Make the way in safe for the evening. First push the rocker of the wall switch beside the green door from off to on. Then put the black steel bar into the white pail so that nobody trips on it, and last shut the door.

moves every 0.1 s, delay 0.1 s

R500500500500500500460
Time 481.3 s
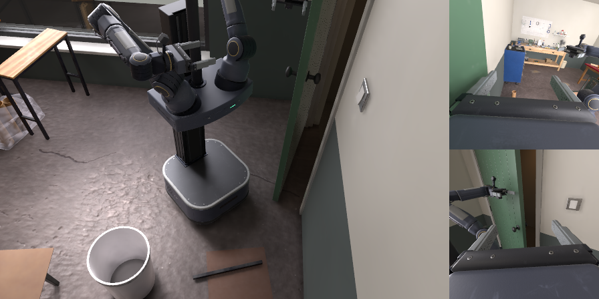C550 R484678507588507547548498412110e390670544 L562678578481507402402493519110e500676661

R508501499499501501460
R519504496498503503460
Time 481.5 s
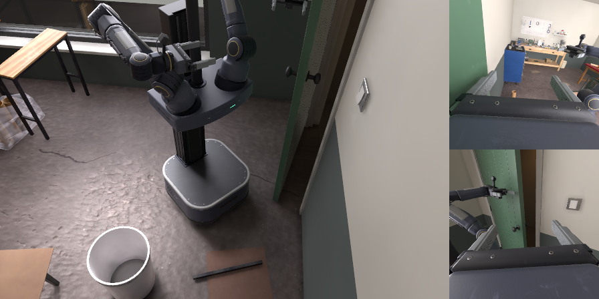C550 R485678507588508547547497412110e390669544 L562678578481507402402493519110e500676661

R534508494496504506500
R546511491495506508460
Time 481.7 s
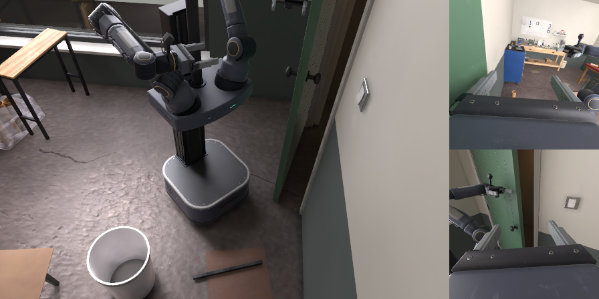C550 R491679506589512544545497411082e393668542 L562678578481507402402493519110e500676661

R554512490494507509460
R556513489494508509460
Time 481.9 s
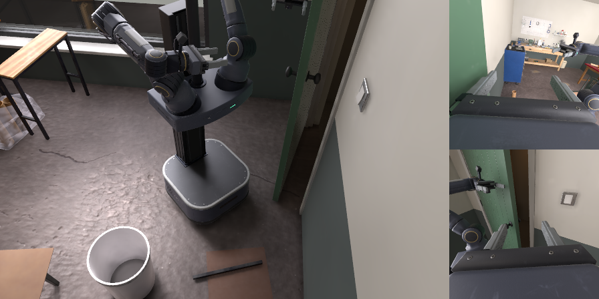C550 R502682504590520539541496409070e398665538 L562678578481507402402493519110e500676661

R556513489494508509460
R555513489494508508460
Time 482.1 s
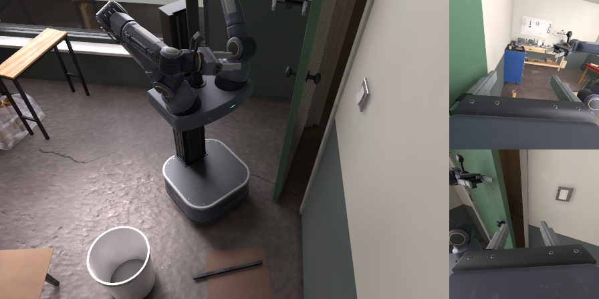C550 R514685501590527533536494407049e404662534 L562678578481507402402493519110e500676661

R556513489493508508460
R556513489493508509465
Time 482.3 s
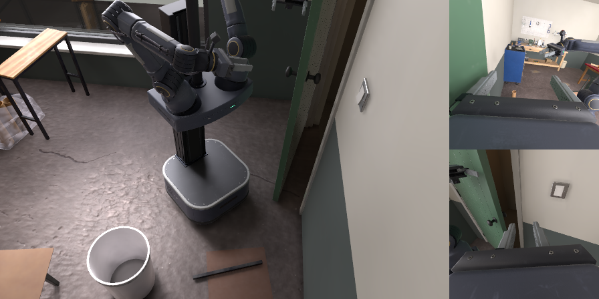C550 R526687499590534527532492405030e411660530 L562678578481507402402493519110e500676661

R556512489493509508500
R556512488494509508500
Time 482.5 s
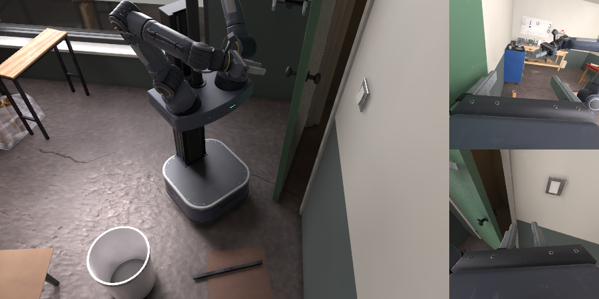C550 R537690497589541520527489404019e419658526 L562678578481507402402493518110e500676661

R556512488494509507500
R556512488494508507500
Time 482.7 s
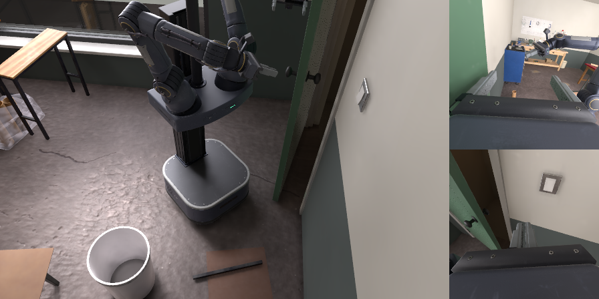C550 R549692495588546513522487403000e429657522 L562678578481507402402493518110e500676661

R556512488493508507500
R554512488493509506500
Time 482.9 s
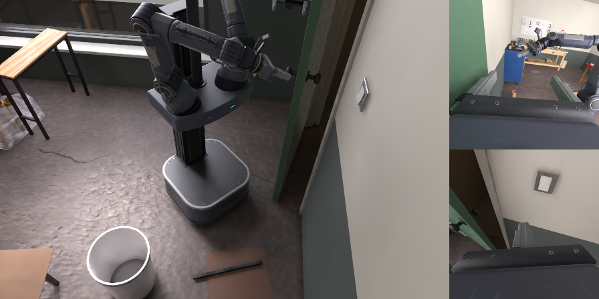C550 R561695492585552506517483403000e440657520 L563678578481507402402493518110e500676661

R554511489493509505500
R554511488494509506500
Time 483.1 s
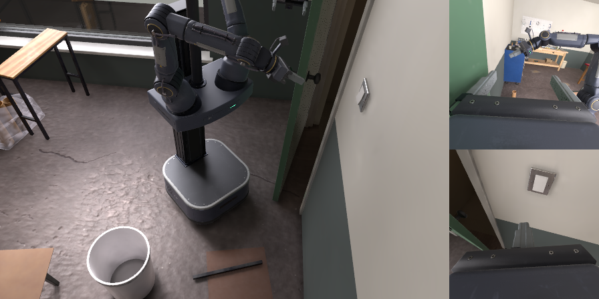C550 R572698490584555499512479403000e451658520 L563678578481507402402493518110e500676661

R553511487494508506500
R551511488494508505500
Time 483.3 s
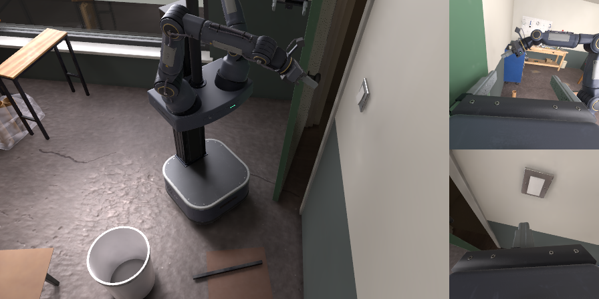C550 R584700488581559492508476403000e464660522 L563678578481507402402493518110e499676661

R544509490494507504500
R534506493495506503500
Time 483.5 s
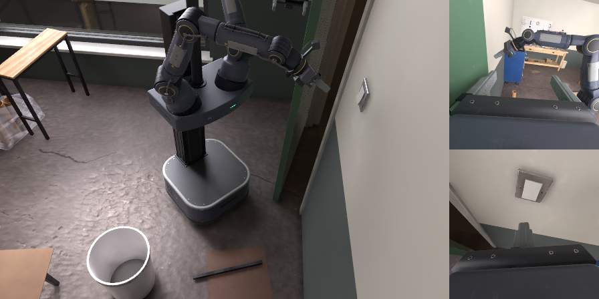C550 R594702486578561486504472404000e476664524 L563678578481507402402493518110e499676661

R518503495497504502500
R507501498
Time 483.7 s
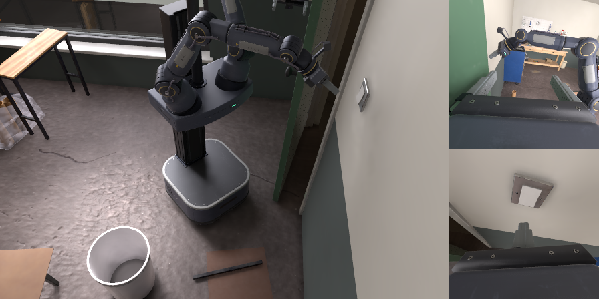C550 R599703485576562482502470405000e482667526 L563678578481507402402493518110e500676661

hold
hold
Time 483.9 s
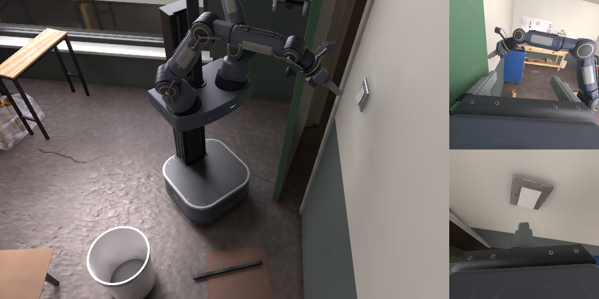C550 R599703484576562482501470405000e483668526 L563678578481507402402493519110e500676661

hold
hold
R498498500
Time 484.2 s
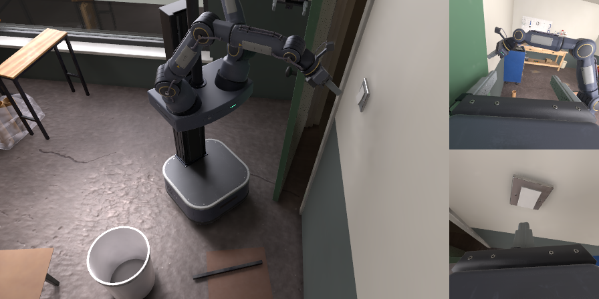C550 R599703485576562482501470405000e483668526 L563678578481507402402493519110e500676661

R497498499
R497498499
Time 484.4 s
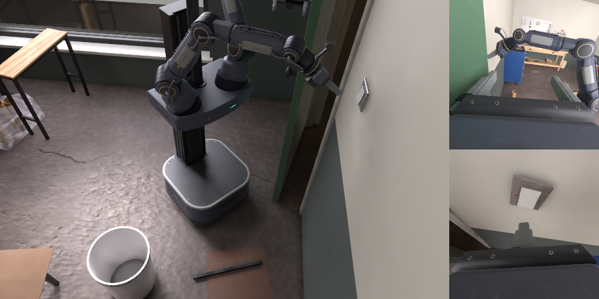C550 R599703484576562482501470405000e482667526 L563678578481507402402493519110e500676661

hold
R498499500
hold
R500500500
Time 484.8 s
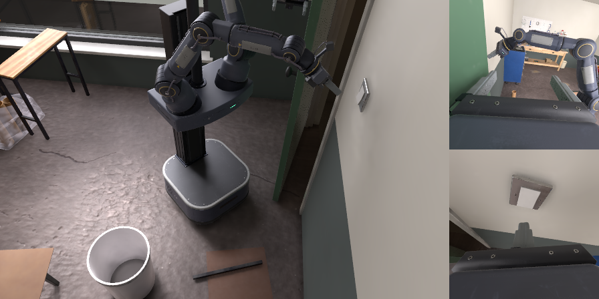C550 R599703484576562482501470405000e482667526 L563678578481507402402493519110e500676661

R510505499
R520510497
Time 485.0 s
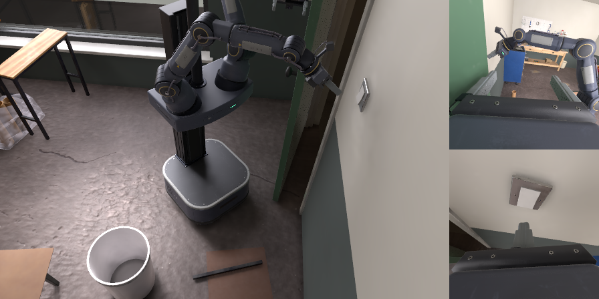C550 R601704484576562482501470405000e484669526 L563678578481507402402493519110e500676661

R525512496
R525510497
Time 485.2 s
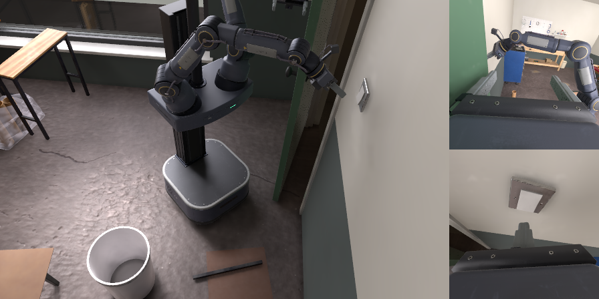C550 R606707483576562482501470405000e490673525 L563678578481507402402493519110e500676661

R519506498
R514503498500500499500
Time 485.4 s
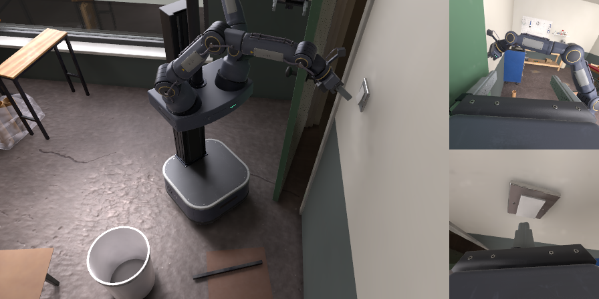C550 R611708483576562482502470405000e494677524 L563678578481507402402493519110e500676661

R511500498
R511499499
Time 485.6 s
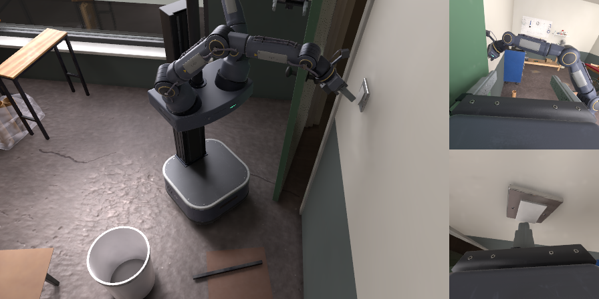C550 R614709482576562482501470405000e497680523 L563678578481507402402493519110e500676661

R506499499
R501499500
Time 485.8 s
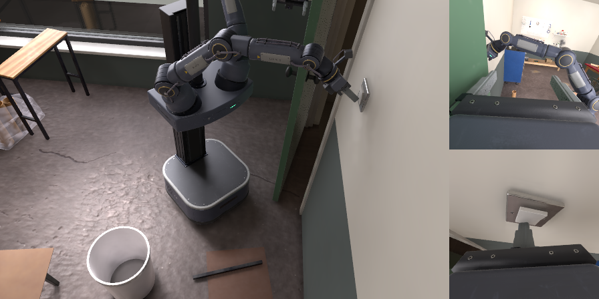C550 R615709482576562482501470405000e499682523 L563678578481507402402493519110e500676661

hold
hold
R489495502 L501504503502497500460
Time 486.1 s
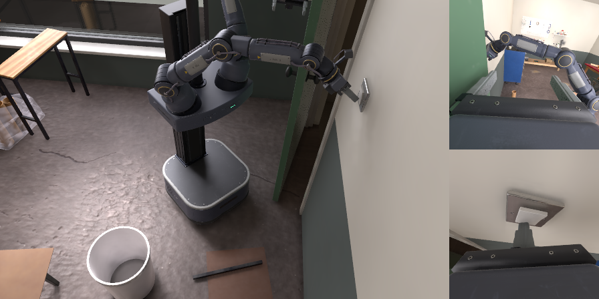C550 R615709482576562482501470405000e499682523 L563678578481507402402493519110e500676661

R476492504 L504510507505493501460
R461499502 L505516513508488501460
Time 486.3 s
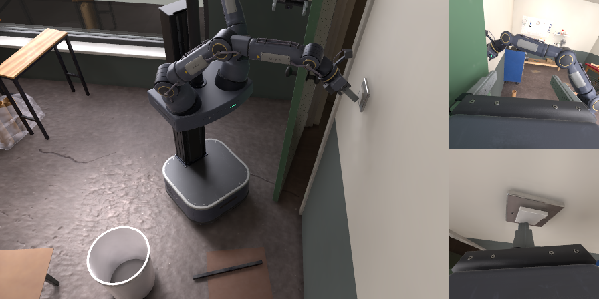C550 R613708483577562482501470405000e494677524 L564679579484509402402493516110e497676660

R453513499501499500540 L506520516510485501500
R455530495502498501540 L508523517511484501500
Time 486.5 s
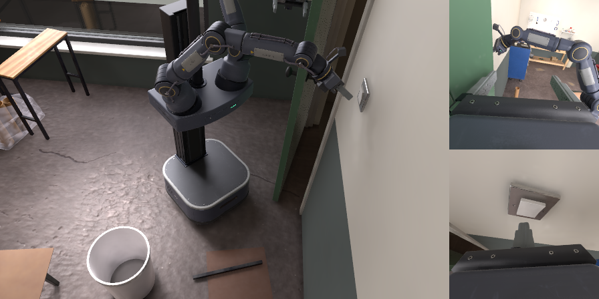C550 R605709483577561482501470405000e485670524 L565683582493515401401491506103e492677658

R462542491503498501540 L509524517512484501460
R467549489503498501540 L511525519512484501460
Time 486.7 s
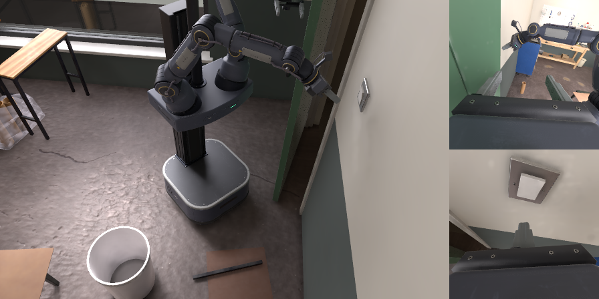C550 R596716482577562484503471404012e479667521 L567688586504522403401490494075e486677655

R468549488503498501540 L511525520512484501460
R468548489503498501539 L512525521512484502460
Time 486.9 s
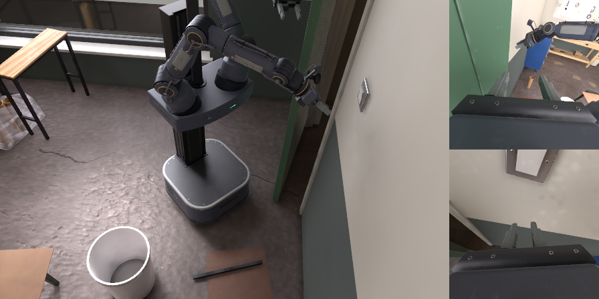C550 R590726479577563486504473404040e475667516 L570693590515530406402490482046e482676651

R468549489503499501500 L513526522512483502461
R469547489503499501500 L514526522512484502500
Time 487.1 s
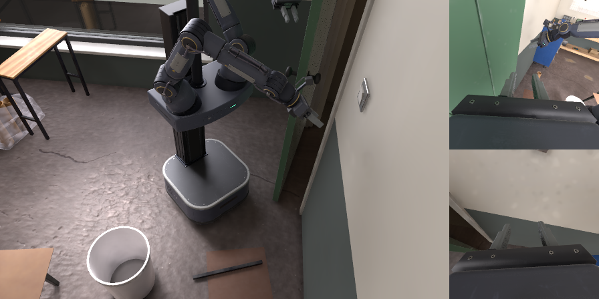C550 R583736477576564488506475403069e471668509 L572699594525539411405491469017e479675646

R469549489503498501500 L515527524512484503500
R469547489503498501500 L516528524512485504500
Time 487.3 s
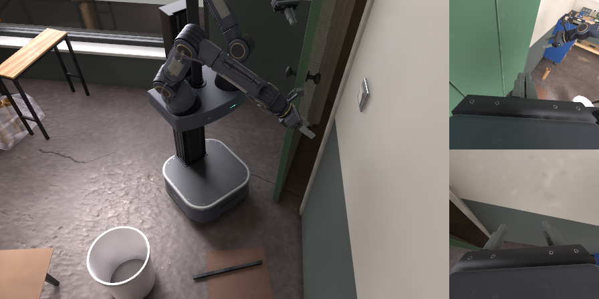C550 R577747474576564490507477403072e467671501 L576705599534546418410492458000e477674642

R469547489503498501500 L516528525513485504500
R469549489502498501500 L517529526513485504500
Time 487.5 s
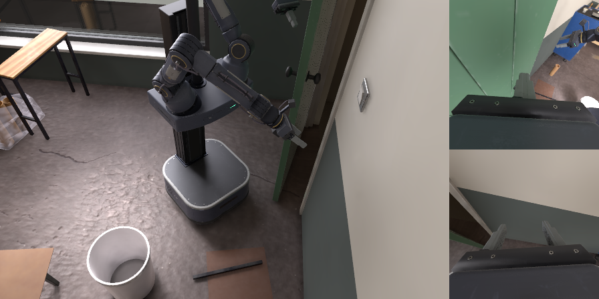C550 R570757472575565492508479402072e463676492 L579711604541554427415494447000e478671637

R470547489502498501500 L516526524512486503500
R469549489503498501500 L513522520510488502500
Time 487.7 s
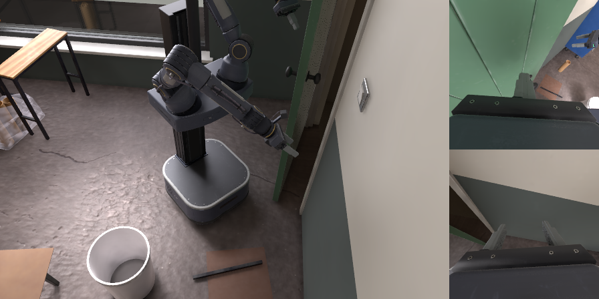C550 R564767469575566494509481402072e459682484 L583717609547562437421497439000e479668634

R469548489503498500500 L509515515507491502500
R469548489503498500500 L504507508
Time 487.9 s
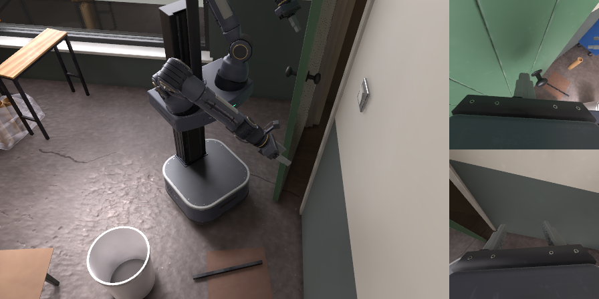C550 R558777467575566497511483402072e453690476 L585721613551566445426500432000e480667631

R469548490503498501500 L501502504
R470547490502498501500
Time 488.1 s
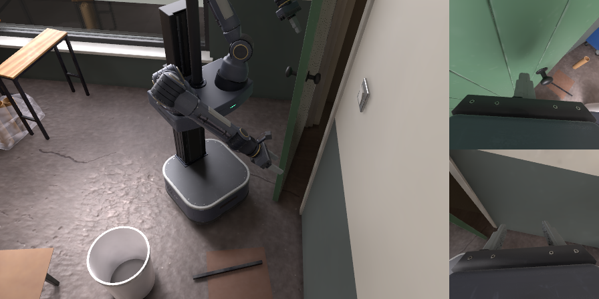C550 R552788464575567499512485402072e448699470 L586722614551568447428500431000e481666631

R469548490502498501500
R469548489503498501500
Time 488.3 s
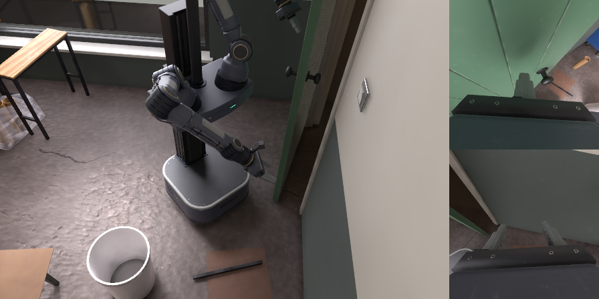C550 R545798462574567501514486402072e442709465 L586722614551568447428500431000e481666631

R469548489
R469548489502499500500
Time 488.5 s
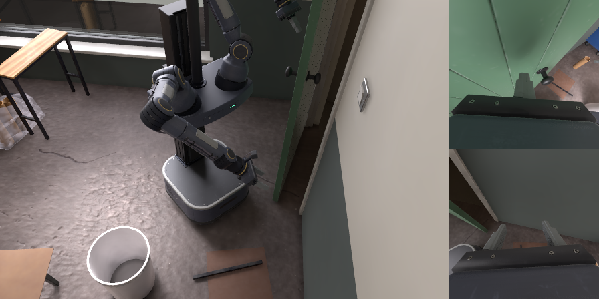C550 R539808459573568504515489402072e437718463 L586722614551568447428500431000e481666631

R470547490503498500500
R470547490503498501500
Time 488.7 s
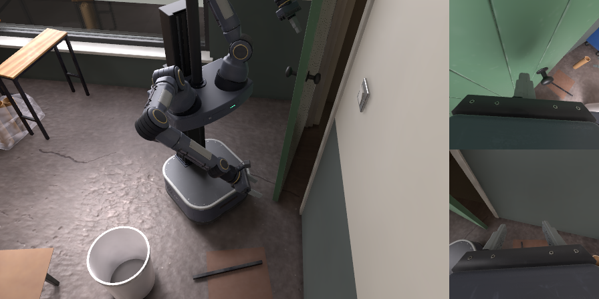C550 R532819457573568505516490402072e432727461 L586722614551568447428500431000e481666631

R470547489502498501500
R470548489502499501500e482542502
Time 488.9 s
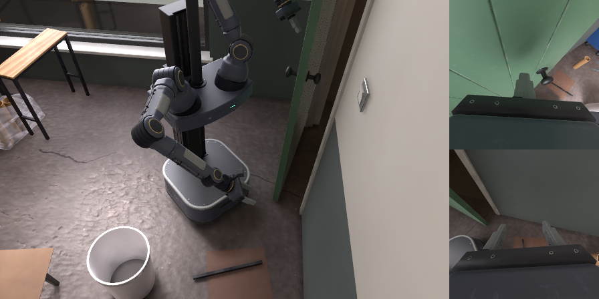C550 R526829454573568508518492402072e429735461 L586722614551568447428500431000e481666631

R470548489502499501500e484542504
R470548489503498501500e488540506
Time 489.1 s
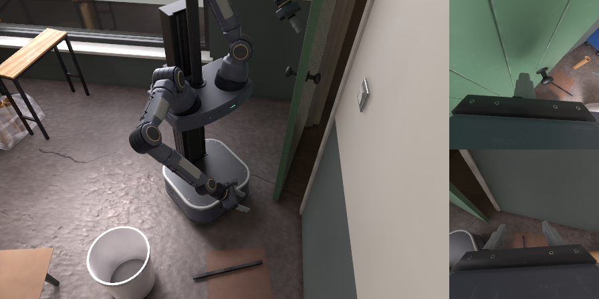C550 R520839452572568510519494402072e425745462 L586722614551568447428500431000e481666631

R470547489503498501500 Le498503502
R470546490502499501500
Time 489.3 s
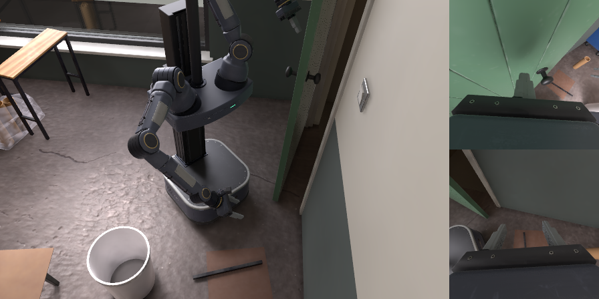C550 R514849449572569513521496402072e423753463 L586722614551568447428500431000e481667631

R472543491502499501500
R477535492
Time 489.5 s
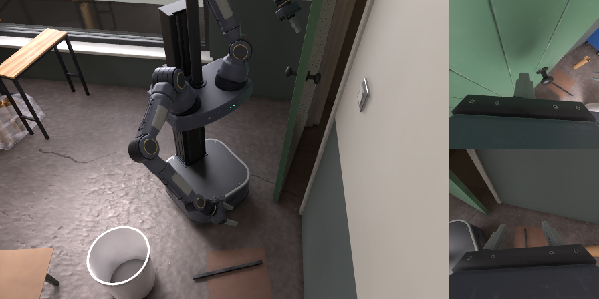C550 R507859447571569514521498402072e422761465 L586722614551568447428500431000e481667631

R484525494501499501500
R493512497
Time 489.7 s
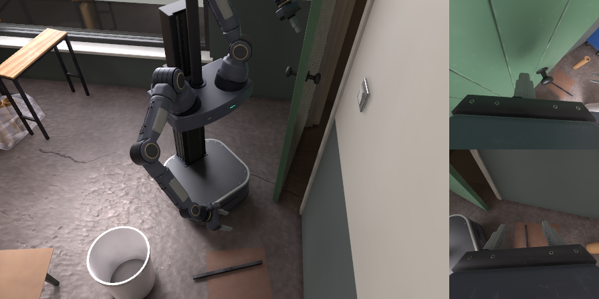C550 R503866445571569516522499402072e423765466 L586722614551568447428500431000e481667631

R498504499
hold
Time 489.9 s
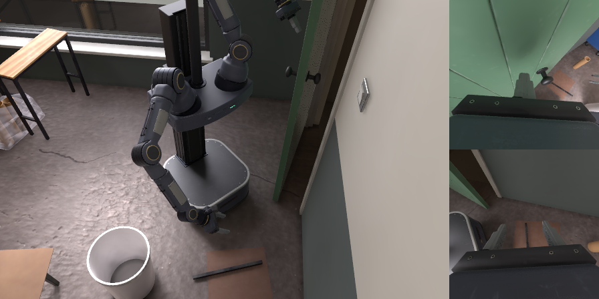C550 R502868445570569516523500403072e423766467 L586722614551568447428500431000e481667631

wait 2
R500499501
R501499502
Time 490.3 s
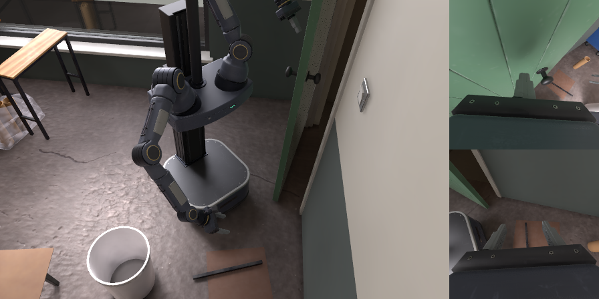C550 R502868445570569516523500403072e423766467 L586722614551568447428500431000e481667631

R502499502
hold
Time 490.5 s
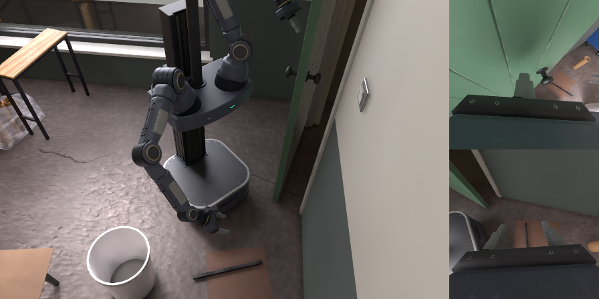C550 R502868445570569516523500403072e423766467 L586722614551568447428500431000e481667631

hold
hold
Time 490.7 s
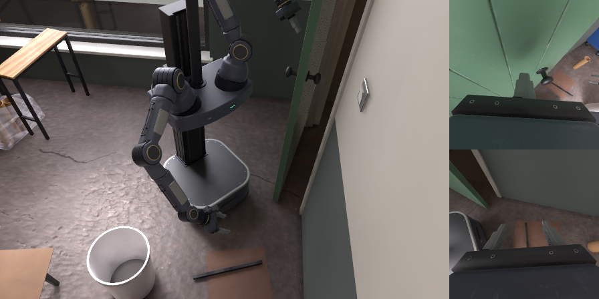C550 R502868445570569516523500403072e423766467 L586722614551568447428500431000e481667631

R500500500 L500501502
R500503500 L500503502
R500506501e499508501 L500507501e499507500
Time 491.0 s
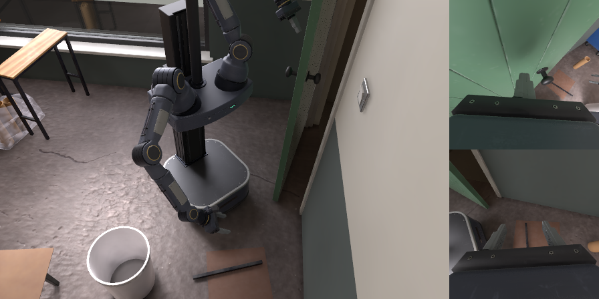C550 R502869445570569516523500403072e424767467 L586722615551568447428500431000e481667631

R500510501e498512500 L500510501e499513499
R499513501e498515500 L500514501e499516499
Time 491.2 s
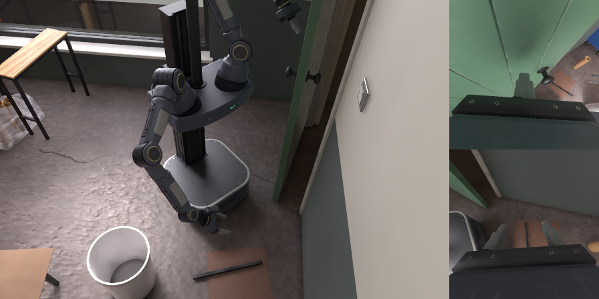C550 R502871445570569516523500403072e423769467 L586725614551568447428500431000e481669631

R500516500e500517500 L500517501e499518500
R500520500e501521500 L500521501e499520500
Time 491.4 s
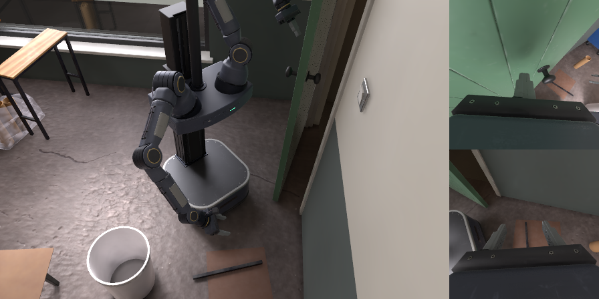C550 R502874445570569516523500403072e423773467 L586728614551568447428500431000e481673631

R500524501e501524501 L500524501e500522500
R500527501e502527501 L500527501e500523501
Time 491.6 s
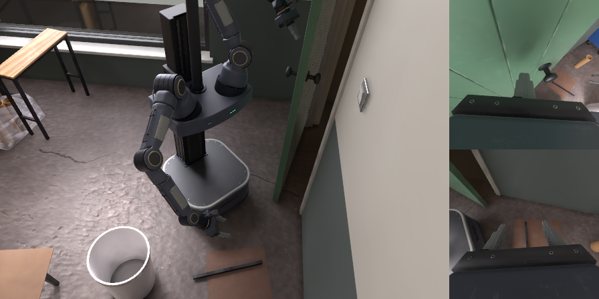C550 R502880445570569516523500403072e423778467 L586734614551568447428500431000e481678631

R500526501e502527501 L500526501e500523501
R500524500e501525501 L500524501e500522500
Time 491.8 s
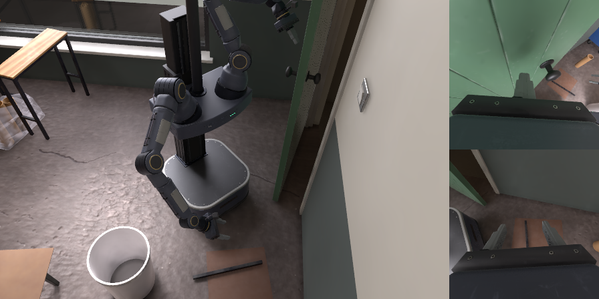C550 R502885445570569516523500403072e424784467 L586739614551567447428500431000e481683632

R500521500e500522500 L500522501e499522499
R500520500e499521500 L500521501e499522499
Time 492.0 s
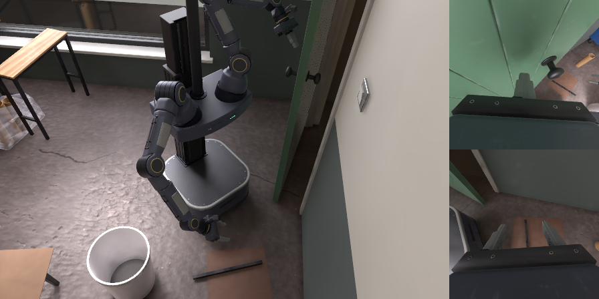C550 R502890445570569516523500403072e424788467 L586744614551567447428500431000e481687632

R500521501e500522500 L500522501e499523500
R500522500e500522500 L500522501e499523500
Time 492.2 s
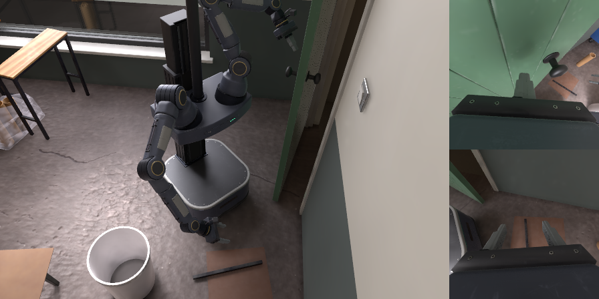C550 R502895445570569516523500403072e424793467 L586749614551568447428500431000e481692632

R500522501e500523500 L500523501e499523500
R500522500e500522500 L500522502e499522500
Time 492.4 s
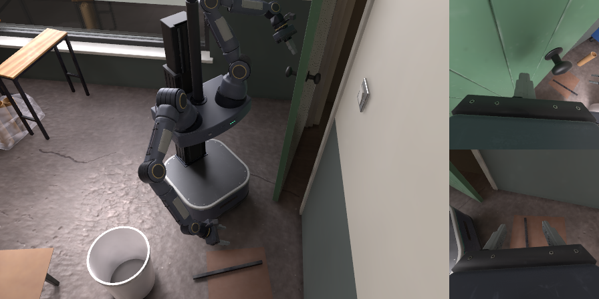C550 R502900445570569516523500403072e424798467 L586753614551568447428500431000e481697632

R500523500e500523500 L499524502e500522500
R500521500e500522500 L500522501e499522499
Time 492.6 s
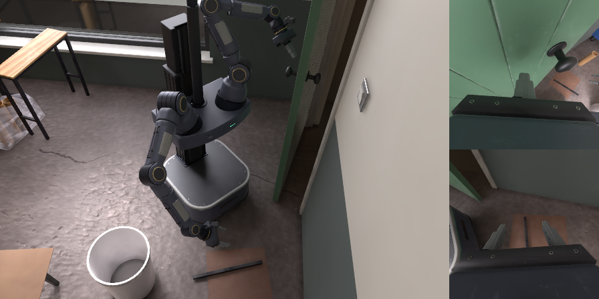C550 R502904445570569516523500403072e424803467 L586758615551567447428500431000e481701632

R500522501e499523500 L500523501e499523500
R500521501e499522500 L500521501e499523500
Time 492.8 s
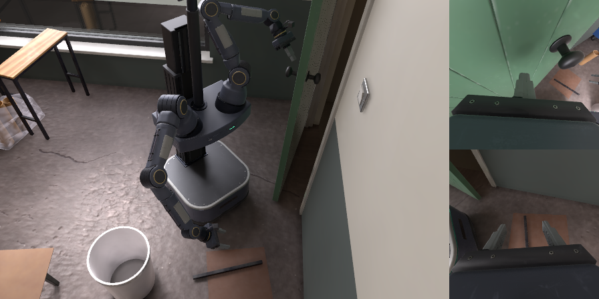C550 R502909445570569516523500403072e424807467 L586763614551568447428500431000e481706632

R500521501e500522500 L500522501e499522500
R500521500e500522500 L500522501e500522499
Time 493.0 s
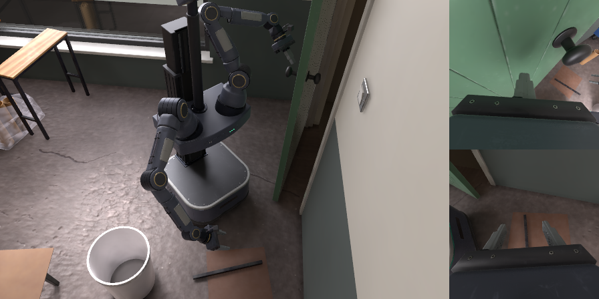C550 R502914445570569516523500403072e424812467 L586768614551567447428500431000e481711632

R500522500e500522500 L500523501e500522500
R500521500e500522500 L500521501e499522500
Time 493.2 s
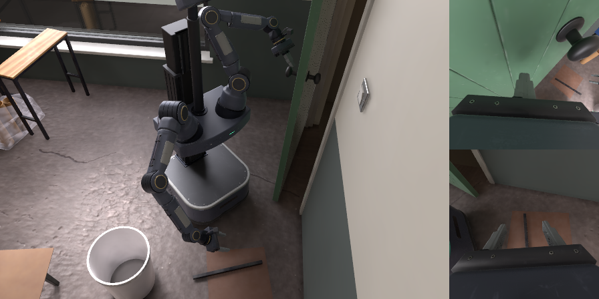C550 R502919445570569516523500403072e424817467 L586773615551567447428500431000e481716632

R500521501e500522500 L500522501e499522500
R500522500e500522500 L500522501e499522500
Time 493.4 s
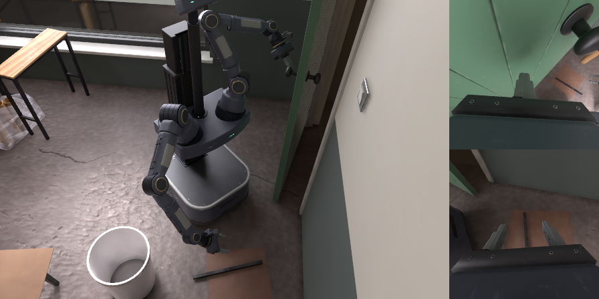C550 R502923445570569516523500403072e424821467 L586777614551567447428500431000e481720632

R499521500e500522500 L500522501e499522499
R500520500e500521500 L500521501e499522499
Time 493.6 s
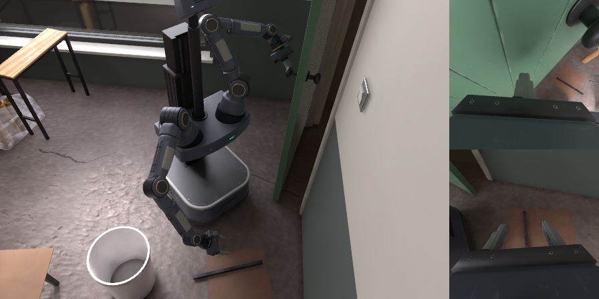C550 R502928445570569516523500403072e424826467 L586782614551567447428500431000e481725632

R500520500e500521500 L500521501e499522500
R500521501e500522500 L500522500e499522500
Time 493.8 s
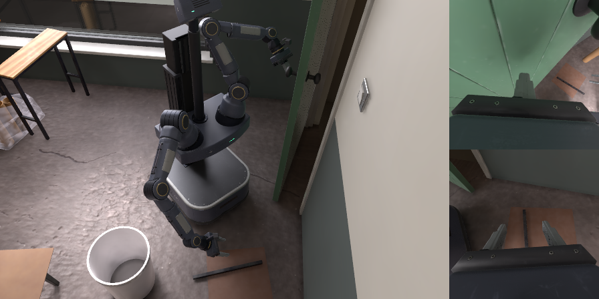C550 R502932445570569516523500403072e424831467 L586786615551568447428500431000e481730632

R500522501e500522500 L500522501e499522500
R500523500e500523500 L500523501e499522500
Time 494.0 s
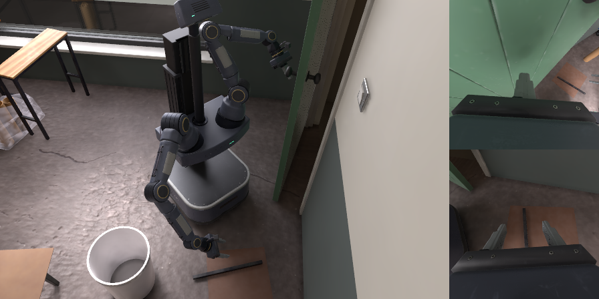C550 R502937445570569516523500403072e424835467 L586791614551567447428500431000e481734632

R500523500e500523500 L500523501e499523500
R500521500e500522500 L500522501e499522499
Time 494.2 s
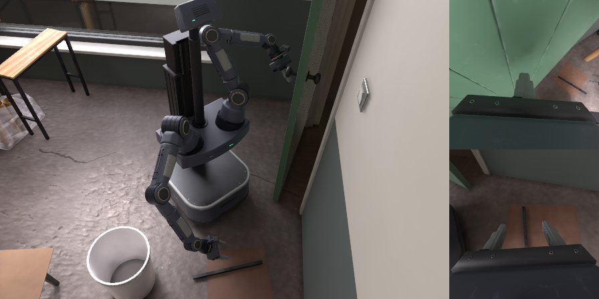C550 R502942445570569516523500403072e424840467 L586796614551567447428500431000e481739632

R500521500e500522500 L500522501e499522499
R500521500e500522500 L500521501e499522500
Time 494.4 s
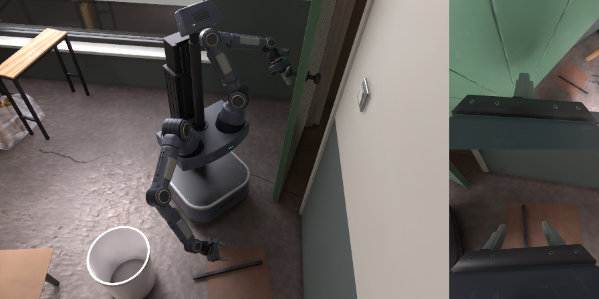C550 R502947445570569516523500403072e424845467 L586800615551567447428500431000e481744632

R500521500e500522500 L500521501e499522500
R500519501e499520500 L500520501e499522499
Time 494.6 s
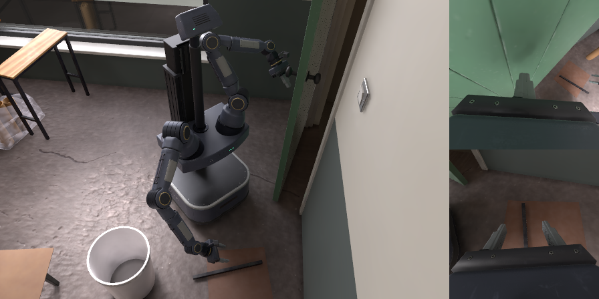C550 R502951445570569516523500403072e424849467 L586805615551568447428500431000e481748632

R500515501e498517499 L500517500e498522498
R500512500e498514499 L500513500e498519499
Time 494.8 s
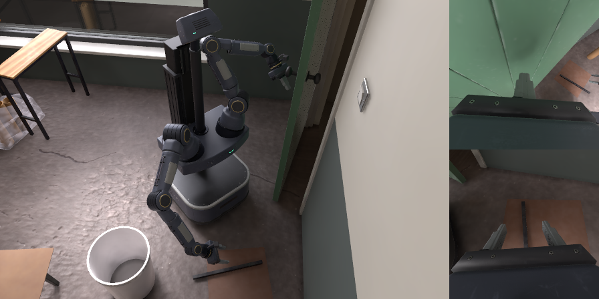C550 R502955445570569516523500403072e423853467 L586809614551568447428500431000e481753631

R500509500e499510499 L500509501e499512500
R500505500e500506500 L500505501e499505500
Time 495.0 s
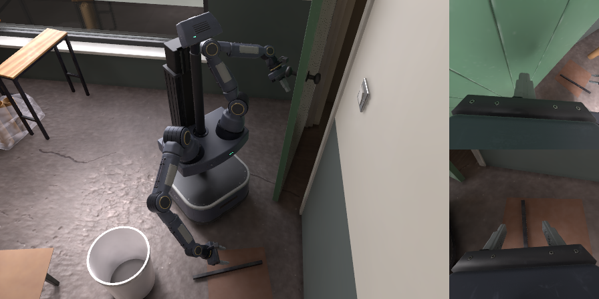C550 R502957445570569516523500403072e423855467 L586811614551568447428500431000e481756631

Re501502500
hold
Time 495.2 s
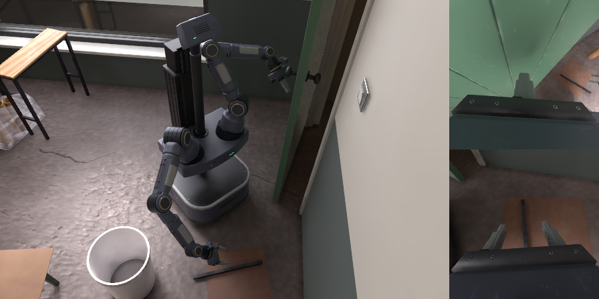C550 R502957445570569516523500403072e423856467 L586811614551568447428500431000e481756631

hold
hold
R500503501 L500504501
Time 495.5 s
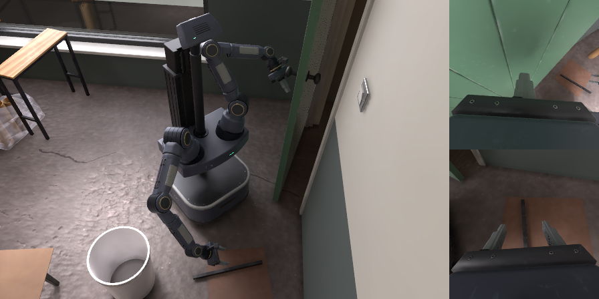C550 R502957445570569516523500403072e423855467 L586811614551568447428500431000e481756631

R500509500e500510500 L500510501e499509500
R500516500e499518500 L500517501e499518499
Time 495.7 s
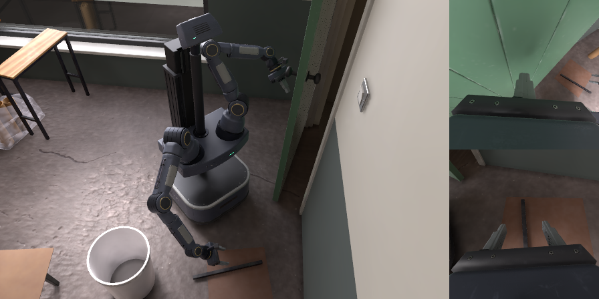C550 R502959445570569516523500403072e423857467 L586813615551567447428500431000e481757632

R500522501e500523500 L499522501e499523499
R500527500e502527501 L500527501e500522501
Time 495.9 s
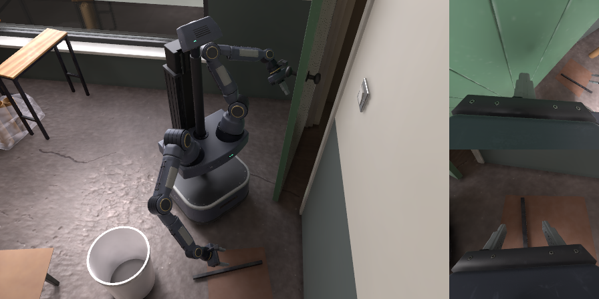C550 R502964445570569516523500403072e423862467 L586818615551568447428500431000e481762631

R500527500e503527502 L500528500e500522502
R500524500e501525501 L500525500e500522501
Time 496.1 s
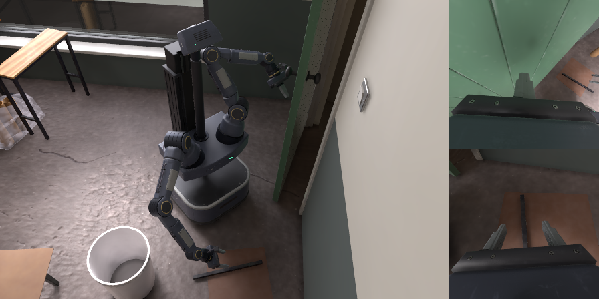C550 R502970445570569516523500403072e424868467 L586824614551567447428500431000e481767632

R500520500e499521500 L500521501e499522499
R500520500e499521500 L500521501e499522499
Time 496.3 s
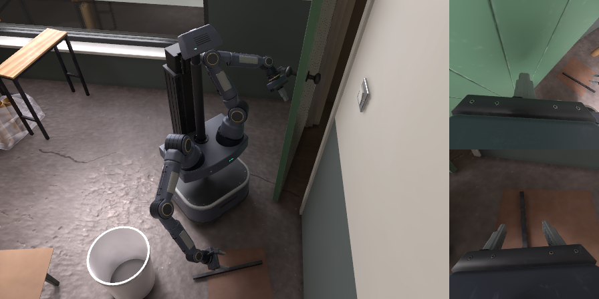C550 R502974445570569516523500403072e424872467 L586828614551567447428500431000e481771632

R500521500e500522500 L500522501e500522500
R500521500e500521500 L500521501e499522500
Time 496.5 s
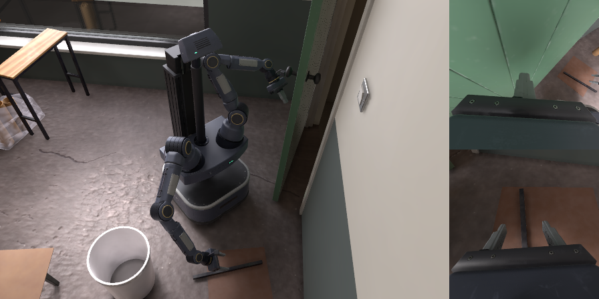C550 R502979445570569516523500403072e424877467 L586833614551567447428500431000e481776632

R500521501e500522500 L500521501e499522500
R500520500e499520499 L500520501e499522499
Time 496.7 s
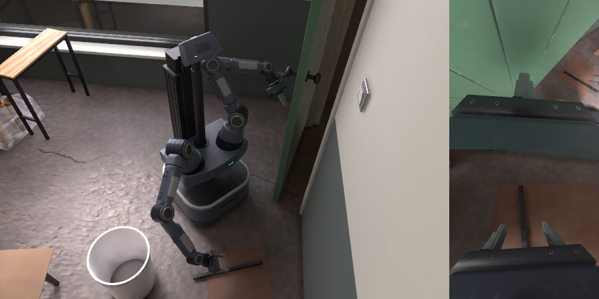C550 R502983445570569516523500403072e424882467 L586837614551568447428500431000e481781632

R500514500e498516498 L500515501e498522498
R500507500e499508498 L500507501
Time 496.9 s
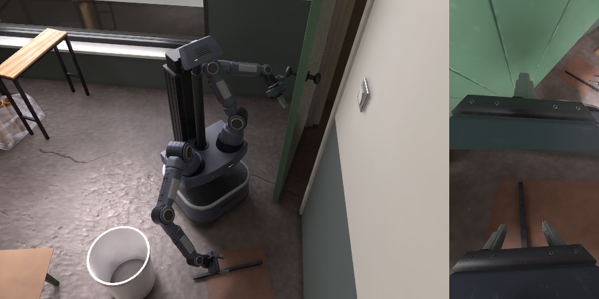C550 R502987445570569516523500403072e423885467 L586841615551568447428500431000e481785631

hold
hold
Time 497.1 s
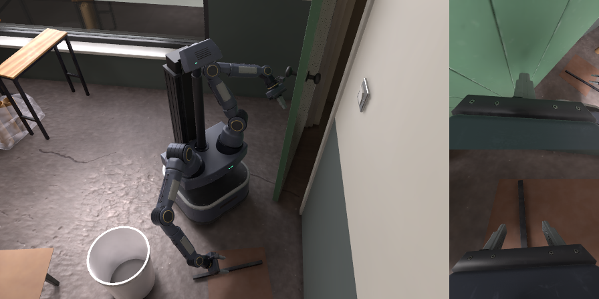C550 R502987445570569516523500403072e423885467 L586841615551568447428500431000e481786631

hold
L500501500
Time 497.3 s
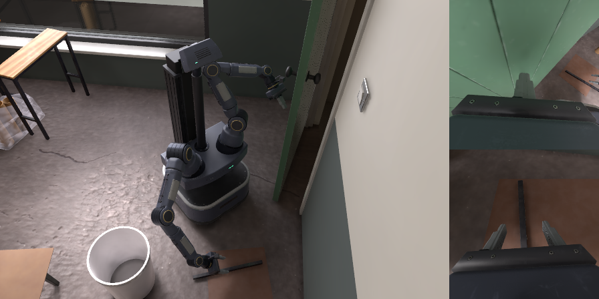C550 R502987445570569516523500403072e423886467 L586841615551568447428500431000e481786631

R500500500500500500472
R499508501
R498519502499500501500
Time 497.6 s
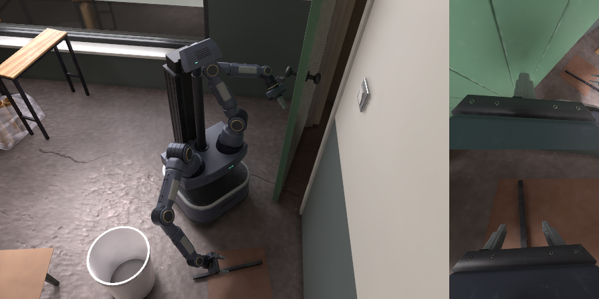C550 R502988445570569516523500403072e424887467 L586841614551568447428500431000e481786631

R497531504499500502500
R497536504499500503500
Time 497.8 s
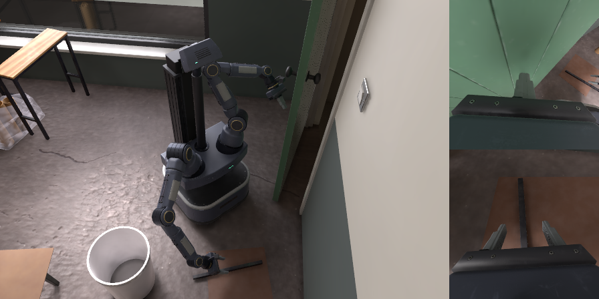C550 R502993446570570516523499403064e426891469 L586841614551568447428500431000e481786631

R497534503
R498529502
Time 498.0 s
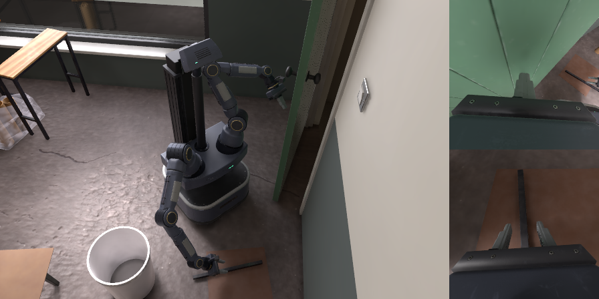C550 R501999447568571516523500403044e429897471 L586841614551568447428500431000e481786631

R499523500
R500519500500500501500
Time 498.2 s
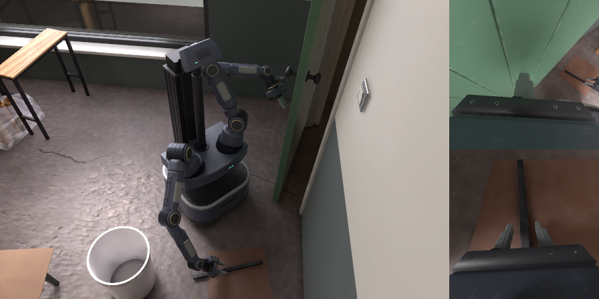C550 R501999447568571516523500403044e432902473 L586841614551568447428500431000e481786631

R500512500
R500505500
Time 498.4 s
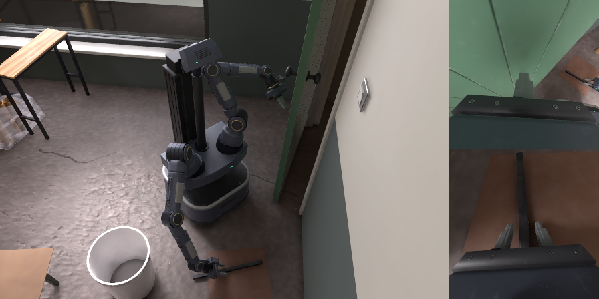C550 R501999447568572516523500403044e434905475 L586841614551568447428500431000e481786631

hold
hold
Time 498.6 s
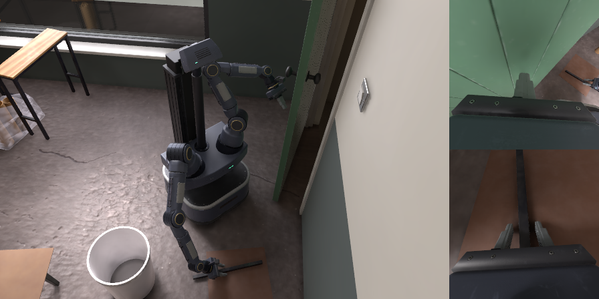C550 R501999447568572516523500403044e434905475 L586841614551568447428500431000e481786631

R500499500
hold
R500499500500500500460
R500499500500500500460
R500499500500500500460
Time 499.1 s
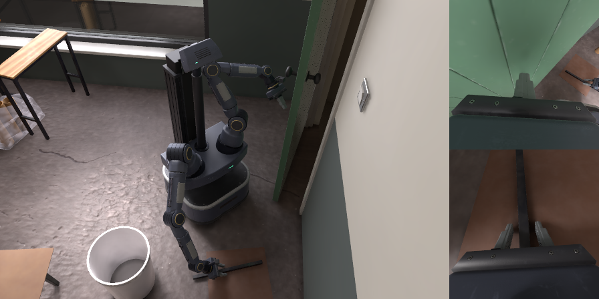C550 R501999447568572516523500403044e434905475 L586841614551568447428500431000e481786631

hold
R500500500500500500460
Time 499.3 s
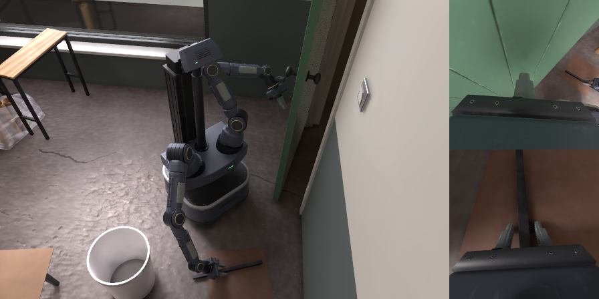C550 R501999447568572516523500403027e434905475 L586841614551568447428500431000e481786631

R500500500500500500472
hold
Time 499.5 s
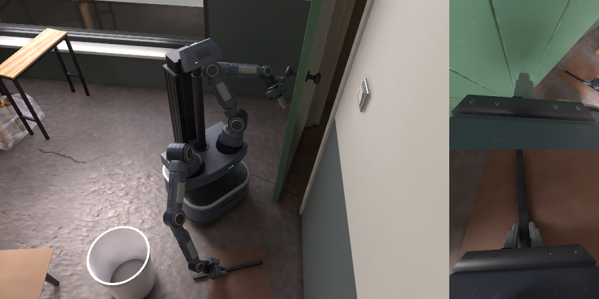C550 R501999447568572516523500403020e434905475 L586841615551568447428500431000e481786631

hold
R500495500
R500484500
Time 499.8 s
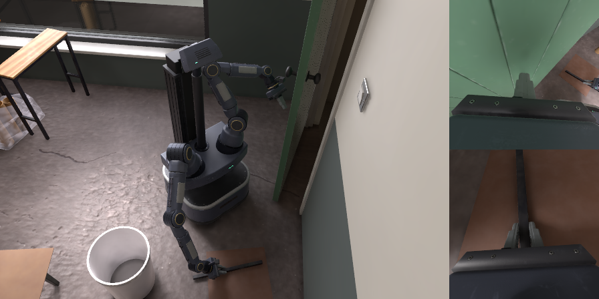C550 R501999447567572516523500403020e434905475 L586841614551568447428500431000e481786631

R498470499499500500500
R492455499499499500500
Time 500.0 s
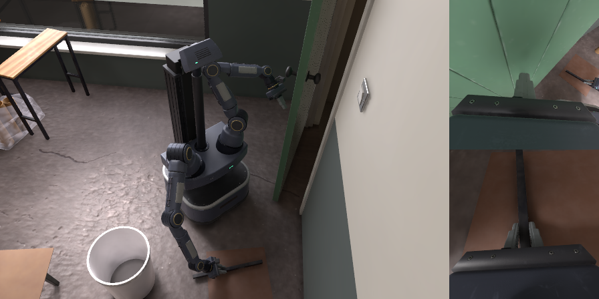C550 R500999447567573515523500403020e430899472 L586841614551568447428500431000e481786631

R486448499499497500500
R478448498499496501500
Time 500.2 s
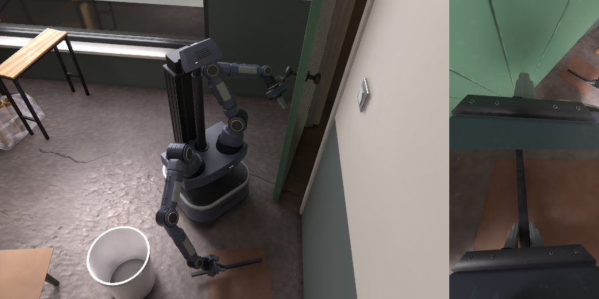C550 R498995446566574515524499403020e424888467 L586841614551568447428500431000e481786631

R472451498498495502500
R468451497497494503500e473451495
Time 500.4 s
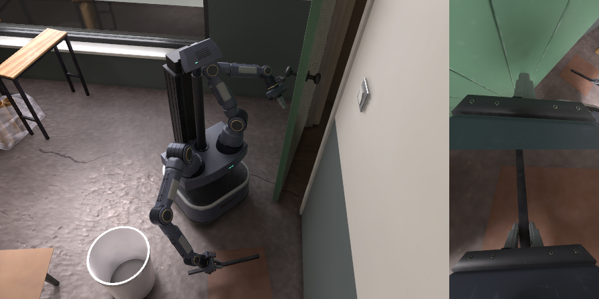C550 R492985446564575516527498404020e419877465 L586841614551568447428500431000e481786631

R467452497497494503500e475451499
R467452496497495503500
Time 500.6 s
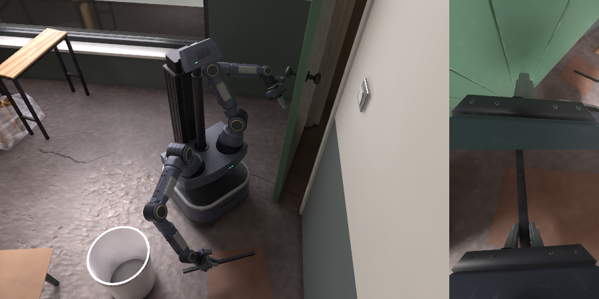C550 R485975445561577517531496405020e414866465 L586841614551568447428500431000e481786631

R468453497497495502500
R468452497497494503500
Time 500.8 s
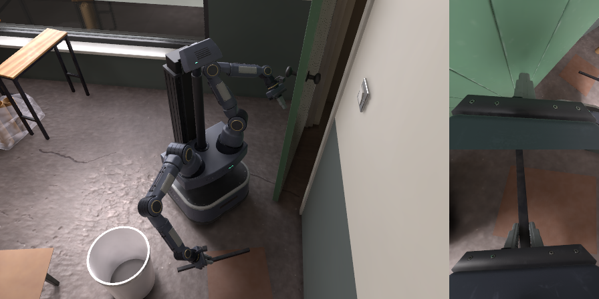C550 R478966445559579517535495406020e410856465 L586841614551568447428500431000e481786631

R467452497497494503500
R468453496497494503500
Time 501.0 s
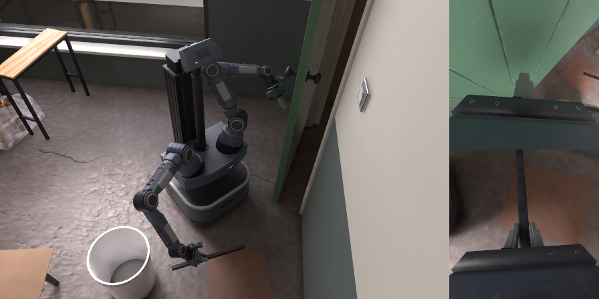C550 R472956444556581518539494408020e407845467 L586841614551568447428500431000e481786631

R467453496497495503500
R468452496497495503500e487458519
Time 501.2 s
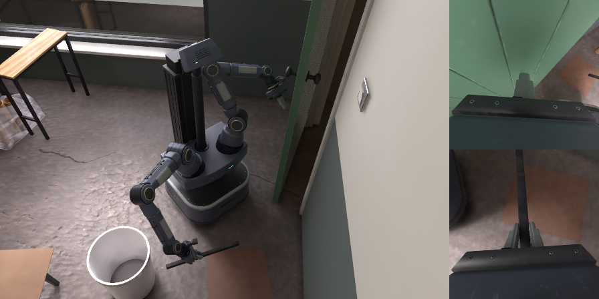C550 R465947443553583518543492410020e405836471 L586841614551568447428500431000e481786631

R467452497497495503500e487461521
R467452496497494503500
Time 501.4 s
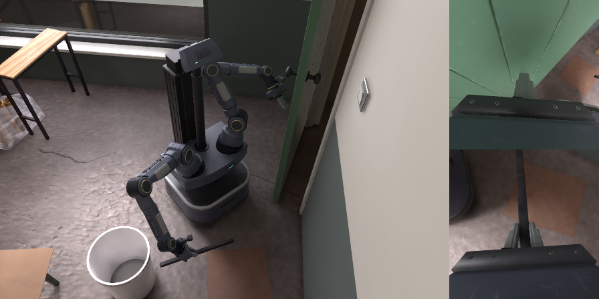C550 R458937443550585518546492412020e402827475 L586841614551568447428500431000e481786631

R467454496497494503500
R466455496496495504500
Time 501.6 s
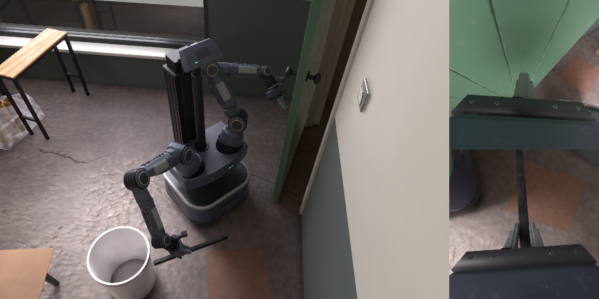C550 R451927442547586519551491414020e401820480 L586841614551568447428500431000e481786631

R465455496496495504500
R464454496496494505500
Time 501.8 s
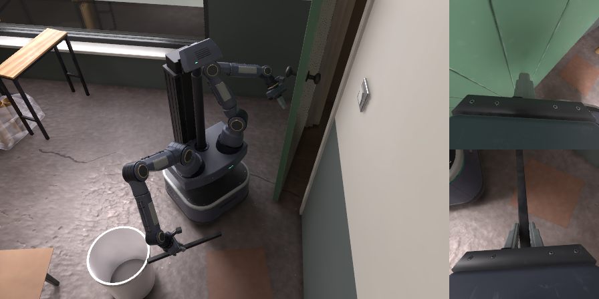C550 R443918441543588517554490416020e400812485 L586841614551568447428500431000e481786631

R463456495496494505500
R462457495495494505500
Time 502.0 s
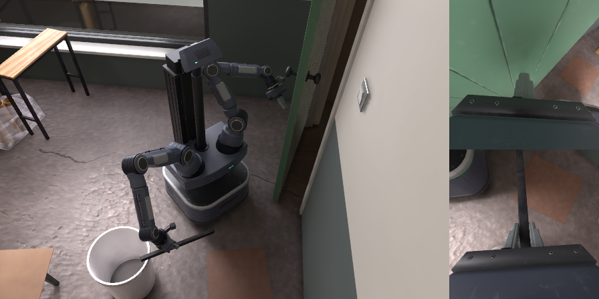C550 R436909440539591517558490419020e400807489 L586841614551568447428500431000e481786631

R461458494495494505500
R461459494494494506500e499482521
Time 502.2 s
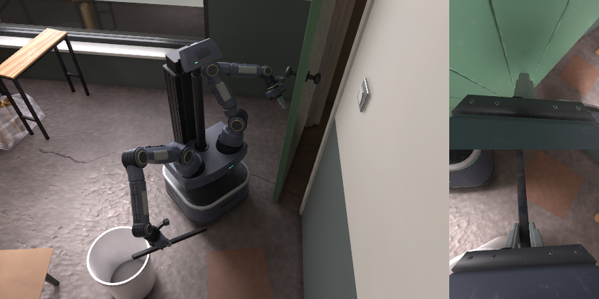C550 R427901439535593515562489423020e401802494 L586841614551568447428500431000e481786631

R459460494494494507500
R458462494494494508500
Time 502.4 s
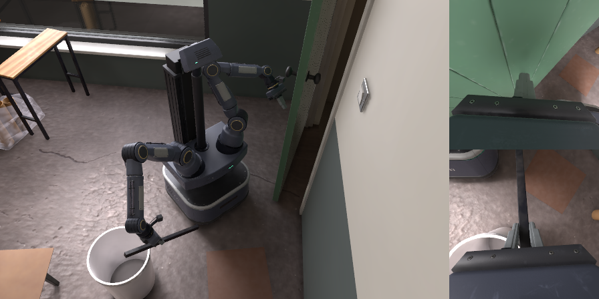C550 R419893438529595512566489426020e400798498 L586841614551567447428500431000e481786631

R455463492493494508500
R452465492491494509500
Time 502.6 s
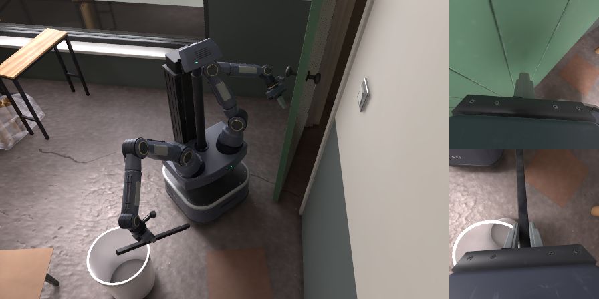C550 R409885436523597509571490430020e401796502 L586841614551568447428500431000e481786631

R452470492491493510500
R449473490490493511500
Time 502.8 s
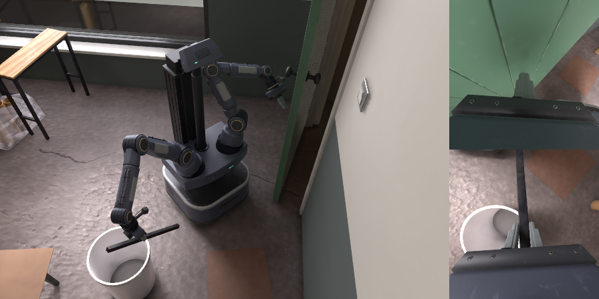C550 R399879434515599503575491434020e402793505 L586841615551567447428500431000e481786631

R448476489489493511500
R445477489488493512500
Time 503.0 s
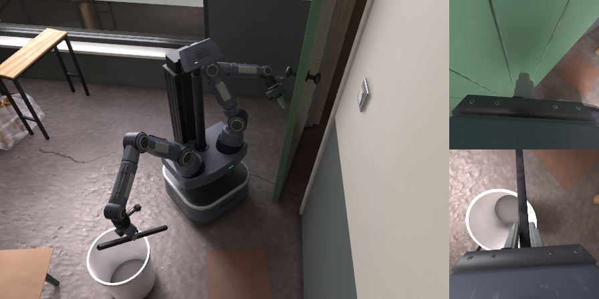C550 R388874432507600496579492439020e402792506 L586841614551567447428500431000e481786631

R446479489489493513500
R446479489489493513500
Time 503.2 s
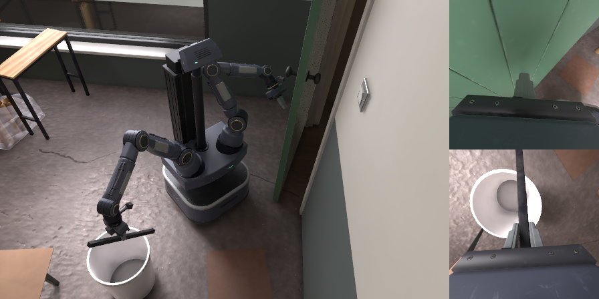C550 R376870429498599488583495444020e401791508 L586841614551567447428500431000e481786631

R454481490490493511500e493501506
R463484492491495509500
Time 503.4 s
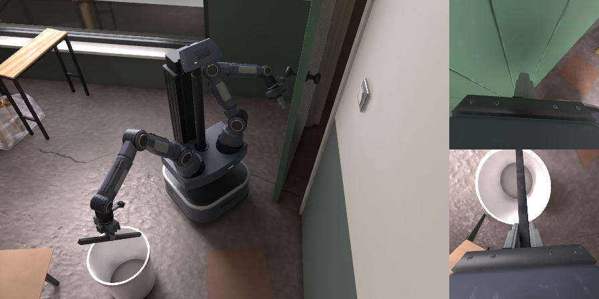C550 R366866427491598481586498449020e400791509 L586841614551567447428500431000e481786631

R476490495494497506500
R490494497
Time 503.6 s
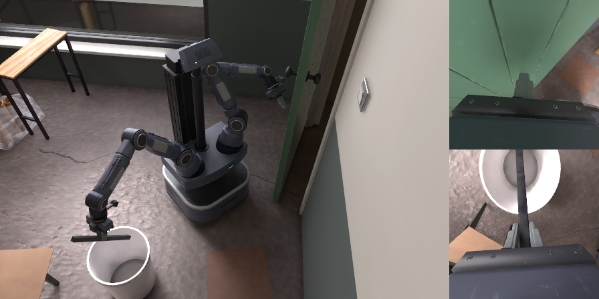C550 R361864426487596476587500451020e399792510 L586841614551567447428500431000e481786631

hold
hold
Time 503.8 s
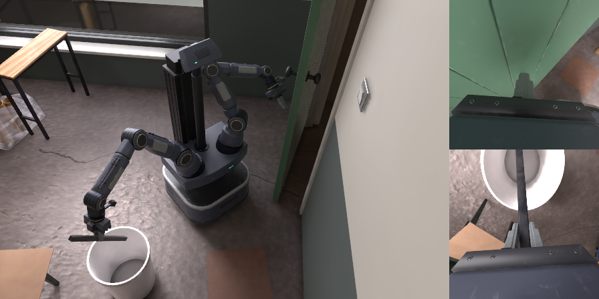C550 R360864425486596475587500451020e399792510 L586841615551567447428500431000e481786631

hold
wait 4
R501508499499500501500
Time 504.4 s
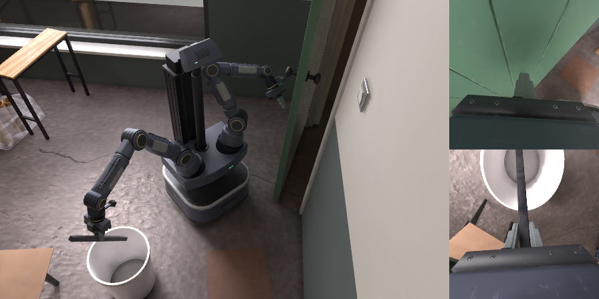C550 R360864425486596475587500451020e399792510 L586841614551567447428500431000e481786631

R500521498497500501500
R499536496496500502500
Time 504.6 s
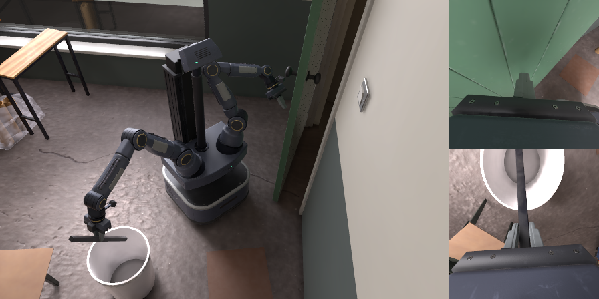C550 R360867425486596474587500451020e399792510 L586841615551567447428500431000e481786631

R498544496496500503500
R499550495496500503500
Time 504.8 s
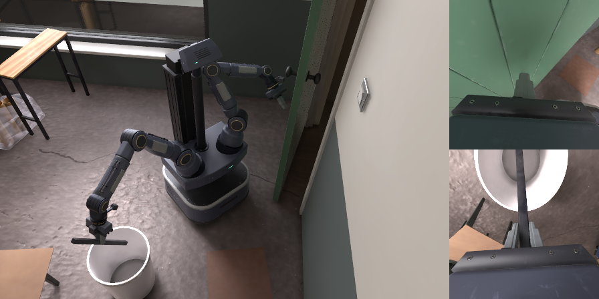C550 R360875424484594471587500451020e397794508 L586841614551567447428500431000e481786631

R499552495495500503500
R498551495495500503500
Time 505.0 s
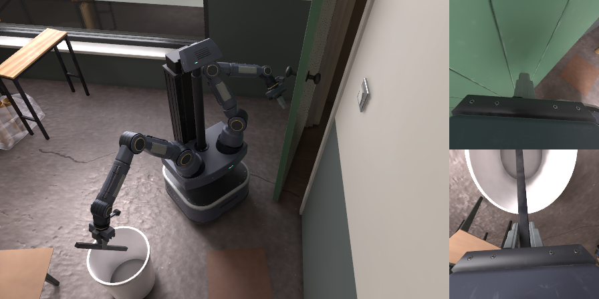C550 R359886422482593468587500451020e396797505 L586841614551567447428500431000e481786631

R499552495495500502500
R499552495496500502500
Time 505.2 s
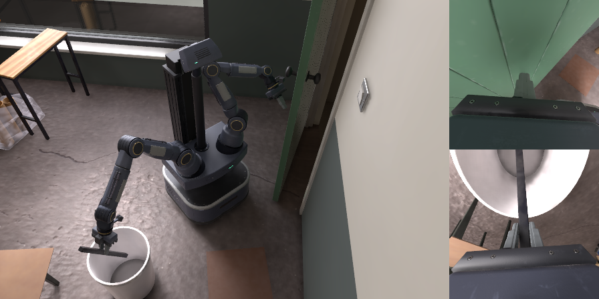C550 R359898421480591464587500451020e393801501 L586841615551567447428500431000e481786631

R499552496497500502500
R499552496497500502500
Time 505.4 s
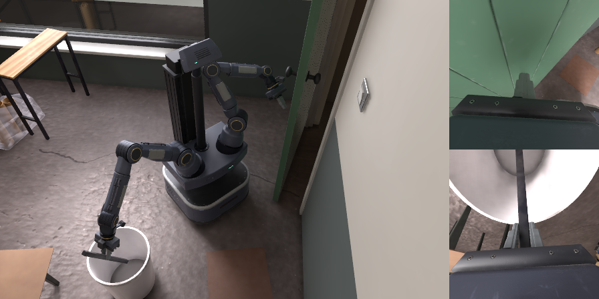C550 R358909420479590461587500451020e392807497 L586841615551567447428500431000e481786631

R498551497498500502500
R498552497498500501500
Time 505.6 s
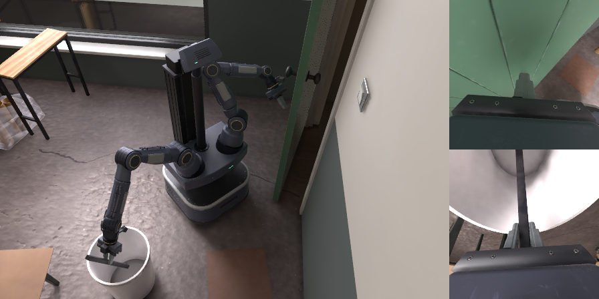C550 R358920419478588459587500451020e391813491 L586841615551567447428500431000e481786631

R499551498499500501500
R499550499
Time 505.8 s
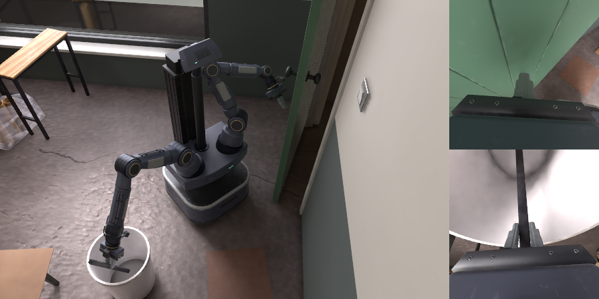C550 R358932418477588458587499452020e390821487 L586841614551567447428500431000e481786631

R500544498
R498534499
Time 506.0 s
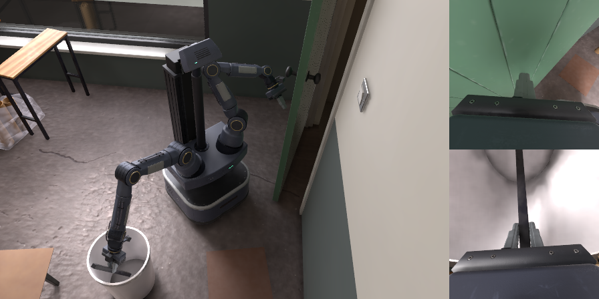C550 R358942418477588458587500452020e390829483 L586841614551567447428500431000e481786631

R499525498501500499500
R498518497
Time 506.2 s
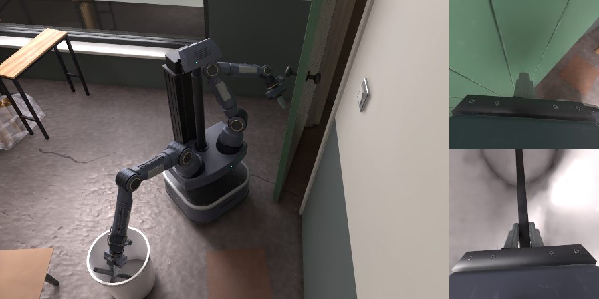C550 R357949417477588458587500451020e389834481 L586841614551567447428500431000e481786631

R499517497502500499500
R499516497
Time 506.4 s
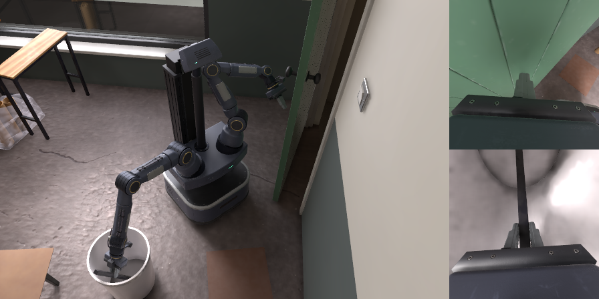C550 R357954417478589460587500452020e388838481 L586841614551567447428500431000e481786631

R498513497501500499500e492518501
R498507499
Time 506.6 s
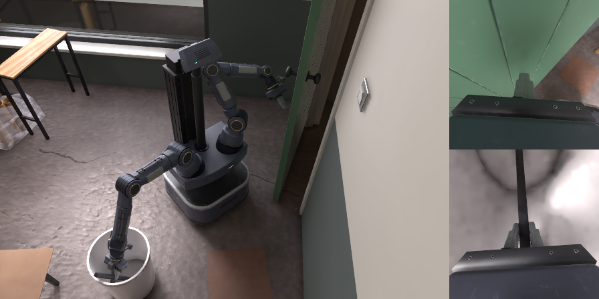C550 R357957416478589461588500452020e387842480 L586841614551567447428500431000e481786631

hold
hold
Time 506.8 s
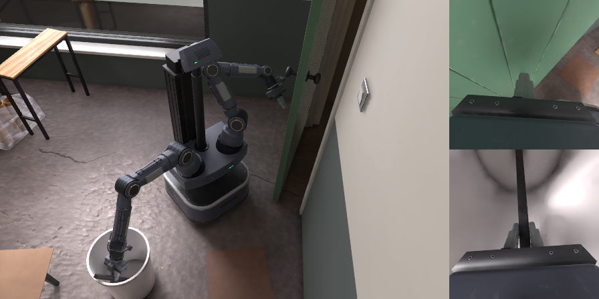C550 R356958416479590461588500452020e386842481 L586841615551567447428500431000e481786631

hold
R500503500501500500526
hold
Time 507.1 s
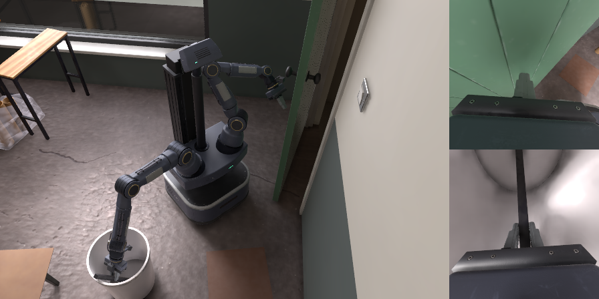C550 R356958415479590461588500452020e386842481 L586841615551567447428500431000e481786631

hold
R501501501
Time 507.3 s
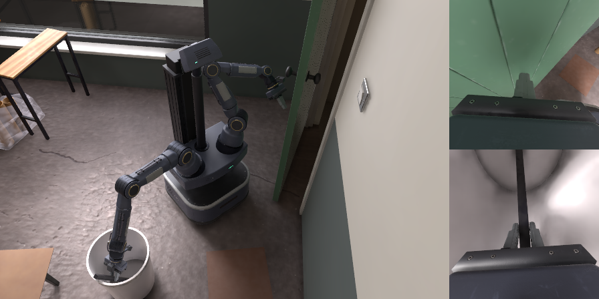C550 R356959415479590462588500452035e386843481 L586841614551567447428500431000e481786631

hold
hold
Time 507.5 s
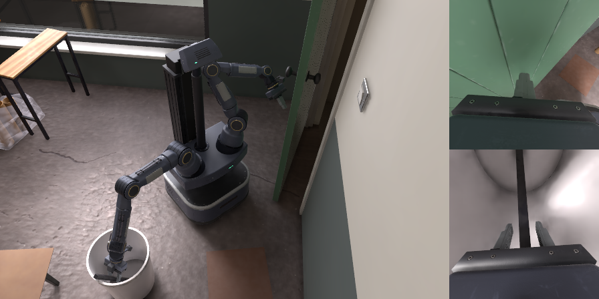C550 R356959416479590462588500452046e386843481 L586841614551567447428500431000e481786631

R501494500500500500524
R501484501
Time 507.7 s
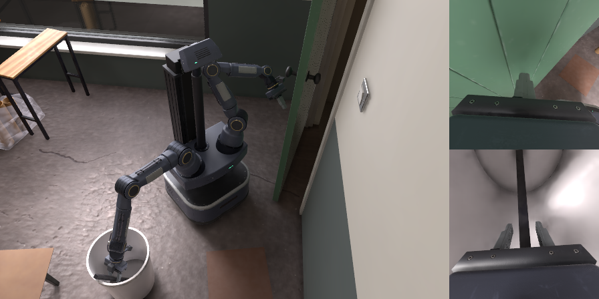C550 R356959416479590462588500452052e386843481 L586841614551567447428500431000e481786631

R501473501
R501466502
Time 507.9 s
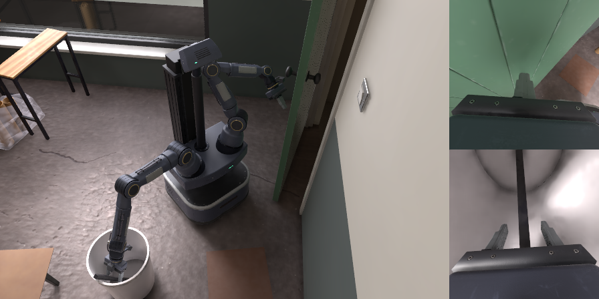C550 R356955416479590462588500452070e387838482 L586841615551567447428500431000e481786631

R501460501500500500540
R501454501
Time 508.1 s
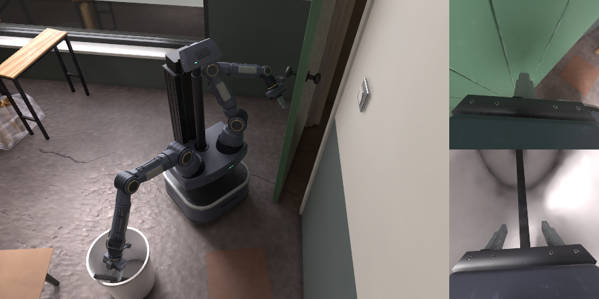C550 R357948416479590462588500452076e387831484 L586841615551567447428500431000e481786631

R501449501
R501448502
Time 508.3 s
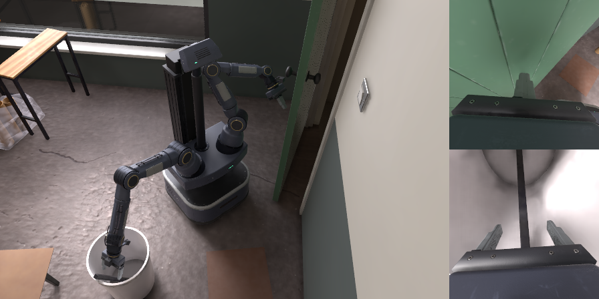C550 R357938416478590462587500452105e388823487 L586841615551567447428500431000e481786631

R501448502
R501448501
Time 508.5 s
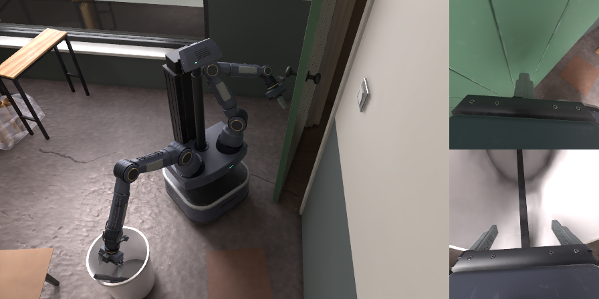C550 R357927417478590462587500451110e389816491 L586841614551567447428500431000e481786631

R501449501e503472521
R501451501
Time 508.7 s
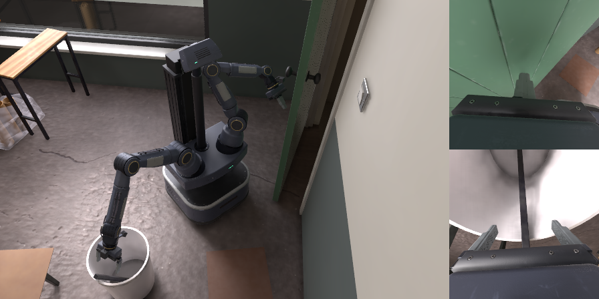C550 R357916417479590462587500452110e390810495 L586841614551567447428500431000e481786631

R501458501
R501469501
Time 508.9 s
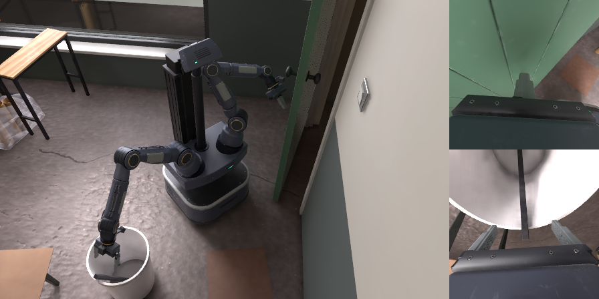C550 R357906417478590462587500451110e391805499 L586841615551567447428500431000e481786631

R500482501
R500491500
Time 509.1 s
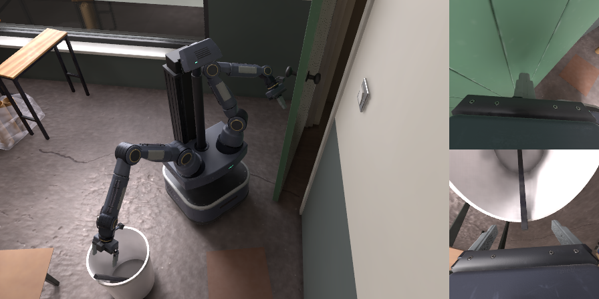C550 R357901417478590462587500452110e392803500 L586841615551567447428500431000e481786631

hold
hold
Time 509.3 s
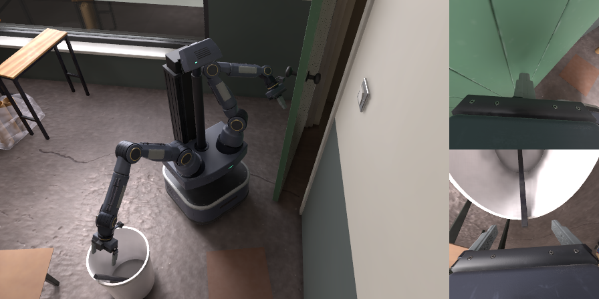C550 R357900417479590462587500452110e392803500 L586841615551567447428500431000e481786631

hold
L511501497
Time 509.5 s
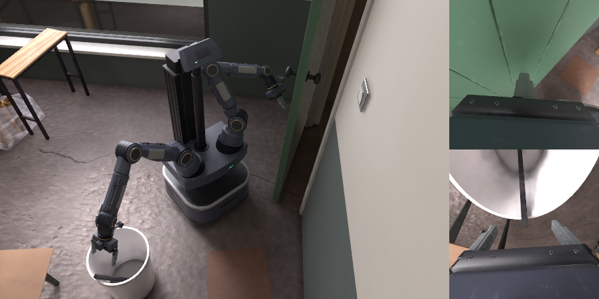C550 R357900417479590462587500452110e392803500 L586841615551567447428500431000e481786631

L522501493
L529501490501499500500
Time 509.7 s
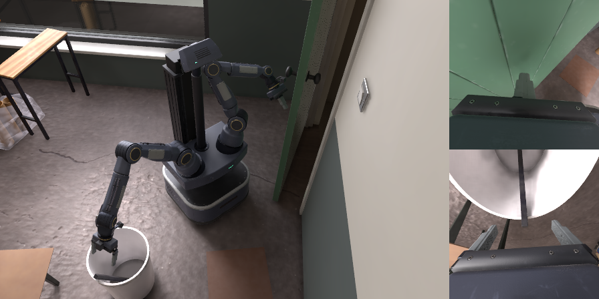C550 R357900417479590462587500452110e392803500 L590841613551568447428500431000e485784632

L529500490500497500500
L528500491500496500500
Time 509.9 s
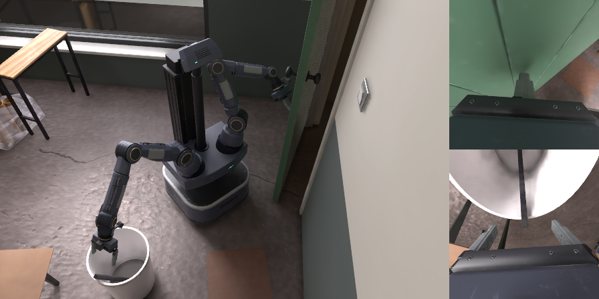C550 R357900417479590462588500452110e392803500 L596841611552568448429500430000e491782633

L530501491500495499500
L530501491500494499500
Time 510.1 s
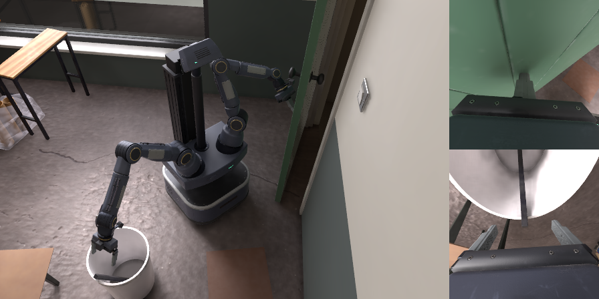C550 R357900417479590462587500452110e392803500 L602841609554568450432501427000e496780632

L528500491500495500500
L527500492500495500500
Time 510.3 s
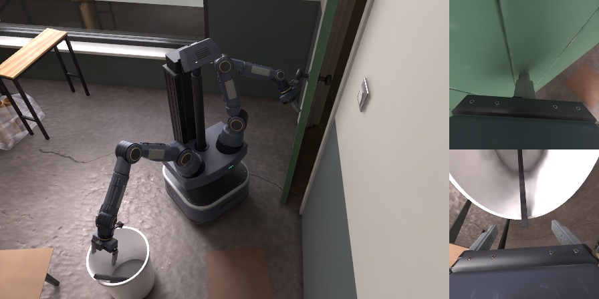C550 R357900417479590462587500452110e392803500 L608842607556568452434501425000e501778632

L528500492500495500500
L528500493499494500500
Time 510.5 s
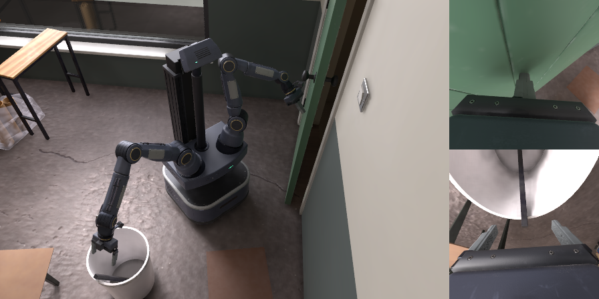C550 R357900417479590462587500452110e392803500 L614842605557568454437501422000e506777631

L529500494499494500500
L528500494500494499500
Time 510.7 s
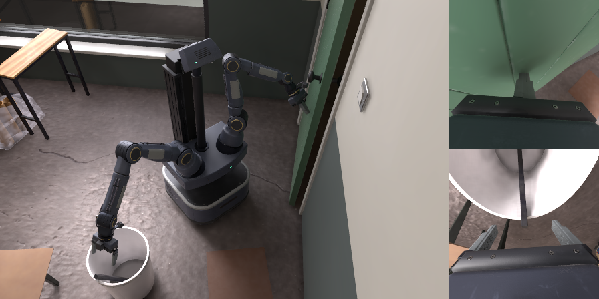C550 R357900417479590462587500452110e392803500 L620842604559568456441500420000e511776630

L526500495500495499500
L523499496500496500500
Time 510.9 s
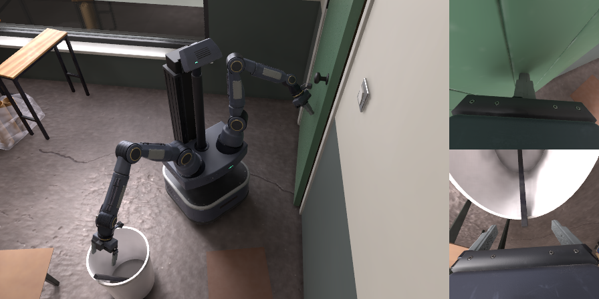C550 R357900417479590462587500452110e392803500 L625842602561568459444501417000e516776629

L520500497500496500500
L518500497500496500500
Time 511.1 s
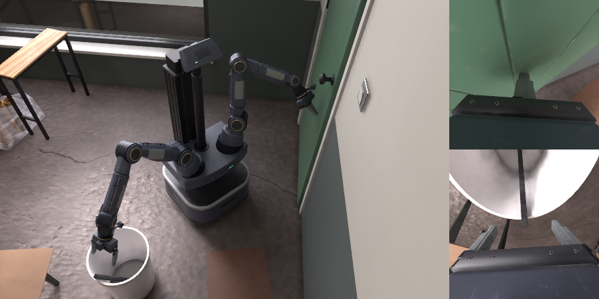C550 R357900417479590462587500452110e392803500 L630842602562568461446501416000e520775628

L516500498500497500500
L510500499
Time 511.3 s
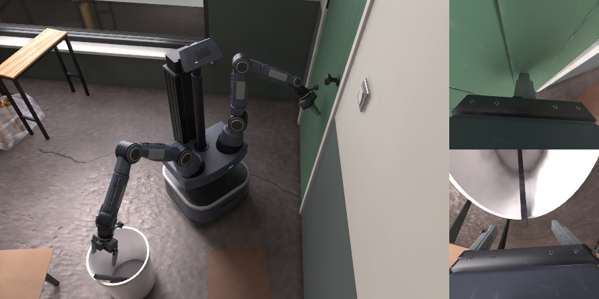C550 R357900417479590462587500452110e392803500 L633842601563568462448500415000e523775627

hold
hold
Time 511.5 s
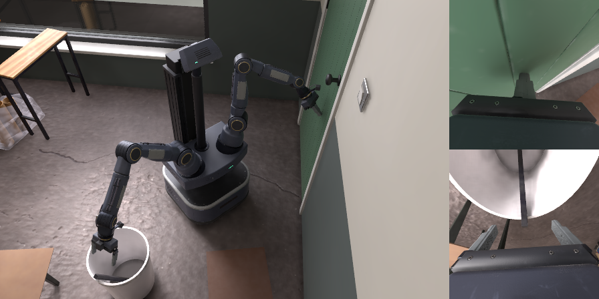C550 R357900417479590462587500452110e392803500 L634842601563568462448500415000e524775627

L492497503
L482495505500500499540
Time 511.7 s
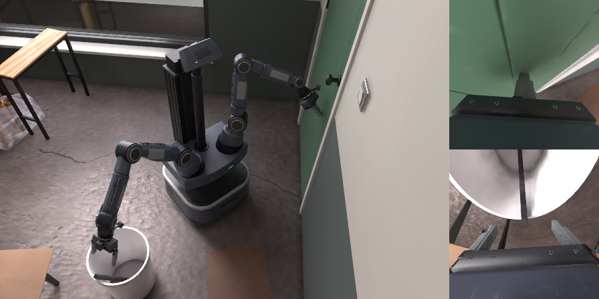C550 R358900417478590462587500452110e392803500 L633841601563568462448501415000e522775627

L471492508500500499540
L464491509500500500540
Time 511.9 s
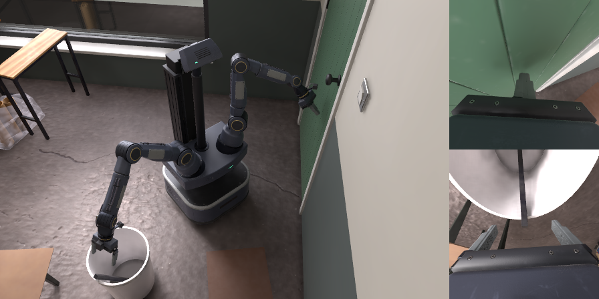C550 R357900417478590462587500452110e392803500 L627840603564567462448501414000e516775628

L460490510500500501540
L462491509500500501540
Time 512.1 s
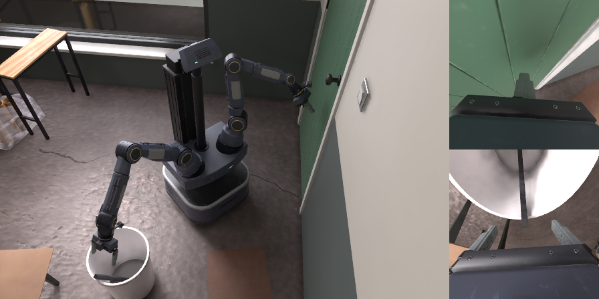C550 R357900417478590462587500452110e392803500 L619837605564568463448501414000e506776628

L470493507500500500540
L479495505500500500540
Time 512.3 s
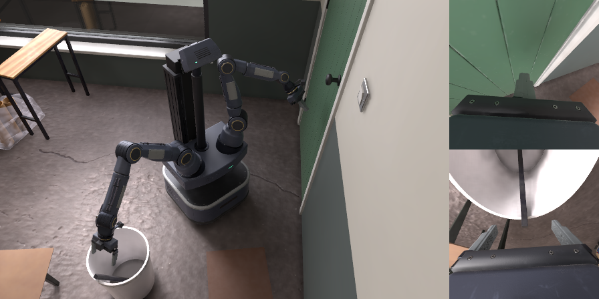C550 R357900417479590462587500452110e392803500 L612836606564567463449501414000e499778627

L490498504500500501540
L497500502500500501540
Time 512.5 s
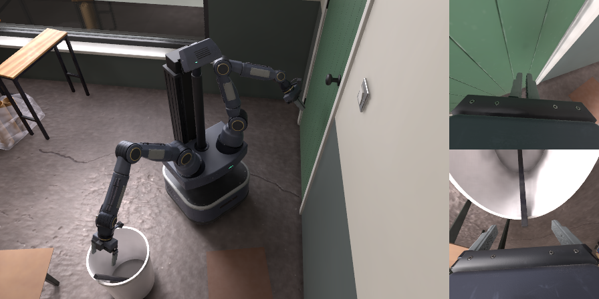C550 R357900417479590462587500452110e392803500 L609835607564568463449501414022e496778627

L501500501500500500540
L500500500500500500540
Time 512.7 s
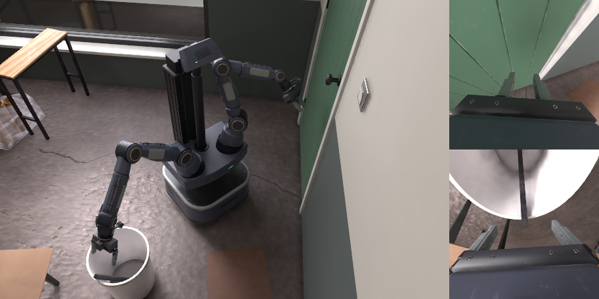C550 R357900417479590462587500452110e392803500 L609835607564568463449501414050e496778627

L500500500500500500540
L501500500500500500540
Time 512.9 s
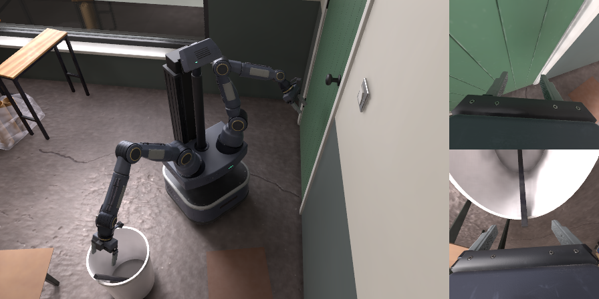C550 R357900417479590462587500452110e392803500 L609835607564568463449501414079e496778626

L501500500500500500531
hold
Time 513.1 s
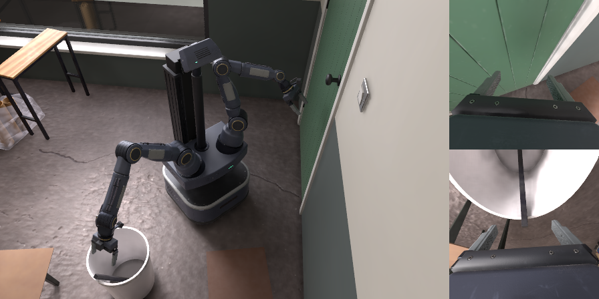C550 R357900417479590462587500452110e392803500 L609835607564568463449501414108e496778626

hold
hold
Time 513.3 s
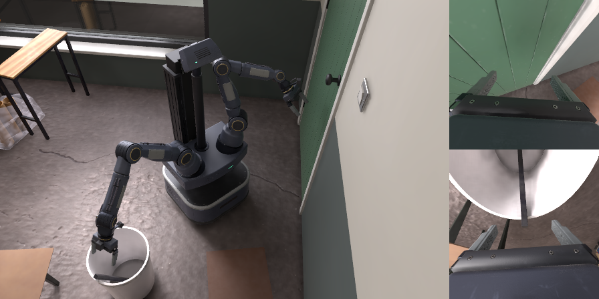C550 R357900417479590462587500452110e392803500 L609835607564568463449501414110e496778626

hold
hold
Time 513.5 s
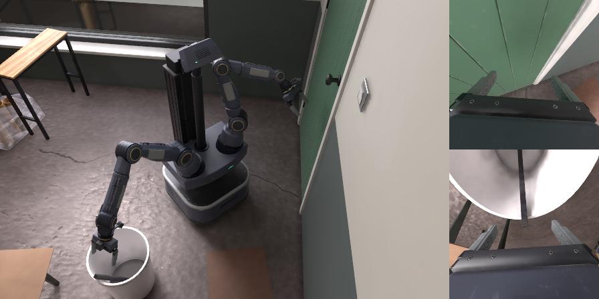C550 R357900417479590462587500452110e392803500 L609835607564568463449501414110e496778626

hold
hold
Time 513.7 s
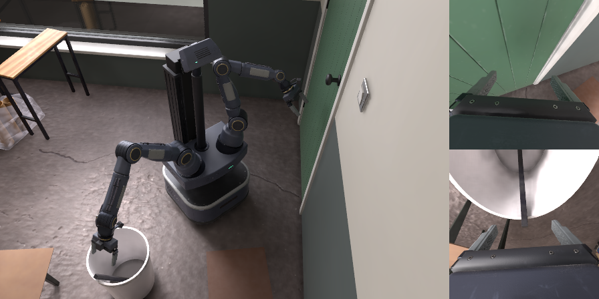C550 R357900417479590462587500452110e392803500 L609835607564568463449501414110e496778626

hold
hold
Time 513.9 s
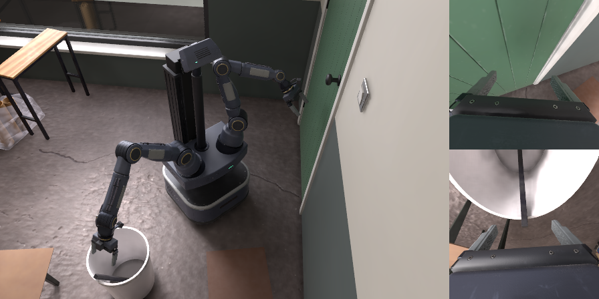C550 R357900417479590462587500452110e392803500 L609835607564568463449501414110e496778626

done
